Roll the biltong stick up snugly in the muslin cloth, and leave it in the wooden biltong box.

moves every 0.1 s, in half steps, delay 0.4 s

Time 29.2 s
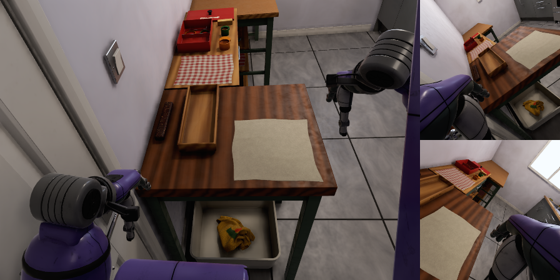C545 R561613377500600500510500599096t515488623i521606624m504606625r487607622e617590311 L447629332500600500490500401096t515512623i521394624m504394625r487393622e433637263

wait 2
B501498502
B501496504
B502495506
B502493508
B503491510
B503489512
B504488513
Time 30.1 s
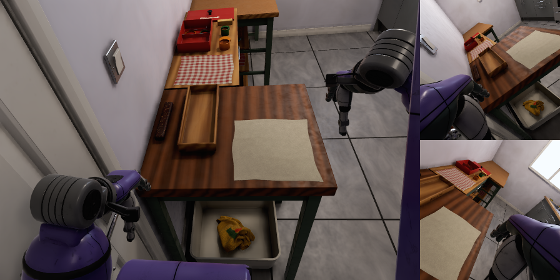C545 R561613378500600500510500600096t515488623i521606624m504606625r487607622e618590312 L447629332500600500491500400096t515512623i521394624m504394625r487393622e434637262

B505487514
B506485517
B506483519
B506481521
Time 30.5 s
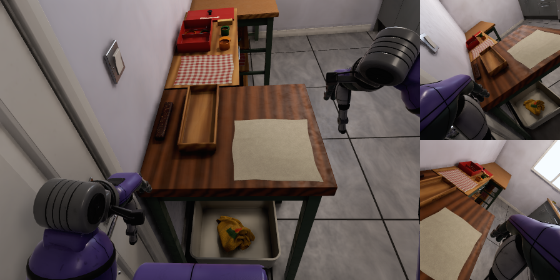C545 R561613380500600500506500600096t515488623i521606624m504606625r487607622e619590315 L449629330500600500494500400096t515512623i521394624m504394625r487393622e437637260

B507480522
B507478524
B508477525
B509476527
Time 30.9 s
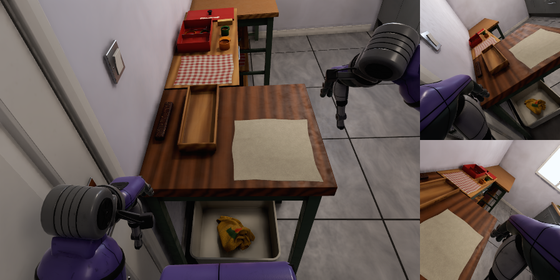C545 R561613383500600500501500600096t515488623i521606624m504606625r487607622e622590321 L451629328500600500499500400096t515512623i521394624m504394625r487393622e442637257

B509474528
B509473530
B510472531
B511471533
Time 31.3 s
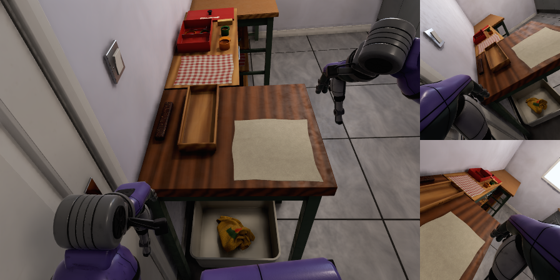C545 R560613387500600500494500600096t515488623i521606624m504606625r487607622e625590330 L454629324500600500507500400096t515512623i521394624m504394625r487393622e451637253

B511470534
B511468535
B512467536
B513466538
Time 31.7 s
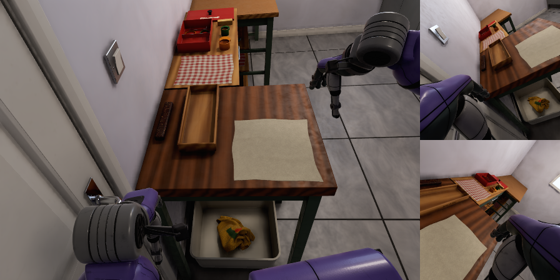C545 R558613393500600500484500599096t515488623i521606624m504606625r487607622e629590342 L459629320500600500516500401096t515512623i521394624m504394625r487393622e462637249

B513465539
B513464540
B513463541
B513463541
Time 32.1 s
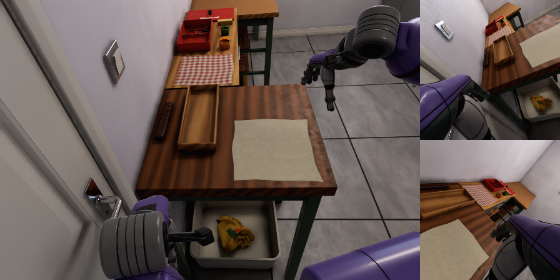C545 R555613400500600500472500596096t515488623i521606624m504606625r487607622e632590359 L466629315500600500528500404096t515512623i521394624m504394625r487393622e479637245

B514462542
B514463542
B515461543
B514461543
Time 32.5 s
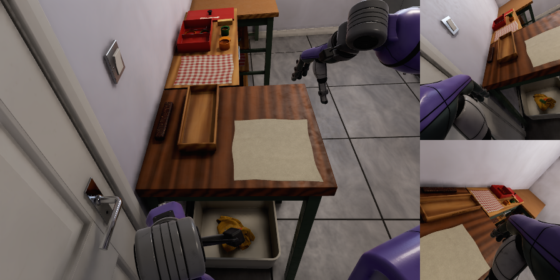C545 R552613406500600500462500592096t515488623i521606624m504606625r487607622e632590371 L473629312500600500538500408096t515512623i521394624m504394625r487393622e491637244

B514461543
B515460545
B515460545
B515460545
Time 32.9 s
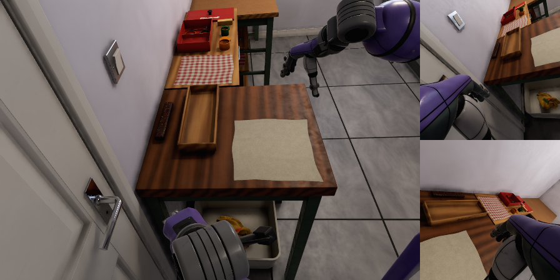C545 R547613413500600500449500586096t515488623i521606624m504606625r487607622e631590393 L482629309500600500551500414096t515512623i521394624m504394625r487393622e512637244

B514461544
B515460545
B515460544
B515460544
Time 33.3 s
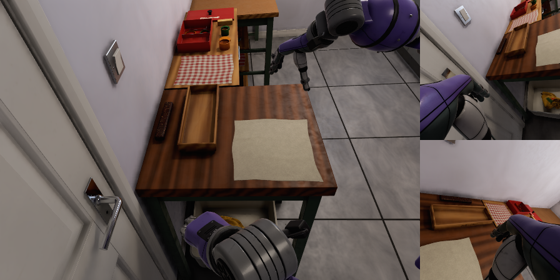C545 R541613418500600500439500579096t515488623i521606624m504606625r487607622e628590406 L490629307500600500561500421096t515512623i521394624m504394625r487393622e526637246

B514460544
B514461543
B514462543
B514462542
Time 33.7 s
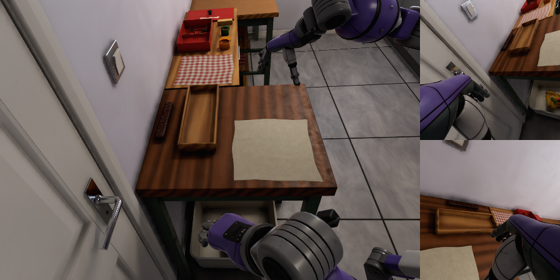C545 R535613423500600500429500570096t515488623i521606624m504606625r487607622e622590423 L499629306500600500571500430096t515512623i521394624m504394625r487393622e542637251

B514462542
B514463542
B514463541
B513464540
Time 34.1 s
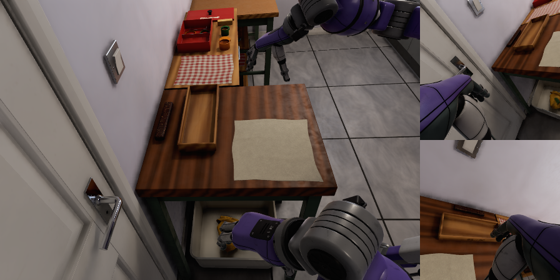C545 R528613427500600500420500560096t515488623i521606624m504606625r487607622e614590439 L508629306500600500580500440096t515512623i521394624m504394625r487393622e559637257

B513465539
B512466538
B512466537
B512467537
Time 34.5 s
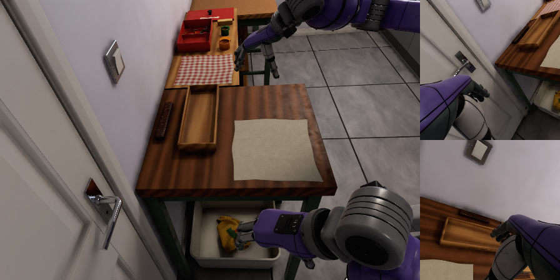C545 R521613431500600500413500549096t515488623i521606624m504606625r487607622e605590453 L516629308500600500587500451096t515512623i521394624m504394625r487393622e573637266

B512469535
B511470533
B510471532
B510472531
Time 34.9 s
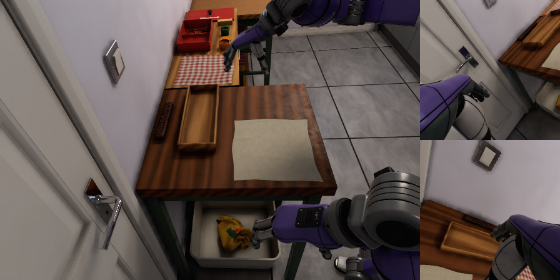C545 R513613433500600500407500538096t515488623i521606624m504606625r487607622e592590468 L525629310500600500593500463096t515512623i521394624m504394625r487393622e588637277

B509473530
B509475528
B508476527
B508477525
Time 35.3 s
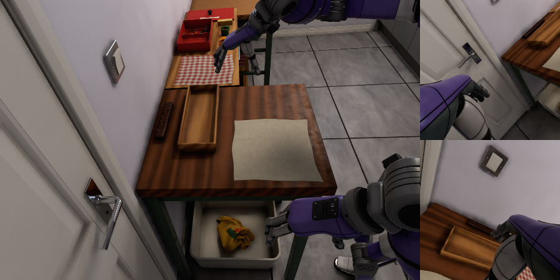C545 R508613433500600500404500529096t515488623i521606624m504606625r487607622e585590474 L530629312500600500596500471096t515512623i521394624m504394625r487393622e594637284

B507479523
B507481522
B507482520
B506483518
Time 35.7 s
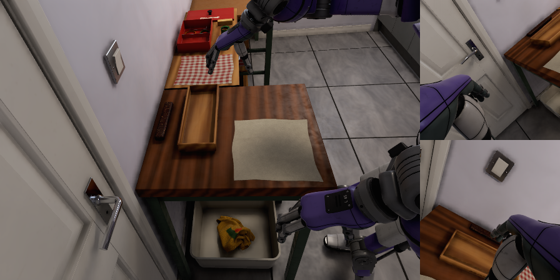C545 R502613434500600500402500520096t515488623i521606624m504606625r487607622e574590483 L536629315500600500598500480096t515512623i521394624m504394625r487393622e603637295

B505485516
B504487515
B504489513
B503490511
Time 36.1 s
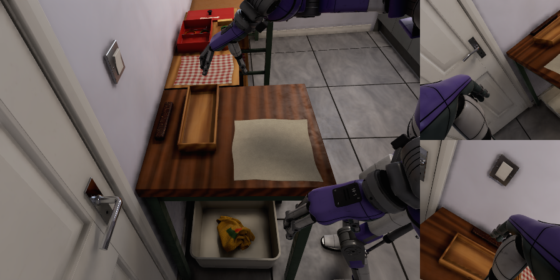C545 R498613434500600500401500515096t515488623i521606624m504606625r487607622e568590486 L538629318500600500599500485096t515512623i521394624m504394625r487393622e607637300

B503491509
B502493507
B501495505
B501497503
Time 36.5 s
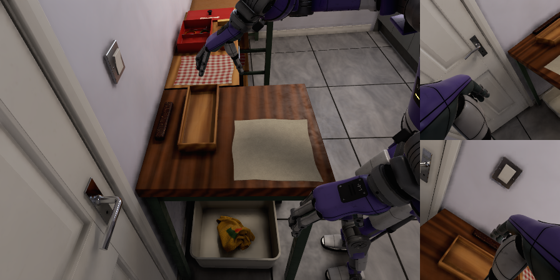C545 R496613433500600500401500510096t515488623i521606624m504606625r487607622e562590489 L541629319500600500600500490096t515512623i521394624m504394625r487393622e611637305

hold
hold
hold
hold
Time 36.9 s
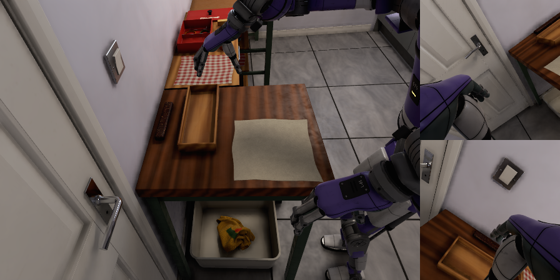C545 R495613434500600500400500508096t515488623i521606624m504606625r487607622e560590491 L542629320500600500600500492096t515512623i521394624m504394625r487393622e612637307

R500498500 L500498500
R500498500
R500498500e494506500 L500498500e490506494
R500498500e488514502 Le484510490
Re486518500 Le478514486
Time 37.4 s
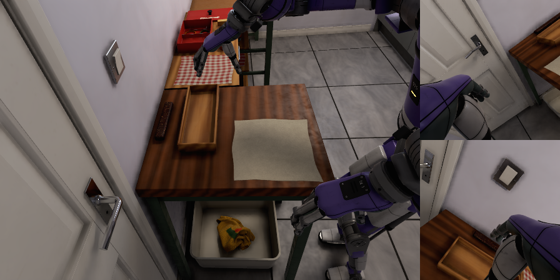C545 R495613434500600500400500508096t515488623i521606624m504606625r487607622e560590491 L542629320500600500600500492096t515512623i521394624m504394625r487393622e612637307

Re484516500 Le474512484
R500496500e484520500 Le472514480
Re482522498 Le470514478
Re482522496 Le474508472
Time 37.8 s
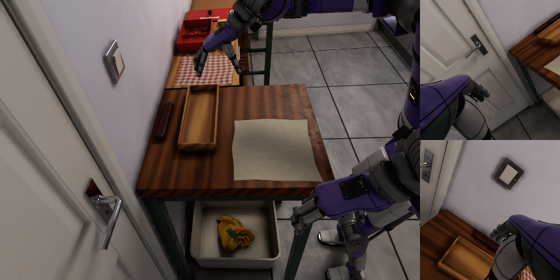C545 R495613434500600500400500508096t515488623i521606624m504606625r487607622e558592491 L542629320500600500600500492096t515512623i521394624m504394625r487393622e609639306

Re482522496 Le480502464
Re484522496 Le484498462
Re484522494 Le486496464
Re486522492 Le486496468
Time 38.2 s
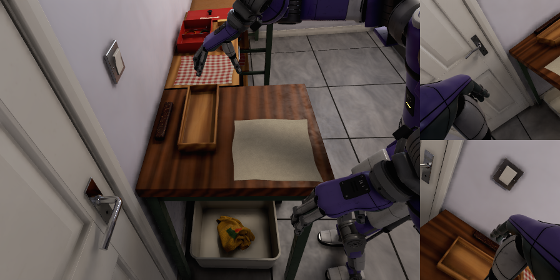C545 R495613434500600500400500508096t515488623i521606624m504606625r487607622e555596491 L542629320500600500600500492096t515512623i521394624m504394625r487393622e604641302

R500500500e486520492 Le488498474
Re488518494 L500500500e488498478
Re490516494 Le488500480
R500500500e490516492 L500502500e490500482
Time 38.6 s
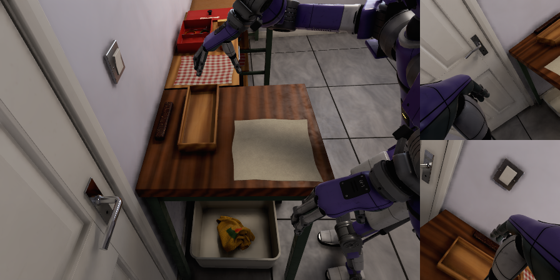C545 R495613434500600500400500508096t515488623i521606624m504606625r487607622e551602489 L542629320500600500600500492096t515512623i521394624m504394625r487393622e600641293

Re490516492 Le490500484
Re492514492 Le492500486
Re494510494 Le494500490
R500502500e496508496 Le496500494
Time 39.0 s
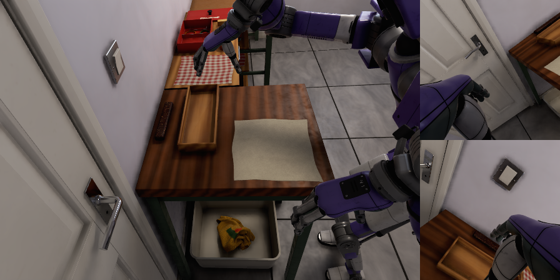C545 R495613434500600500400500508096t515488623i521606624m504606625r487607622e549605488 L542629320500600500600500492096t515512623i521394624m504394625r487393622e598641289

Re498508498 L500502500e498502496
Le496502498
hold
hold
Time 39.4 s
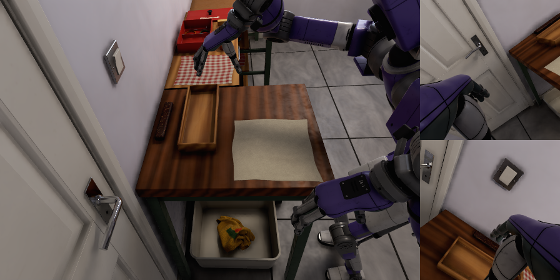C545 R495613434500600500400500508096t515488623i521606624m504606625r487607622e547608486 L542629320500600500600500492096t515512623i521394624m504394625r487393622e596640286

hold
hold
hold
R500502498498500500500
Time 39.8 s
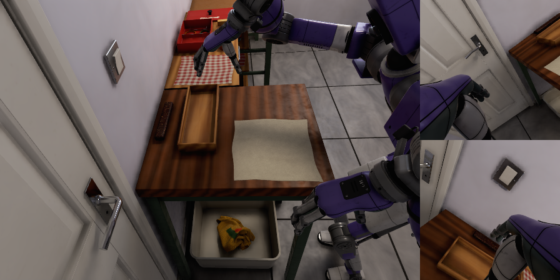C545 R495613434500600500400500508096t515488623i521606624m504606625r487607622e547609486 L542629320500600500600500492096t515512623i521394624m504394625r487393622e595641286

R500504492494500498500
R500508484486500496500e502500504
R502510476480502496500e504500508
R506510470472504494500e504508510
R508510462466504490500e504514510 L500502500
R512508454458506486500e504514510
R516504450452508482500e504514510
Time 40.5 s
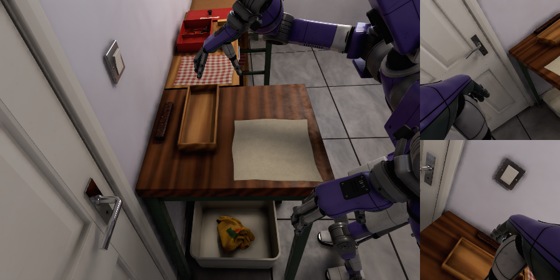C545 R495614432501600495400502508096t515488623i521606624m504606625r487607622e547609486 L542629320500600500600500492096t515512623i521394624m504394625r487393622e595641286

R520502446444510476500e508520516
R524494442438512470500e508516516
R528484442434516462500e510520518
R532474444430518452500e510520518
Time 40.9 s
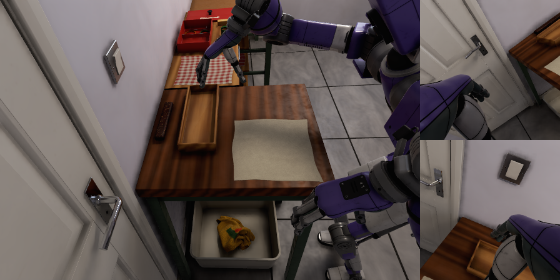C545 R497616422508595470401512510096t515488623i521606624m504606625r487607622e548611488 L542629320500600500600500492096t515512623i521394624m504394625r487393622e595641286

R532458448426522442500e512520520
R530448456424524430500e512524518
R524436468420524420500e514524520
R514428484421524410500e516524522
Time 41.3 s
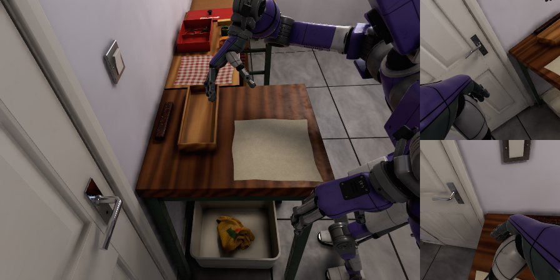C545 R503613408522569431408538509096t515488623i521606624m504606625r487607622e549615491 L542629320500600500600500492096t515512623i521394624m504394625r487393622e595641286

R502420500421522400500e518524524
R488418514421520390500e518522522
R472422528421516384500e520518524
R456430540419514382500e520514524
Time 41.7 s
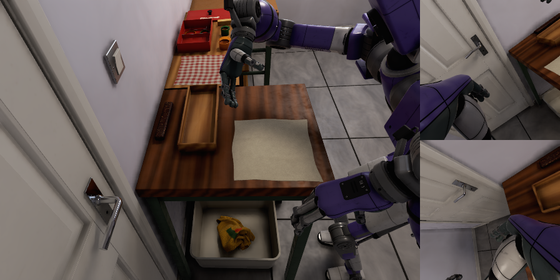C545 R510600397526506404439579488096t515488623i521606624m504606625r487607622e552620495 L542629320500600500600500492096t515512623i521394624m504394625r487393622e595641286

R444450550423514388500e520514522
R434472558425514388500e522510524
R430494566425512388500e522504524
R426520572425512388500
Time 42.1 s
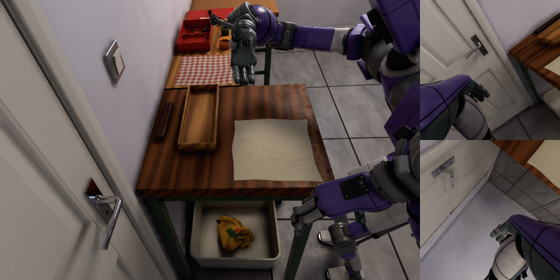C545 R506580400487442419505581441096t515488623i521606624m504606625r487607622e556624500 L542629320500600500600500492096t515512623i521394624m504394625r487393622e595641286

R428546574427514390500
R432570574427518392500
R444590574427520396500e522504520
R458608572429524400500e522502520
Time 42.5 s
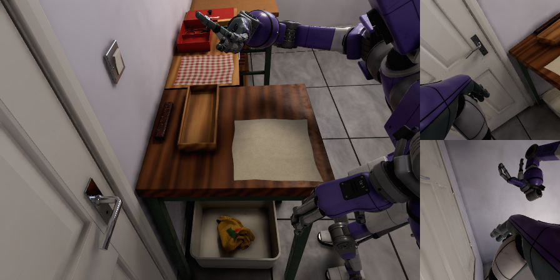C545 R490573414427445459541513410096t515488623i521606624m504606625r487607622e560625506 L542629320500600500600500492096t515512623i521394624m504394625r487393622e595641286

R472620570431530404500e522500520
R490624566437534410500e520498518
R510628562442536414500e522498518
R524626556448540420500e520500516
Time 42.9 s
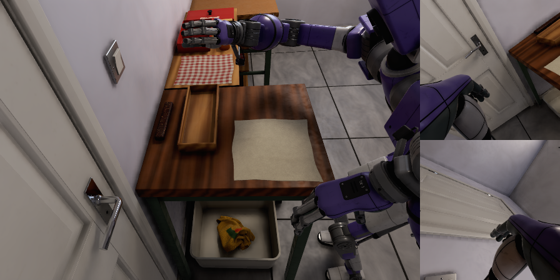C545 R474589431401505486508439422096t515488623i521606624m504606625r487607622e565626510 L542629320500600500600500492096t515512623i521394624m504394625r487393622e595641286

R536618550454544426500e516500512
R542604544464544434500e510500508
R544582534478538446500
R536556524490528456500
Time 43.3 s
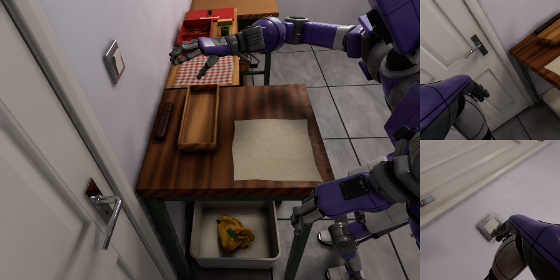C545 R473622447428569490436429470096t515488623i521606624m504606625r487607622e571626515 L542629320500600500600500492096t515512623i521394624m504394625r487393622e595641286

R528532514500520464500e482502486
R516510502508510476500e474506478
R506496494514502482500e470508474
R502488490514498486500e468506472
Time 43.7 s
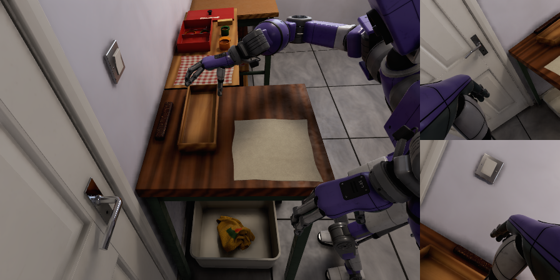C545 R482643455459590487409460506096t515488623i521606624m504606625r487607622e573626517 L542629320500600500600500492096t515512623i521394624m504394625r487393622e595641286

R500486488512496490500e472506474
R500486490510494494500e478506478
R500490494508496496500e486506484
R500496496506498496500e490506488
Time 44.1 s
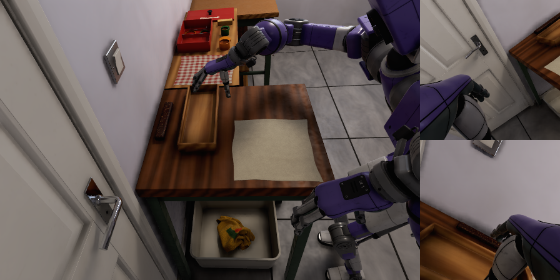C545 R487647457478597493403479514096t515488623i521606624m504606625r487607622e568627513 L542629320500600500600500492096t515512623i521394624m504394625r487393622e595641286

R500498498
hold
hold
R496502500m500499500 L498500504500502500500m500501500r500501500
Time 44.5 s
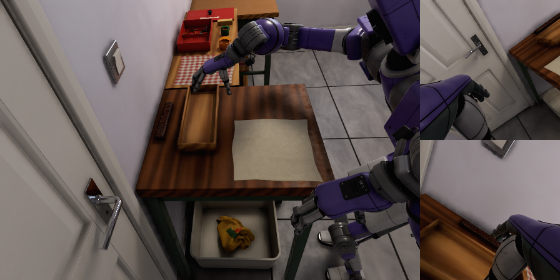C545 R487644455484599500402484509096t515488623i521606624m504606625r487607622e563629508 L542629320500600500600500492096t515512623i521394624m504394625r487393622e595641286

R478508502t500506501i500494501m500494500r500494500 L486510520500508500500t500494501i500506501m500506500r500506500e514482492
R456518504t500511501i500489501m500488500r500488500 L470520540500514500500t500489501i500511501m500512500r500512500e524462484
R432526506t500512501i500488501m500488500r500488500 L456528562500522500500t500488501i500512501m500512500r500512500e514448482
R418530506t500513500i500488500m500488500r500488500 L446534576500530502500t500487500i500512500m500512500r500512500e502430484
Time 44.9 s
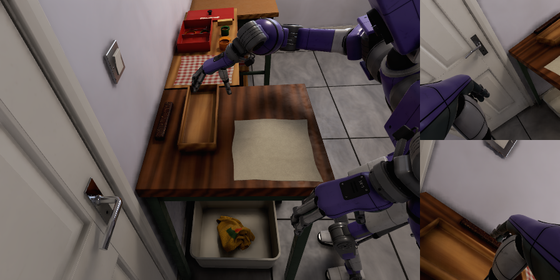C545 R487644455485599501402485509096t515488623i521606624m504606625r487607622e563629507 L542629320500600500600500492096t515512623i521394624m504394625r487393622e595641286

R410534505500498502500t500512500i500489500m500488500r500488500 L440538584502532502500t500488500i500511500m500512500r500512500e494404486
R408534505t500512500i500489500m500488500r500488500 L440538586502532502500t500488500i500511500m500512500r500512500
R416530506t500502500i500500499m500499500r500494500 L440538582502532502500t500494500i500506500r500507500
R428526506t500508500i500497500m500499500r500495500 L440538580502532502500t500494500i500502500m500501500r500505500
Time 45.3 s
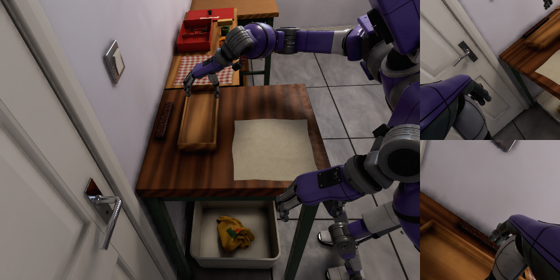C545 R476648456485599501401485509079t515500624i521593626m504594625r488594622e560630504 L535634331501600499598499478079t515500624i521407626m504406625r488406622e598633283

R440522506t500503500i500495500m500495500r500496500 L442538580504530502500t500499500i500502500m500502500
R452518504t500504500i500495500m500495500 L446534576504528502500t500497500i500505500m500504500r500504500
R468512500t500502500i500496500m500495500 L454530564504524502500t500497500i500502500m500501500
R486504500t500508499i500496499m500499499 L464522550502518502500t500488498i500506499m500503499
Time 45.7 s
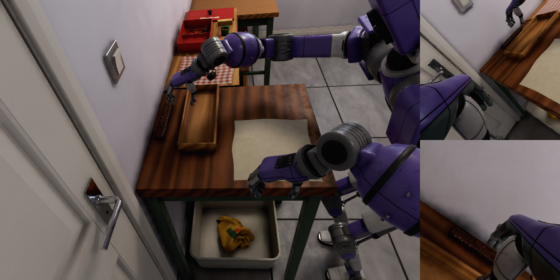C545 R457655457485599501401485508059t515510624i521584625m504584625r488582622e552631493 L521642348501600498589498455054t515488624i521419626m504419625r488419622e595601282

Rt500501500i500499500m500499500 L480512532502512502500t500499500i500502500m500501500
L492504514t500493499i500506499m500504499
Lt500504501i500499501m500501501
Rm500499500 Li500498500
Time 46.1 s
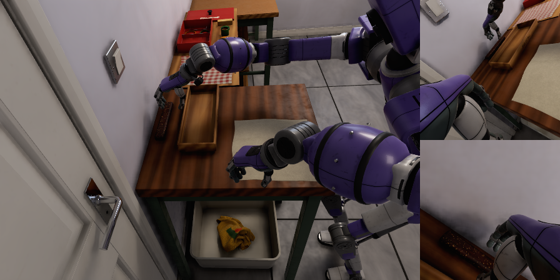C545 R448659457485599501401485508048t515516624i521578625m504579625r488579622e548630485 L510650363501600499579499439048t515484624i521422626m504421625r488423622e579581294

hold
R490514502
R474534502 Lt500501500
R462554502
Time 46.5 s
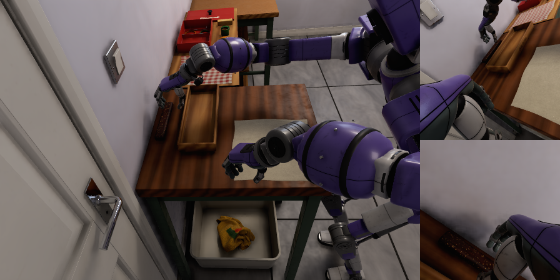C545 R449659457484599501402484508047t515516624i521578625m504578625r488578622e548630485 L509650366500600500577500436040t515480624i521425626m504424625r488423622e574580297

R458564502500502500500
R468562502
R484548500
R494532502
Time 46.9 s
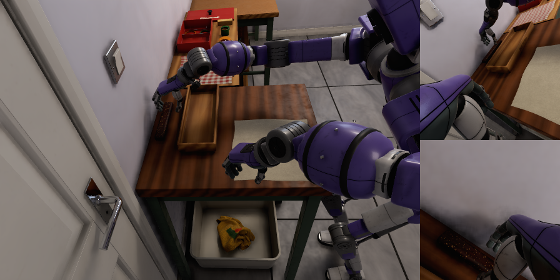C545 R445664458484599501402484508047t515516624i521578625m504578625r488578622e547630482 L509650366500600500577500436044t515483625i521423625m504423626r488423622e574580297

R496520502m500505500 L496502502
Rm500506501
Rm500507501
Rm500505501r500499500
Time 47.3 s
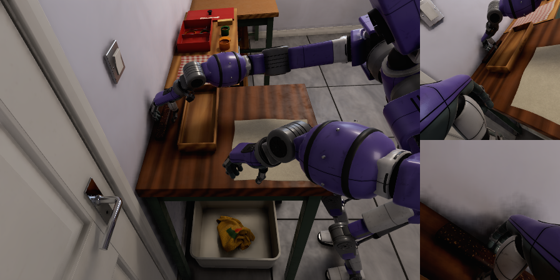C545 R440674458483598501402482509045t515516624i521578625m504573625r488578622e544633473 L509650366500600500577500436045t515483624i521423625m504423626r488423622e574580297

R500512502t500502500i500499500m500501500r500495500
R506506502t500508499i500496500m500498499r500492500
R512504500500500494500t501515498i500492499m500495499
R514504500500500492500t501520496i500489498m500493498r500497500
R510502500500500488500t500496501i500501501m500502501r500504500
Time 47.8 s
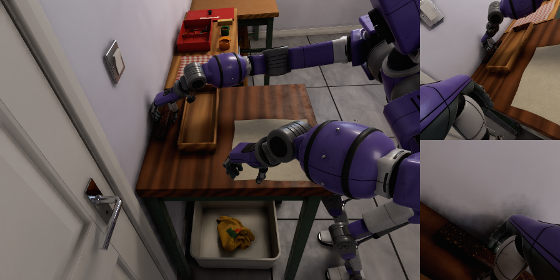C545 R440674458482598501402482509045t515516624i521578625m504575626r488577622e545633473 L509650366500600500577500436045t515483624i521423625m504423626r488423622e574580297

R504502500498500484500t499493501i500502501r500505500
R498504500498500482500t499492501m500503501r500505500
R496504500498500484500m500501500r500501500
R498502500498500488500
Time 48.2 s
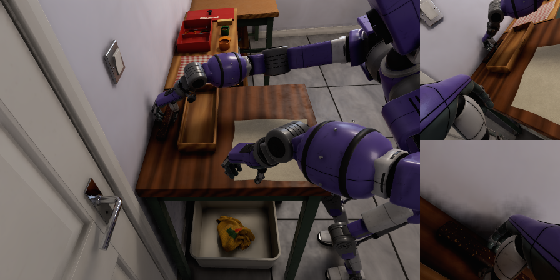C545 R442675458487599502401487509033t516525623i521573625m504572625r488572622e545634475 L508650366500600500577500436045t515483624i521423625m504423626r488423622e574580297

hold
R500500500t501500500r500499500
Rt500502500
Rt500502500i500498500m500499500
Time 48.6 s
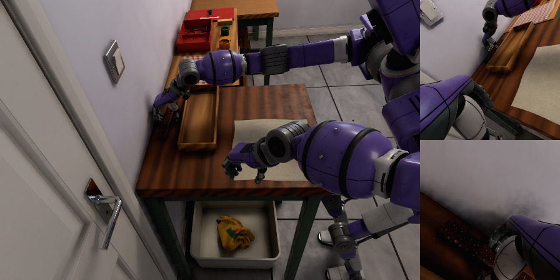C545 R442676458499600500400499509042t515518624i521575626m504575626r488576622e542627466 L508650366500600500577500436045t515483624i521423625m504423626r488423622e574580297

Rt500507500i500494500m500493500r500494500
Rt500511500i500494500m500489500r500490500
Rt500505500i500499500m500494500r500495500
Rt500504499i500496499m500499499
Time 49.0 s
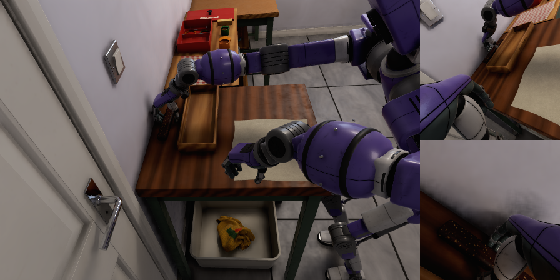C545 R442676458500600499400500509043t515518625i521575626m504575626r488575622e541624462 L509650366500600500577500436045t515483624i521423625m504423626r488423622e574580297

Rt501513497i500492498m500497498r500498499
Rt502521494i500487497m500495497r500497499
Rt502523494m500494498
Ri499487497m501493498
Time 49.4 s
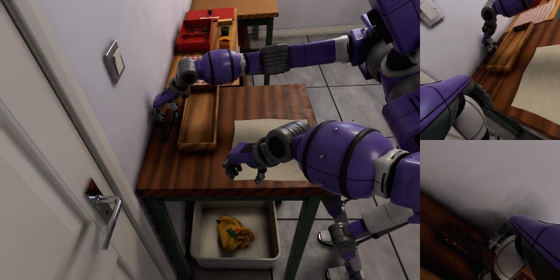C545 R442676458500600500400500509034t515521625i521571626m504570626r487570622e541624462 L509650366500600500577500436045t515483624i521423625m504423626r488423622e574580297

Rr500497499
hold
Rm500493498
R502484500
R506456500
R516428496e506488554
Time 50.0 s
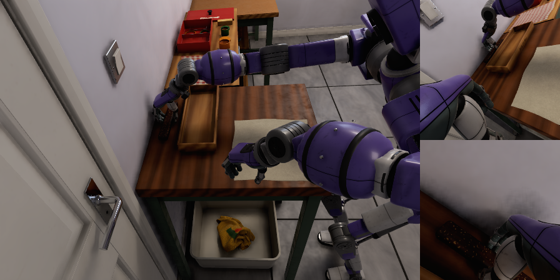C545 R442676458500600500400500509032t515523624i521569626m504569625r487569622e541625462 L509650366500600500577500436045t515483624i521423625m504423626r488423622e574580297

R528408490
R546420480t500523494
R564450466500498500500
R582474458
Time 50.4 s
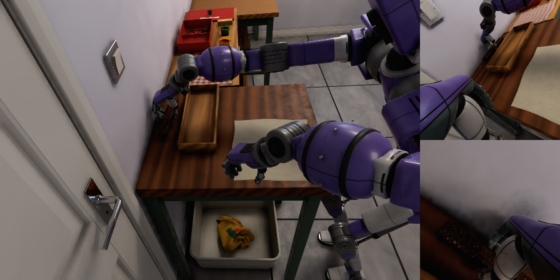C545 R443670458500600500400500509032t516523625i521569626m504569625r487569621e541625465 L508650366500600500577500436045t515483624i521423625m504423626r488423622e574580297

R594488451
R606496443500498498500
R610500439e524520538
R608502441e518514526
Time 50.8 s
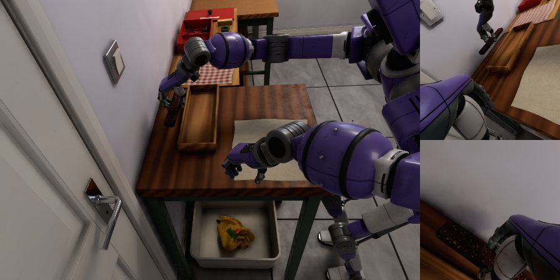C545 R457655451499600501400499508032t515523625i521569626m504569625r487569621e546626483 L508650366500600500577500436045t515483624i521423625m504423626r488423622e574580297

R600502447498498496500e512514514
R584502454e506512506
R564500464500498498500
R548500472
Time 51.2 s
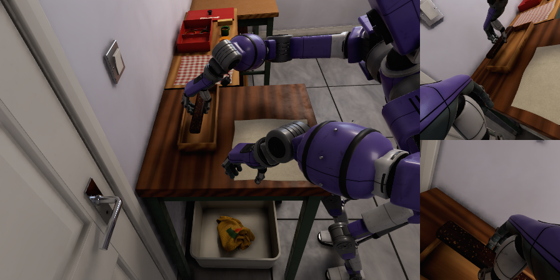C545 R477655440498600501400498508032t515523625i521569626m504569625r487569621e551630491 L509650366500600500577500436045t515483624i521423625m504423626r488423622e574580297

R526500484
hold
hold
hold
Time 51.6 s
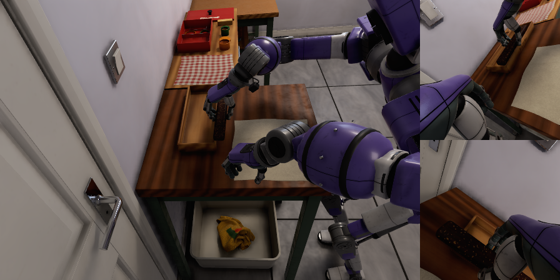C545 R494655431499600501400499506032t515523625i521569626m504569625r487569621e553633493 L509650366500600500577500436045t515483624i521423625m504423626r488423622e574580297

B499500500
R500498500t499523493r501498500 B491498500
B478496500
B470494501
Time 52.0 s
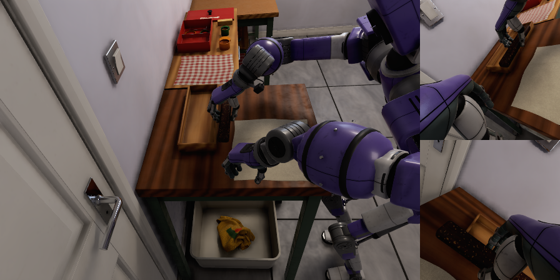C545 R496655430500600501400500506032t515523625i521569626m504569625r487569621e553634492 L508650366500600500577500436045t515483624i521423625m504423626r488423622e574580297

B473495501
hold
hold
hold
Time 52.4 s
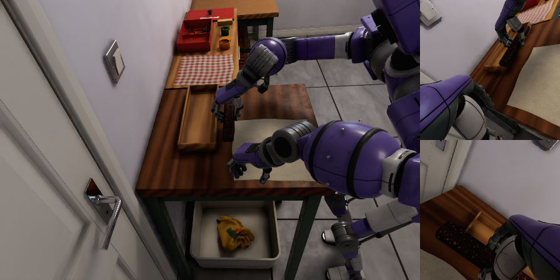C545 R502656431500600500400500506032t514523624i521570626m504570626r488570622e557634493 L514651367501600500577500436045t515483624i521423625m504423626r488423622e579580298

hold
hold
hold
hold
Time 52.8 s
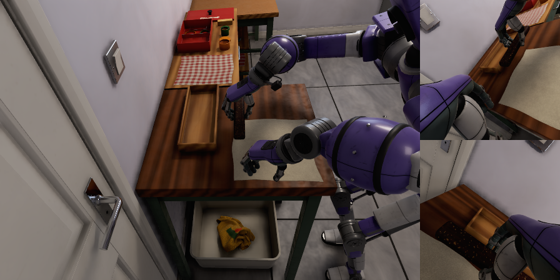C545 R508655431500600500400500506032t514523624i521570626m504570626r488570622e564633493 L520651367500600500577500436045t515483624i521423625m504423626r488423622e586580298

hold
hold
Rt501522494r500496499
R502500498 L498500500500502500500
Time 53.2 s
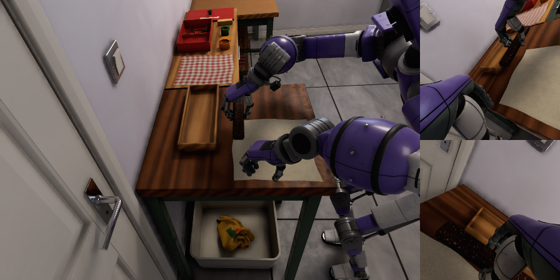C545 R508655431500600500400500506032t514523624i521570626m504570626r488570622e563634493 L520650367500600500577500436045t515483624i521423625m504423626r488423622e586580298

R512506490 L492504504500512500500
R526512480 L488510508500526500500
R536516472 L482514514500538500500
R544520466 L476516516500546500500
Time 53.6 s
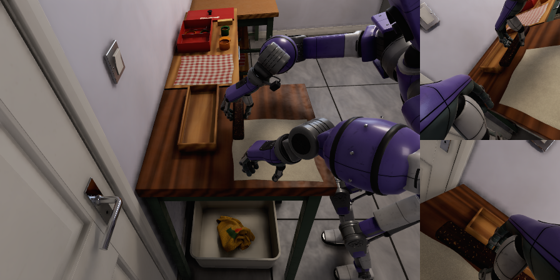C545 R508655431500600500400500506032t515523624i521569626m504570626r488569622e563634493 L520650367500600500577500436045t515483624i521423625m504423626r488423622e586580298

R552526460 L472518516500552500500
R554530456 L470520518500556500500
R552536458e496518482 L470520520500558502500
R542540468e496502492 L472520518502556502500
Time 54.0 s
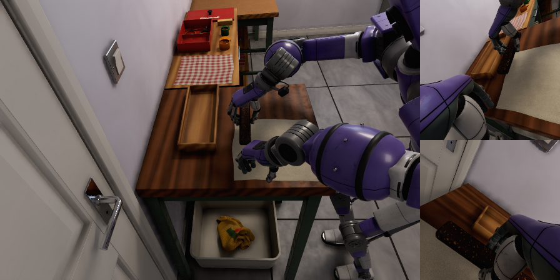C545 R515659425500600500400500506032t515523624i521570626m504569625r488569622e563637491 L516653370500600500557499418045t515483624i521423625m504423626r488423622e579586300

R526542480e500504498 L474516516502550500500
R512542490e506514502 L478514514500542500500
R504536498498500498500e508516504 L484512512500532502500
R500524500 L488508508500522502500
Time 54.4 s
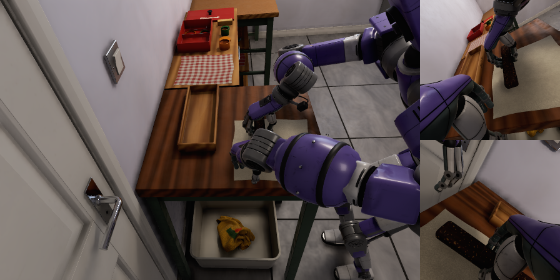C545 R525666418499600500400499506032t515523624i521569626m504569625r488569622e563640487 L510657374500600500523500403045t515483624i521423625m504423626r488423622e570592304

R500512500 L494504504498512500500
hold
L500500498500500500500
L500500498
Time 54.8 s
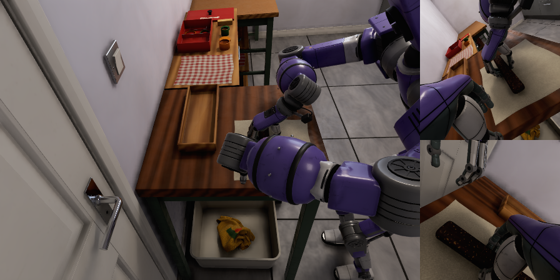C545 R528675416500600500400500506032t515523624i521570626m504569625r488569622e564643487 L505660377500600501492501400045t515483624i521423625m504423626r488423622e560599313

hold
Rt501517496i500490498m500495499r500497499
Rt500506499i500497499m500498499r500499500 L500502502
R500498500t500499500i500501500m500501500r500501500 L500504506
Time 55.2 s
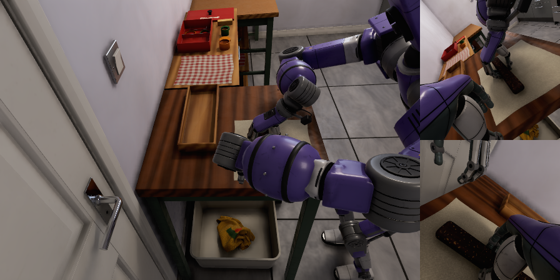C545 R528675416500600500400500506032t515523624i521570626m504569625r488569622e564643488 L505660377500600500490500400045t515483624i521423625m504423626r488423622e559599314

R500490500t500499500i500501500r500502500 L500506508
R500480502t500499500i500502500m500502500r500502500 L500508510
R496460508500494500500t500498500i500502500m500503500r500503500 L500508512
R490446516500484500500t500495500i500505500m500506500r500506500 L502508514
R484458528500456500500t500496500i500505500r500506500 L502510518
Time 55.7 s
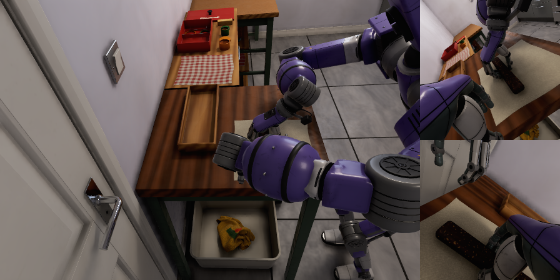C545 R528675416500600500400500506034t515521625i521570626m504570626r487570622e564643488 L505660377500600500491500400045t515483624i521423625m504423626r488423622e559599314

R478476540502428500500e542470582 L500512518
R472488552502414500500e554472588 L500514520
R468496556500414500500 L500516522
R466504560498414500500 L500516520
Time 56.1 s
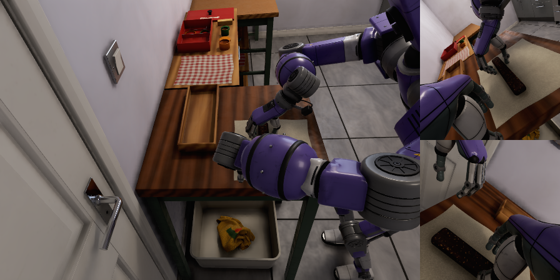C545 R527667417500600500400500500040t515519625i521574626m504574626r487574622e563639490 L505662380500600500491500400045t515483624i521423625m504423626r488423622e558599315

R464512562498412500500 L500512518e492512508
R464518560498414500500 L500512518e496514504
R464520558498418500500 L500512516e496512504
R472518548500432500500 L500508514e496506506
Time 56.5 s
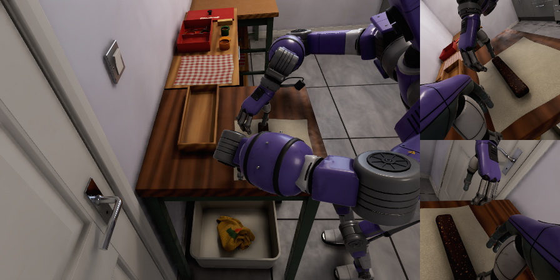C545 R521664427500600502417501445046t515517625i521577626m504577626r487578622e573634506 L505665384500600500491500400045t515483624i521423625m504423626r488423622e556600317

R480512536500448500500 L500506512e496506504
R490506518500472500500
L500500500500500502500
L500502500
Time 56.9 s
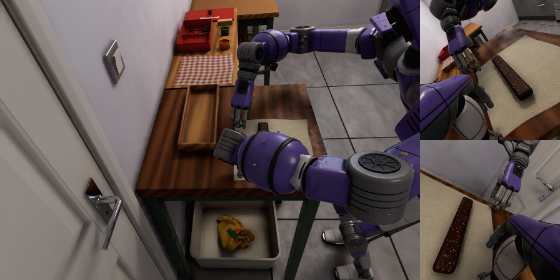C545 R512667442500600500473500404046t515516625i521577626m504577626r487578622e574633507 L505668388500600500491500400045t515483624i521423625m504423626r488423622e555603320

hold
R500502502 L500502500
R498516506 L498514504
R496528508502498500500 L496526506500500498500
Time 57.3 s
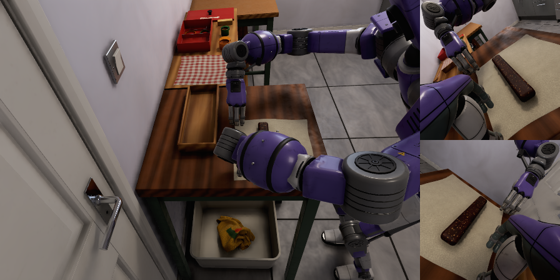C545 R510668445500600500490500400046t515516625i521577626m504577626r487578622e572633505 L505669390500600500491500400045t515483624i521423625m504423626r488423622e554604320

R496530506 L496528506
R498526502 L498524502
R500518500 L500518500
R500514500 L500514500
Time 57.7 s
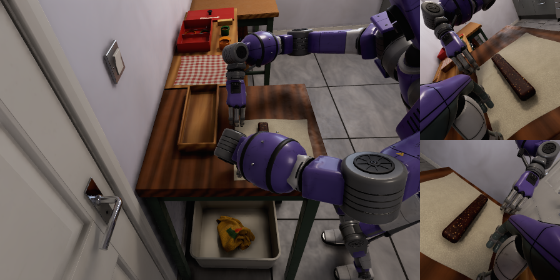C545 R510671446500600500490500400046t515516625i521577626m504577626r487578622e572634505 L505671390500600500491500400045t515483624i521423625m504423626r488423622e554604320

R500510500 L500508500
Lm500499500
L500506498
hold
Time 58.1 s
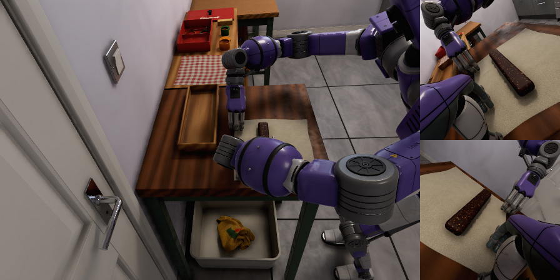C545 R510676446500600501491501400046t515516625i521577626m504577625r487578622e573636505 L505676391500600500491500400045t515483624i521423625m504423626r488423622e553607322

hold
R500508500t500507500i500495500m500495500r500495500 L500506500t500495500i500505500m500504500r500505500
R500510498 L500506504
R500512494502500498500i500494500m500495500r500495500 L500508506i500505500m500505500r500505500
R498512494t500506500i500494500m500495500r500494500 L500508506t500495500i500505500m500505500r500505500
R498512496i500494500m500495500r500494500 L502506506t500495500i500505500m500505500r500505500
R500514496t500506500i500494500m500495500r500494500 L500506506t500494500i500505500m500505500r500505500
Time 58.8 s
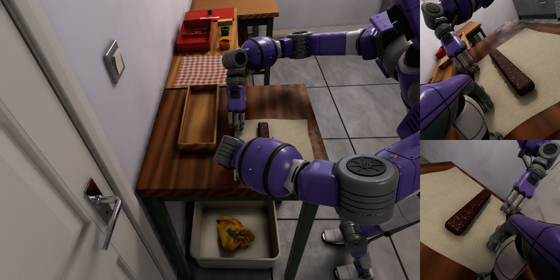C545 R510676446499600500491500400043t515518625i521576626m504576625r487577622e573636505 L505676391500600500491500400044t515483624i521424625m504424625r488424622e553608322

R500514496t500507499i500494500m500495500r500494500 L500508506t500494500i500505500m500505500r500505500
R500514494t500508499i500493500m500495500r500494500 L500508508t500494499i500505500m500505500r500505500
R500512494t500508499i500493499m500495500r500494500 L500506508t500492499i500506500m500505500r500505500
R500512496t500505500i500494500m500495500r500494500 L500506508500500500500i500506500m500505500r500505500
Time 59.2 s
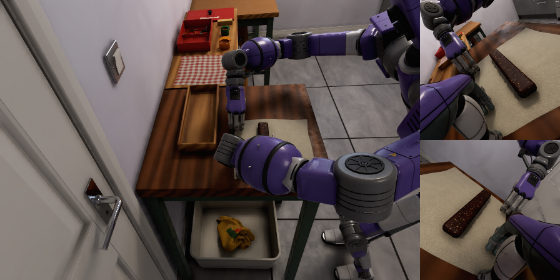C545 R510676445500600500491500400033t515522625i521570626m504570625r487569622e572636504 L505676392500600500491500400035t515480625i521430625m504430625r488431622e552607323

R500514498t500504500i500494500m500495500r500494500 L500506506t500495500i500505500m500505500r500505500
R500514496t500504500m500495500r500494500 L500508506t500496500i500505500m500505500r500505500
R500514496t500505500i500493500m500495500r500494500 L500506506t500496500i500505500m500505500r500505500
R500514496t500505500i500494500m500495500r500494500 L500506506t500496500i500505500m500505500r500505500
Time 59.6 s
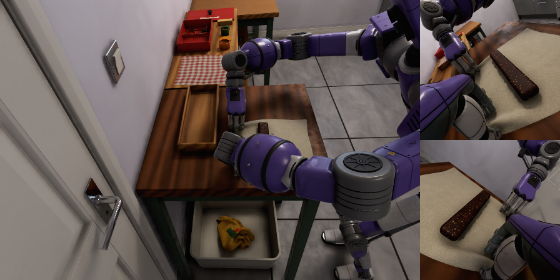C545 R510676443500600500491500400019t515529624i521564626m504563625r487561622e571637503 L505676394500600500491500400023t515474624i521435625m504437625r488437622e552607324

R500514496t500506500i500493500m500495500r500494499 L500508506t500495500i500505500m500505500r500505500
R500514496t500506500i500493499m500495500r500495499 L500508506t500495500i500505500m500505500r500506500
R500514498t500506499i500493498m500495500 Lt500494500i500505500m500505500r500506500
Rt500508499m500495500 L500508502t500493500i500506499m500505500
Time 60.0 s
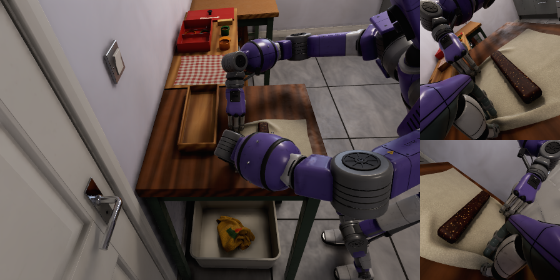C545 R509676442500600500491500400010t515532625i521558626m504557625r487554622e571637502 L505676395500600500491500400011t515469624i521442625m504443625r488444622e551607324

Rt500509499m500496500 Lt500492499i500506498m500505500
L500506502t500491499i500504499m500503500
Ri500499500 Lt500489498
R498514500t501512496i500496499m501496498 Lt500491498i499502500m500502499
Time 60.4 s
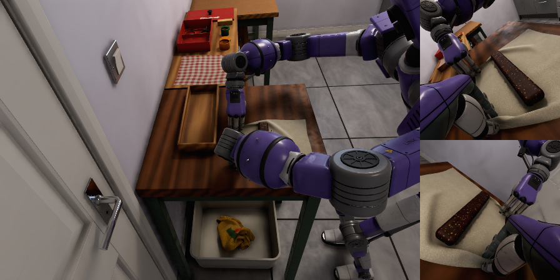C545 R509676441500600501491501400000t515536625i521550625m504550626r487547621e570637502 L505676397500600500491500400002t515466625i521448626m504450625r487451622e551607325

Rt502518494i499492497m501494497 Lt501485495i499506498m500504498
Rt502521492i499490496m501493497 Lt502480493i499509496m501506497
Lt502479493i499510496m501506497
hold
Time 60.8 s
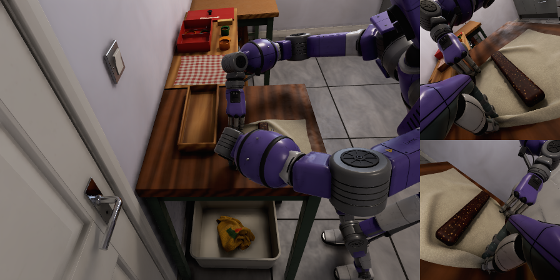C545 R509675441500600501491501400000t515537626i521550626m504549626r487547621e570637502 L505676397500600500491500400000t515464626i522450625m504452626r487453622e551607325

hold
R508496500500500504500m500494497 L508490498500500506500
R516478500500500512500 L516472498502500512500
R528458498498500518500 L528454496504500518500
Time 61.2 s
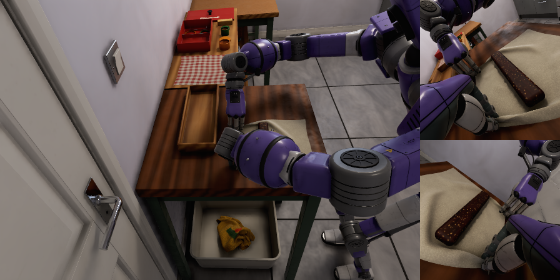C545 R509676440500600501491501400000t515537626i522549625m504548626r487547621e570637501 L505676397500600500491500400000t515463626i522450626m504452626r487453622e551607325

R540450498500500520500 L540452494502500522500
R550458498502500522500 L550460494502500524500
R558468496502500526500 L556470494502500524500
R562484496502500528500 L560486492502500526500
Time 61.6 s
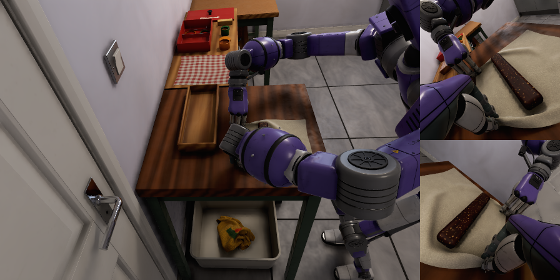C545 R511672440494600501491500400000t515538626i522549625m503548626r487547621e572636504 L507672397493600501491500400000t515463626i522450626m504452626r487453622e553604322

R566496496502500528500 L564498490504500528500
R560510496502500526500 L558510492504500526500
R550520496502500524500 L550520494502502524500e524488482
R540526498502500520500 L542526496502502520500e516526474
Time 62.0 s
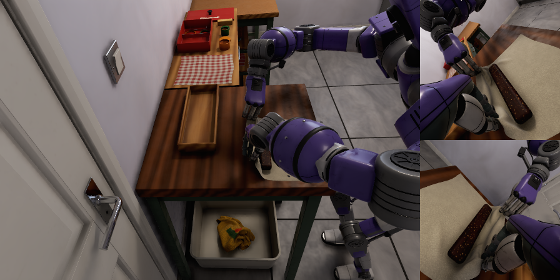C545 R522664440475597502491500400000t515538626i522549625m503548626r487547621e581634513 L518664395475597502491499400000t515463626i522450626m504452626r487453622e561595312

R530530498502500516500e536502520 L532528496502500514500
R518522498500500510500e524498512 L518520496500500510500
R508512500e512502504
hold
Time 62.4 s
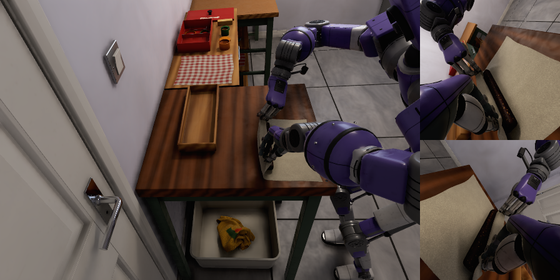C545 R534667439455589504490500400000t515538626i522549625m503548626r487547621e595635522 L530667394455589505490500400000t515462626i522450626m504452626r487453622e570591305

L498502500
R500500500
hold
hold
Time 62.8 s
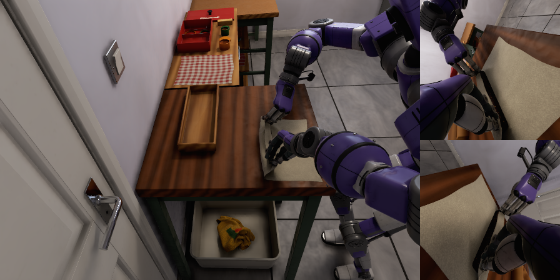C545 R537670439451587504490499400000t515538626i522549625m503548626r487547621e598635524 L532669393451587505490500400000t515462626i522450626m504452626r487453622e571596302

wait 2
R502502500502498500500t501517494i499493497m501496497r500502501 L500500498500498502500t501483494i499508497m500504497r500498500
R502502502502498502500t501503498i499506501m500508500r499513502 L502500498t500497497i500495500m499492499r499488501
R504502504t500486499i500518501m500520500r499523501 L504502496t500514499i499482501m500480500r499478501
R508502504t500478499i500524500m501524501r500523500 L506502496t500522499i500476500m500476501r500477500
R510502504500500496500t500478500i499520499m501516499r501514499 L510502494500500496500t500521500i499480499m501484499r501485499
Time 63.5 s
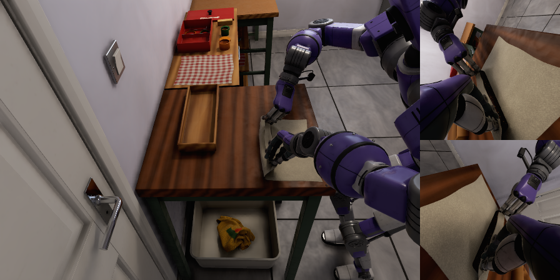C545 R537670439451587504490499400000t515538626i522549625m503548626r487547621e598635524 L532669393451587505490500400000t515462626i522450626m504452626r487453622e570596302

R514498504500500490500t500488500i499512499m501511499r501510499 L514498492500500490500t500511500i500489499m500489499r501490499
R516490506498500484500t500496500 L516490492498500484500
R520482506498500478500 L520484492498500478500
R530482504498500476500 L528484492498500476500m500499500
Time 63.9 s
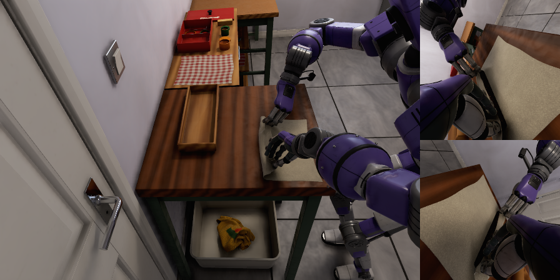C545 R538670439450586504491500400023t515528625i522565626m503566626r486568623e599635524 L533670393450586504491500400023t515473624i521434626m504434626r487433623e571597301

R540486500498500474500 L538488490498500474500
R554490502498500470500 L554490488496500470500
R562492502496500466500 L562494488496500466500
R564500500496502466500 L564502488498500466500
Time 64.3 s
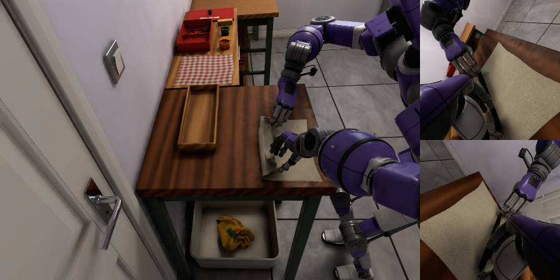C545 R542668441460592504491500400045t515516624i521577625m504577625r487577622e599633525 L537668391460592504491500400045t515484624i521424625m504423625r488423622e573590302

R558510500498500472500 L558512486498500470500
R548516500498500476500 L548516488498500476500
R534514500498500482500 L532512492498500484500
R518506500 L518506494498500492500
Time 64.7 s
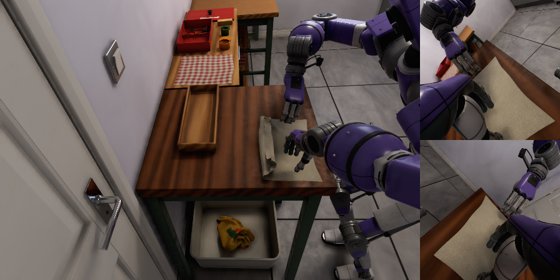C545 R554666441481598502491500400046t515516624i521577625m504577625r487578622e600631526 L549666388481598502491500400045t515484624i521424625m504423625r488423622e576588301

R506502500 L506502498
hold
hold
R500512498 L502514498500500498500
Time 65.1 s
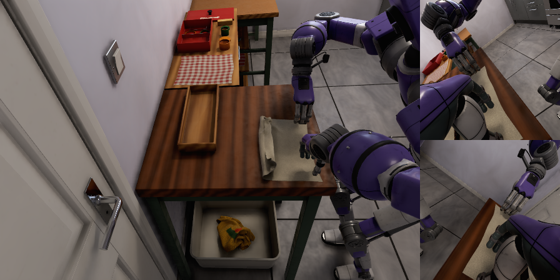C545 R565669441499600500491500400046t515516624i521577625m504577625r487578622e603631527 L560669386498600501491501400045t515484624i521424625m504423625r488423622e578591298

R502526496 L504526496
R502530498 L504528496
R500526500 L502524498
R500520500 L500520500
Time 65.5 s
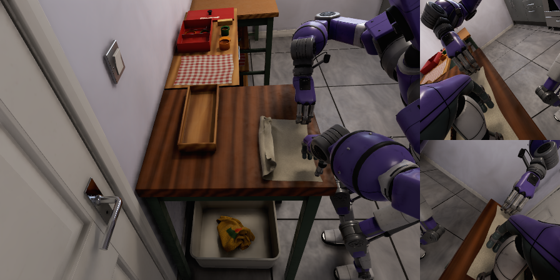C545 R566669441500600500491500400046t515516624i521577625m504577625r487578622e604631527 L561669386500600500491500400045t515484624i521424625m504423625r488423622e578592298

R500512500500502500500 L500514500
R500508500 L500508500
L500508500t500499500
Li500499500
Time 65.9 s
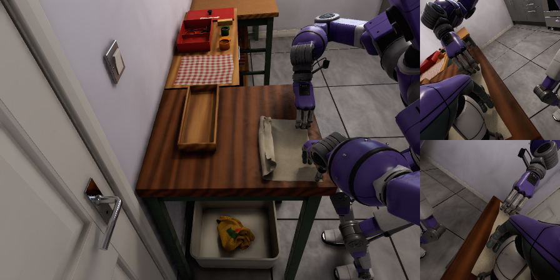C545 R566675440500600500491500400046t515516624i521577625m504577625r487578622e604633527 L562675385501600500491500400045t515484624i521424625m504423625r488423622e577593298

Rm499500500
hold
Ri501500500 Lt500498500
R500506500t500504500i500498500m500498500r500497500 Lt500496500i500502500m500502500r500503500
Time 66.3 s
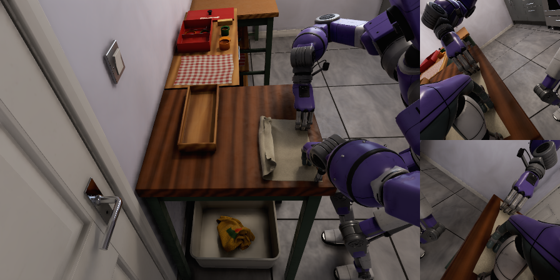C545 R566676440500600500490500400045t515516624i521577625m504577625r487578622e605633527 L561676385500600500491500400046t515484624i521424625m504423625r488423622e576593299

R500506498t500505500i500496500m500495500r500495500 L500506502500502500500t500494500i500504500m500505500r500505500
R500506496502498498500i500496500r500495500 L500504504r500505500
R498508494t500505500i500496500m500495500r500495500 L500504506i500504500m500505500r500505500
R500508494t500505500i500496500m500495500r500495500 L500504506t500495500i500504500m500505500r500505500
R500508496t500505500i500496501r500495500 L500504506t500495500i500504500r500505500
R500508494t500506499i500496500m500496500r500495500 L500504506t500494499i500504500m500505500r500505500
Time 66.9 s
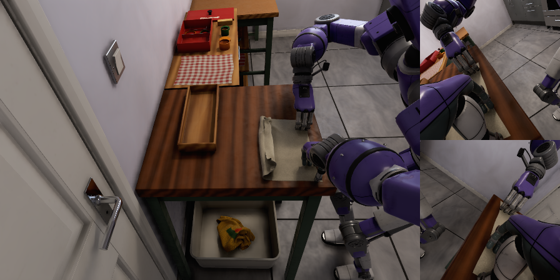C545 R566676440500600500490500400042t515517625i521575625m504574625r487574622e604633527 L562676386500600500490500400042t515483625i521426625m504426625r488426622e575593299

R500508494t500506499i500496500m500495500r500495500 L500506506t500493499i500504500m500505500r500505500
R500508496t500506500i500495500m500495500r500495500 L500504506i500504500r500505500
R500508496m500496500r500495500 L500504506t500495500i500504500m500505500r500505500
R500510494t500504500i500496500m500496500r500495500 L500504506t500496500i500504500m500505500r500505500
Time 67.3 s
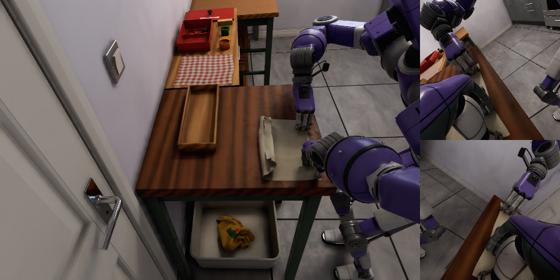C545 R566676438500600500491500400032t515521625i521569625m504568625r487567622e602634526 L562676387500600500490500400033t515480625i521431625m504433625r488433622e574592301

R500510494t500506500i500495500m500495500r500495500 L500504506t500496500i500503500m500504500r500505500
R500510494t501508499r500495500 L500504506t500494500i500504500m500505500r500505500
R498508494t501509499i501496500m500495500r500495500 L500504506i500504500m500505500r500506500
R498508494t501510499i501495500m500495500r500495500 L500504508t500493500m500505500r500506500
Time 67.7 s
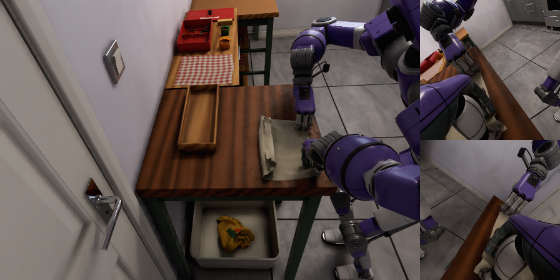C545 R566676437500600500491500400025t515524625i521565625m504563625r487561622e601635525 L562676388500600500490500400024t515476624i521436625m504438625r488439622e573592302

R500508494i500496500m500495500r500495500 L500504508t500491499i500504500m500505500r500506500
R500508494t500506500i500496500m500495500r500495500 L500504508t500491499i500504500m500505500r500506500
R500510494t500507499i500496500m500495500r500494500 L500504508t501491499i500504500m500505500
R500510494t500509499i500496500m500495500 L500504506t501493500i500504500m500505500
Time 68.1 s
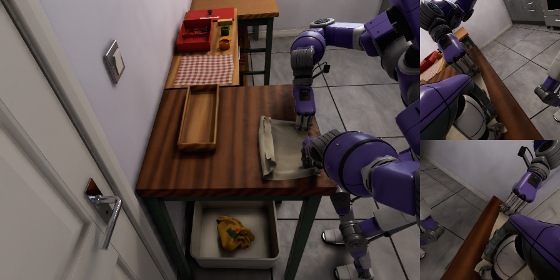C545 R566676436501600501491501400015t515528625i521560625m504557625r487555622e600636524 L562676389500600500490500400018t515475625i521440625m504444625r488446622e572591303

R500510494t500510499i500495500m500495500 Lt501493500i500504500m500504500
R500508496t500511499i500495500 Lt500493499i500504500
Rt500511499i500495499 Lt500490499i500504500
Rt500512499i500495499 L500504502i500504500
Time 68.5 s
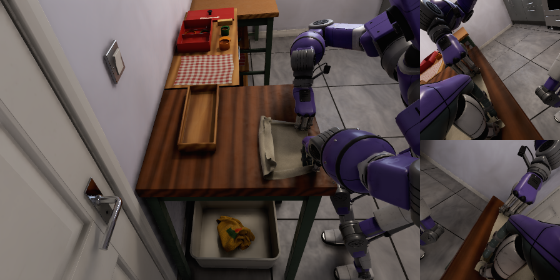C545 R566676435501600501491501400009t515529625i521554625m504551625r487549622e598636524 L562676391500600500490500400005t515468625i521445625m504450625r488452622e570590305

Rt500512498 Lt500491499i500505499
Rt500514498 L498504500t501490499
Rt501512497i499499500m500499500 Lt501491498i500502499
Rt501517495i499496499m501497499 Lt501488496i499506498m500504498
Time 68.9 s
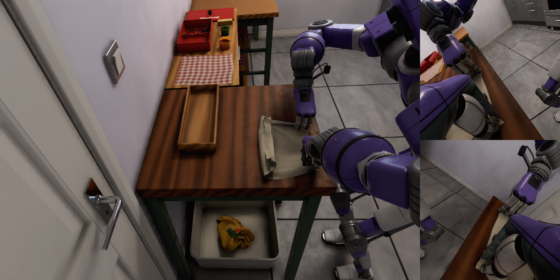C545 R566675435501600502491502400000t515533626i521548625m504547625r487547622e598637523 L562676391500600500490500400000t515464626i521449626m504452626r488453622e570590305

Rt502522493i499491497m501495498 Lt501482493i499509496m501505497
Rt502523492 Lt502478492i498511496m501506497
Rm500496497
R498502498i498492496 L496496500
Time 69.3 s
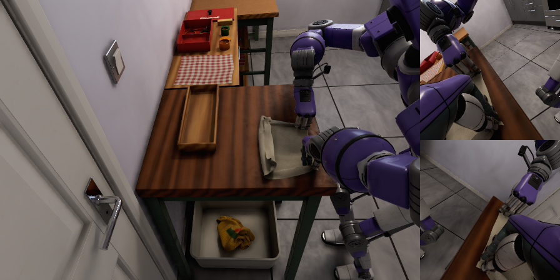C545 R566675435500600502491502400000t514536627i521549625m504547626r487547622e598637523 L562675391500600500490500400000t515463626i522450626m504451626r488453622e570590305

R492484500 L490478500500500498500
R482460500496500498500m501496498 L480456502
R476438502496500496500 L474438502500500496500
R464430504498500496500 L464430504500500494500
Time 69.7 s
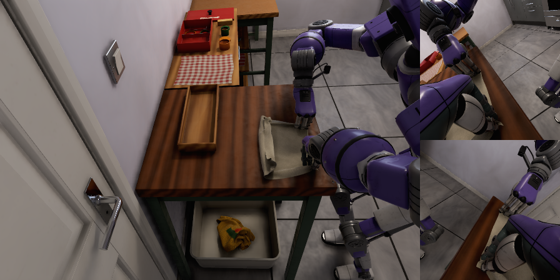C545 R566675435500600501491501400000t514536626i522548625m504546625r487547622e598637523 L562676391500600500490500400000t514463626i520450626m504452626r488453622e570590305

R450432506498500494500 L448432506500500494500
R436436508498500494500 L434438506500500492500
R426446508500500494500 L426448506498500492500
R420460508500500492500 L418460508498500494500
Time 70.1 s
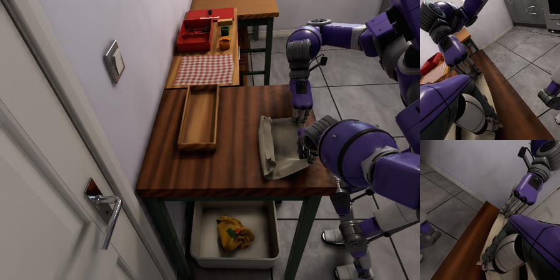C545 R562666435502600499491500400000t514537626i520548625m504547625r487547622e595634523 L558665392503600500490500400000t514463626i520450626m504452626r488453622e572589303

R416476510500500492500 L414478508500500494500
R412494510500500494500e454492464 L410496507500500492500
R412514510500500494500e458496462 L412514508498500492500e450544542
R416532510500500494500e460504460 L416532508498500494500e448562540
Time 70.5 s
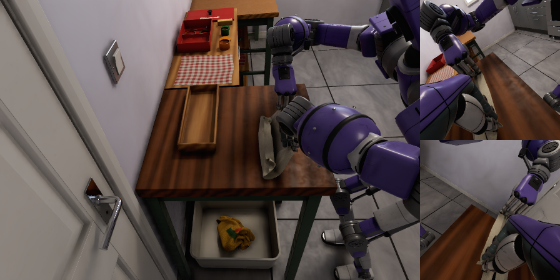C545 R547653436507600498491499400000t514537626i520548625m504547625r487547622e585631518 L543652393508600499490500400000t514463626i520450626m504452626r488453622e570588306

R422548508500500494500 L422550506500498494500
R436558506500502494500 L434558506500498494500
R452564506500502496500 L452564504
R468562504500500498500 L468562502498500498500
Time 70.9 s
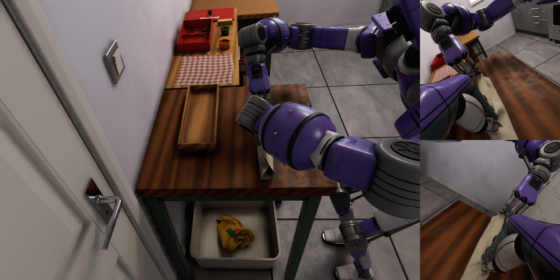C545 R526654439514599498491499400000t514537626i520548625m504547625r487547622e572630507 L522653395515599498490500401000t514463626i520450626m504452626r488453622e557596318

R480548502 L478546500
R488532502 L486530500500500500500
Le496518502
L500502500
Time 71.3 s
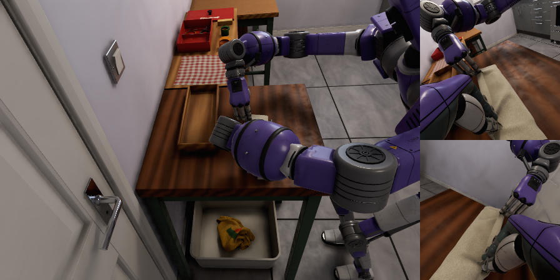C545 R515667440519598497491499400000t514537626i520548625m504547625r487547622e568635499 L511667395519598498490500400000t514463626i520450626m504452626r488453622e551605326

hold
hold
hold
R498502500502500498500 Lt503479493i500511496
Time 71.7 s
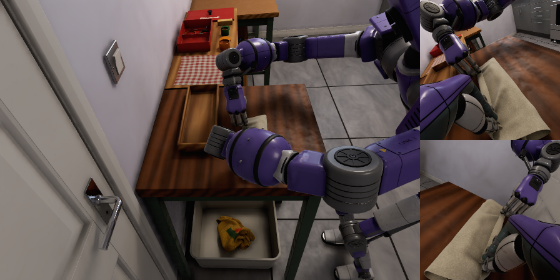C545 R514671440518598497491499400000t514537626i520548625m504547625r487547622e567636498 L509671396519598498490500400000t514463626i520450626m504452626r488453622e550608328

R498502502t502512496i500501500m499505500r499509502 L498500498t502487496i501503499m500498499r499494501
R496502504502502500500t501489500i501521503m499523503r498527503 L496502498500498502500t501505498i501485502m500489499r499486501
R494502506502502504500t501471499i501537501m500533501r499537501 L494504498500498504500t501519499i500475501m500476501r500475501
R490500506502500506500t501467499i500537500m501534500r501531498 L490502496500500506500t501523499i500476500m500475500r500476500
R486498508500500508500t500478498i500522497m501520498r502516497 L486498494500500508500t500517500i500484498r501486499
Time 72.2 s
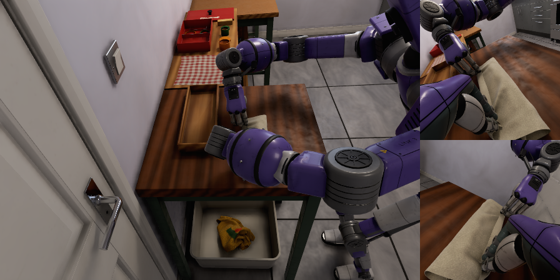C545 R513671440519598498491500400000t514537626i520548625m504547625r487547622e567636498 L509671395519598498490500400000t514463626i521450625m504452626r488452622e550609327

R484492508500500512500i500509498m500510499r501507498e502488506 L482492494502500512500t500506500i500493498r501493498
R486484508502504514500m500503499 L482482494502496514500t500501500
R498468506504520514500 L498466490500476514500
R516460504504542512500 L520452482498454514500
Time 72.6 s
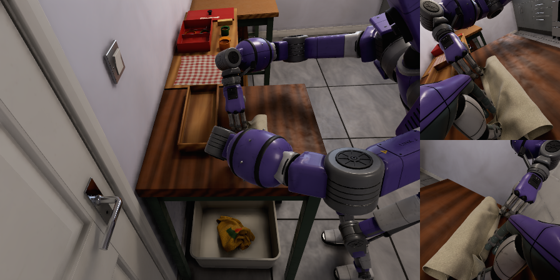C545 R512671441517599499490501400050t515514626i521580628m504578627r486582624e567636498 L507671395516599498491500400032t515477625i521430627m504431626r487429623e550609327

R530458488502558510500 L544450460498442514500
R536470470500570508500 L558458438500442510500
R534486456498574502500 L562470426502450502500
R532498446496578498500 L564478418500456498500
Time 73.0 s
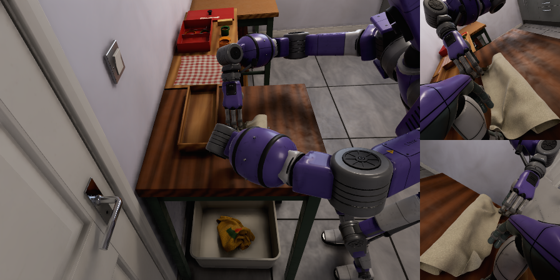C545 R509667443508600500484501401068t515505624i521588626m504588625r487589622e569634502 L504667393507600500499500400045t515483624i521423625m504423625r488422621e552605323

R532504440494578496500 L564484418500460498500
R534504438494578498500 L562486420500462498500
R532506440496574498500 L548488436498468498500
R530504442494572496500e450510436 L534492452498476498500
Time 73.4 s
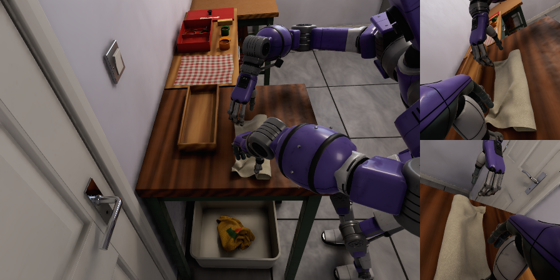C545 R516661437501600499439500421068t515505624i521588626m504588625r487589622e577632511 L515658381499600500539500408045t515483624i521423625m504423625r488422621e570592304

R524504454496560498500 L518496474498488498500
R516502468498542498500 L506500492498496498500
R508502484498522498500
L500500500
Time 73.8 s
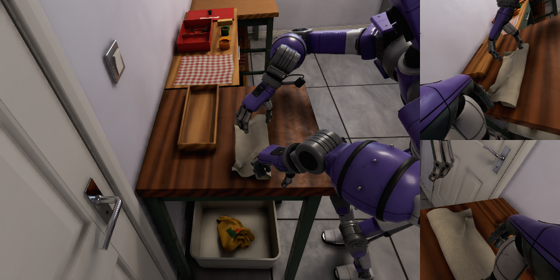C545 R523662424501600495406499467068t515505624i521588626m504588625r487589622e571634504 L528654365499600501564501423045t515483624i521423625m504423625r488422621e590595290

hold
hold
R498530498500502500500
R496558498
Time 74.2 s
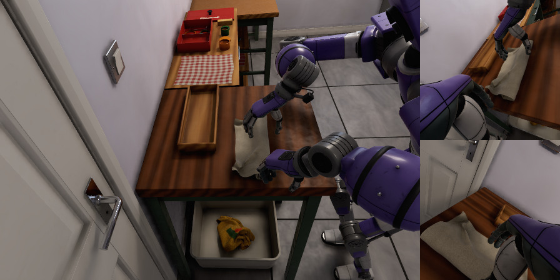C545 R527662417500600491400500500068t515505624i521588626m504588625r487589622e564636493 L530654362500600500568500427045t515483624i521423625m504423625r488422621e594598287

R496558500500502500500
R498546502
R500526500e504506502
R500508500
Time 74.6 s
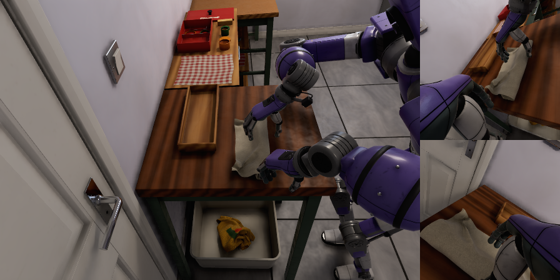C545 R527667416500600491400500501068t515505624i521588626m504588625r487589622e564637493 L530654362500600500568500427045t515483624i521423625m504423625r488422621e594598287

hold
hold
Rt500504500i500498500m500497500r500497500
Rt500510500i500493500m500492500r500492500
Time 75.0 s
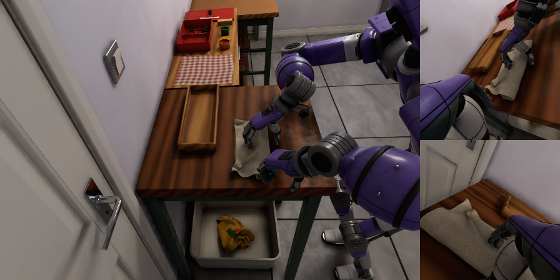C545 R526675416500600491400500502068t515505624i521589626m504588625r487589622e566642493 L530654362500600500568500427045t515483624i521423625m504423625r488422621e594598287

Rt500513500i500489500m500488500r500488500
Rt500512500i500489500m500488500r500488500
Rt500510500i500488500m500488500r500488500
Rt500509500i500487500m500489500r500488500
Rt500508500i500494500m500495500r500495500
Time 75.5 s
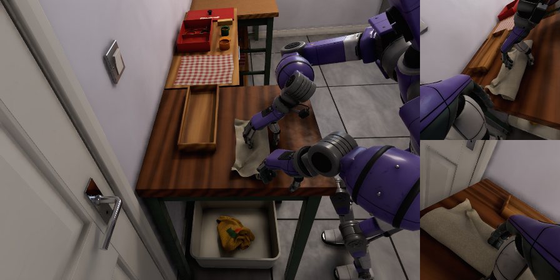C545 R527675416500600491400500502061t515509624i521586626m504585625r487586622e566642493 L530654362500600500568500427045t515483624i521423625m504423625r488422621e594598287

Rt500499500i500495499r500495500
Rt501510498i500492498m500496498r500494500
Rt501518496i499487497m500493498
Rt502525494i499485496m500492497r501495499
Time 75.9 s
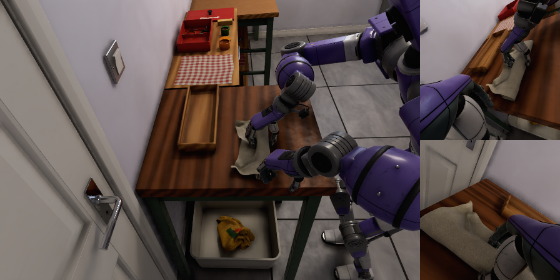C545 R526675416500600491400500502037t515520625i521573626m504571626r487570622e566642493 L530654362500600500568500427045t515483624i521423625m504423625r488422621e594598287

Rm500493498r501494498
hold
hold
Rt501522495i500487497r500496499
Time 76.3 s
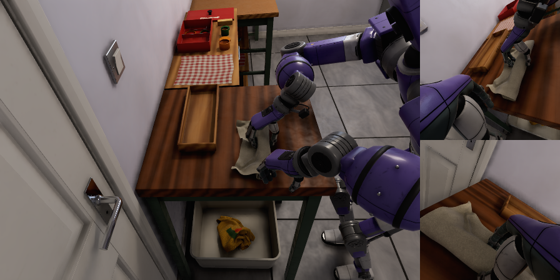C545 R526675416500600491400500502037t515518625i521570626m504569625r487567623e566642493 L530654362500600500568500427045t515483624i521423625m504423625r488422621e594598287

Rt501523495
R500498500t501522495m500494498
R500476500t500517497i500490498m500496499
R500446500t500513498i500492498m500497499r501497499
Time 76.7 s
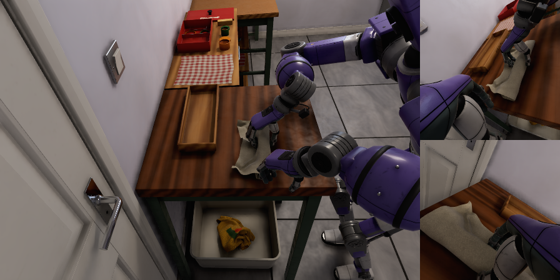C545 R527675416500600491400500502036t516518625i521570626m504568625r487566622e566642493 L530654362500600500568500427045t515483624i521423625m504423625r488422621e594598287

R492422514
R484416532
R470440560502500502500t500515497
R460476582e536478562
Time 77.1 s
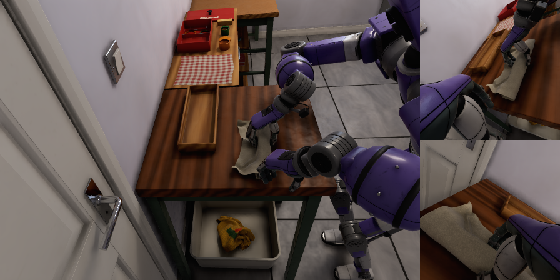C545 R527673416500600491400501502037t516518625i521570626m504568625r487566622e566641493 L530654362500600500568500427045t515483624i521423625m504423625r488422621e594598287

R451496596500498502500t500517497i499491498m500496499e550486570
R449504600498498504500t500519497i499489498m500495499e554494564
R453508594500498504500t501521496i500488498e550496552
R455506590t501523495i500487497m500494498r500496499
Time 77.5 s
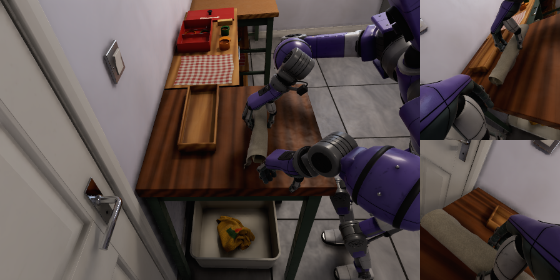C545 R523658423500600492400500502037t516517625i521570625m504568625r488565622e566633497 L530654361500600500568500427045t515483624i521423625m504423625r488422621e594598287

R462504578500498502500t501525494i500486496
R472504560
R482502536500500502500m501494498
hold
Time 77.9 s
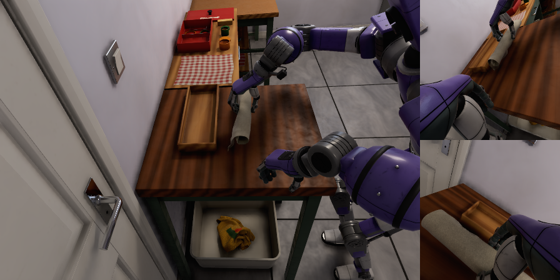C545 R512658444498600492400498500037t516517625i521570626m504568625r488565622e576631511 L530654362500600500568500427045t515483624i521423625m504423625r488422621e594598287

hold
hold
hold
hold
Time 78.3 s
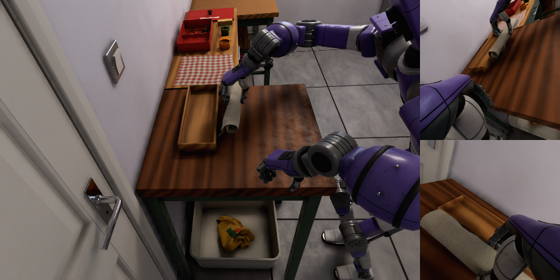C545 R506659458497600491400497499036t516517625i521570626m504568625r487565622e582631516 L530654362500600500568500427045t515483624i521423625m504423625r488422621e594598287

hold
hold
hold
hold
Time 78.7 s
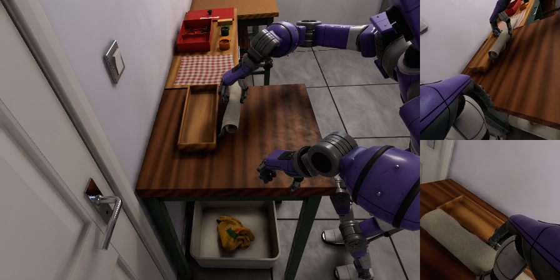C545 R506659458497600492400496499036t516517625i521569626m504568625r487565622e582631516 L530654362500600500568500427045t515483624i521423625m504423625r488422621e594598287

hold
hold
hold
hold
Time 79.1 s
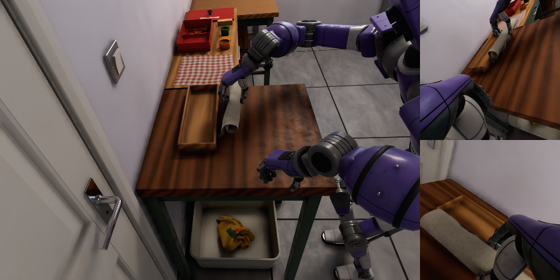C545 R506659458497600492400496499036t516517625i521569626m504568625r487565622e582631516 L530654362500600500568500427045t515483624i521423625m504423625r488422621e594598287

hold
hold
hold
hold
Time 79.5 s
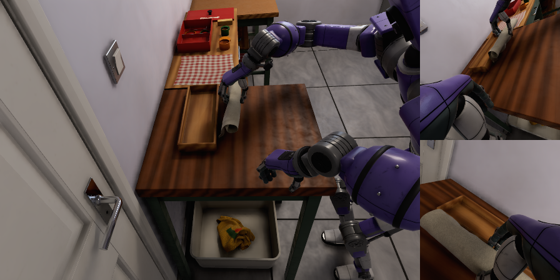C545 R506659458497600492400496499036t516517625i521569626m504568625r487565622e582631515 L530654362500600500568500427045t515483624i521423625m504423625r488422621e594598287

hold
hold
hold
hold
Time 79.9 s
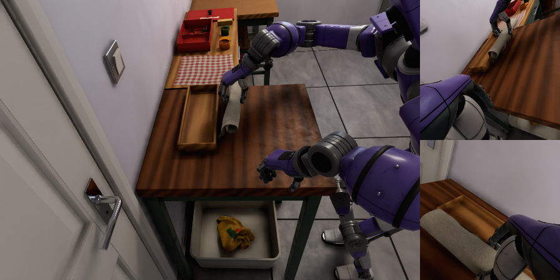C545 R506659458497600492400496499036t516517625i521569626m504568625r487565622e582631515 L530654362500600500568500427045t515483624i521423625m504423625r488422621e594598287

hold
hold
hold
hold
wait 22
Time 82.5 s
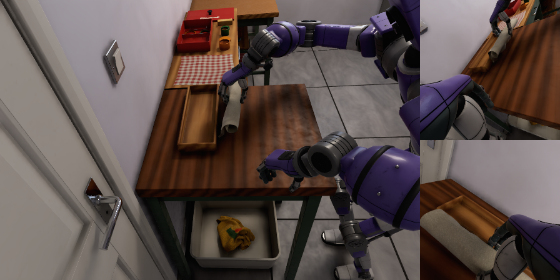C545 R506659458497600492400496499036t516517625i521569626m504568625r487565622e582631515 L530654362500600500568500427045t515483624i521423625m504423625r488422621e594598287

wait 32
R480506502500498500500
R460514506
R444518506500498500500
R436512506
R434506506
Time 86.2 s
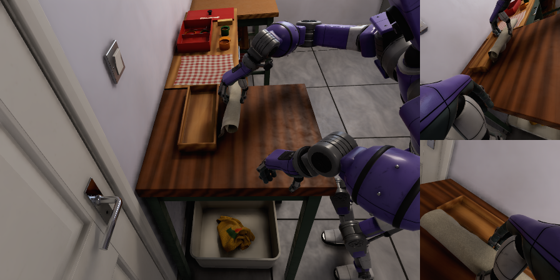C545 R506659458497600492400496499036t516517625i521569626m504568625r487565622e582631515 L530654362500600500568500427045t515483624i521423625m504423625r488422621e594598287

R434500504e466492468
R432500504e464492464
R436504506e466494464
R444522504e474502466
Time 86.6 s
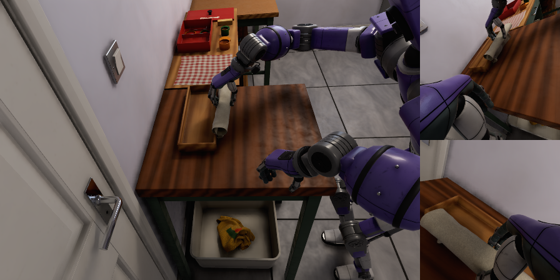C545 R494662459497600491400497498036t516517625i521569626m504568625r487565622e577632511 L530654362500600500568500427045t515483624i521423625m504423625r488422621e594598287

R458538504
R476540502
R490534500
R496518500
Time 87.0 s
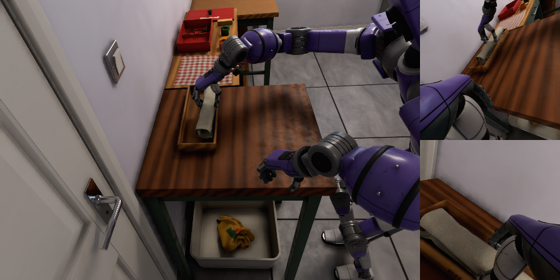C545 R480663460497600491400497498036t516517625i521569626m504568625r487565622e569631503 L530654362500600500568500427045t515483624i521423625m504423625r488422621e594598287

hold
hold
hold
hold
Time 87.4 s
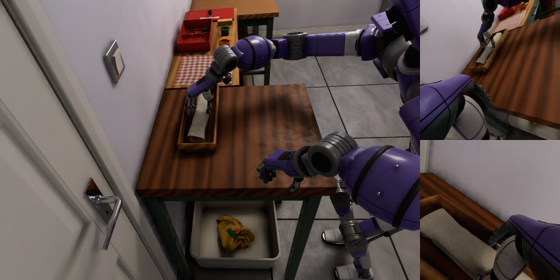C545 R474671460497600491400497498036t516517625i521569626m504568625r487565622e567634498 L530654362500600500568500427045t515483624i521423625m504423625r488422621e594598287

R504500500t501524495i499487497m500494498
Rt500516497i500494498m500500499r500503500
R506498500t499503499i500505500m500508500r500511500
R506494498t499496500i500511500m500512500r500514500
R504486498t499493500i500510500m500511500r500512499
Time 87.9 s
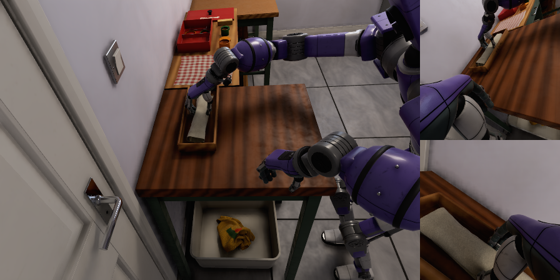C545 R474672460496600491400496498036t516517625i521569626m504568625r487565622e567634498 L530654362500600500568500427045t515483624i521423625m504423625r488422621e594598287

R500476500
R500460500t500497500i500502500m500502500
R502442500
R508422500
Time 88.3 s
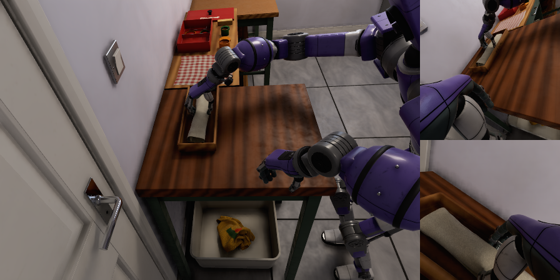C545 R475671460496600491400496498045t515517624i521577626m504577625r487577622e567634499 L530654362500600500568500427045t515483624i521423625m504423625r488422621e594598287

R520414498e498456512
R544422496
R568438496
R580452494
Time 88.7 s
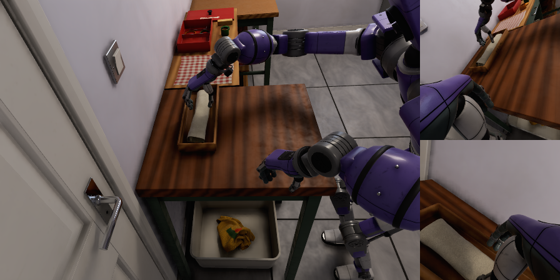C545 R475661460496600491400496498054t515512625i521581626m504581625r487581621e567631499 L530654362500600500568500427045t515483624i521423625m504423625r488422621e594598287

R582464494
R568474494
R548482496
R526490498
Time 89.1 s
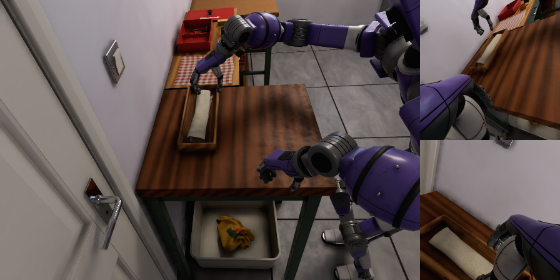C545 R486645459496600492400496498054t515512625i521581626m504581625r487581621e569624505 L530654362500600500568500427045t515483624i521423625m504423625r488422621e594598287

hold
hold
hold
hold
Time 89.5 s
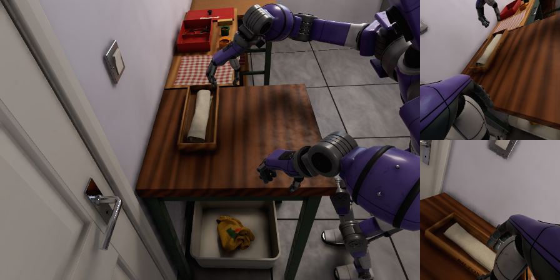C545 R499639458496600492400496498054t515512625i521581626m504581625r487581621e575622511 L530654362500600500568500427045t515483624i521423625m504423625r488422621e594598287

hold
hold
hold
hold
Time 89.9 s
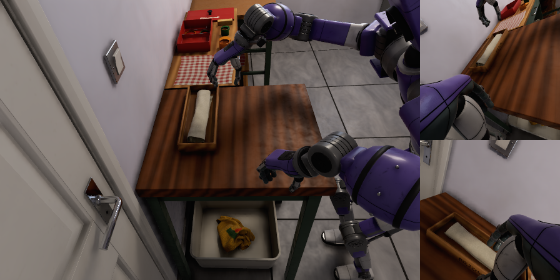C545 R500639458496600491400496498054t515512625i521581626m504581625r487581621e576622512 L530654362500600500568500427045t515483624i521423625m504423625r488422621e594598287

hold
hold
hold
hold
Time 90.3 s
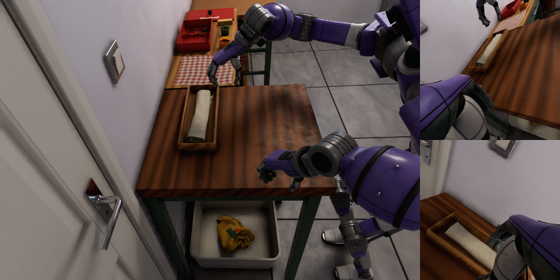C545 R500639458496600491400496498054t515512625i521581626m504581625r487581621e576622512 L530654362500600500568500427045t515483624i521423625m504423625r488422621e594598287

hold
hold
hold
hold
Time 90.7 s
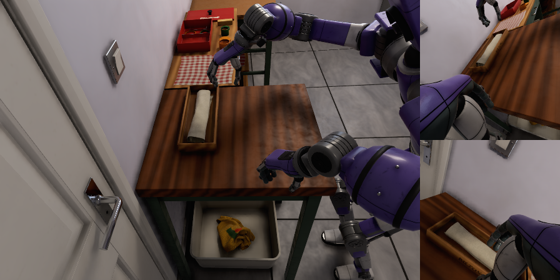C545 R500639458496600491400496498054t515512625i521581626m504581625r487581621e576622512 L530654362500600500568500427045t515483624i521423625m504423625r488422621e594598287

done
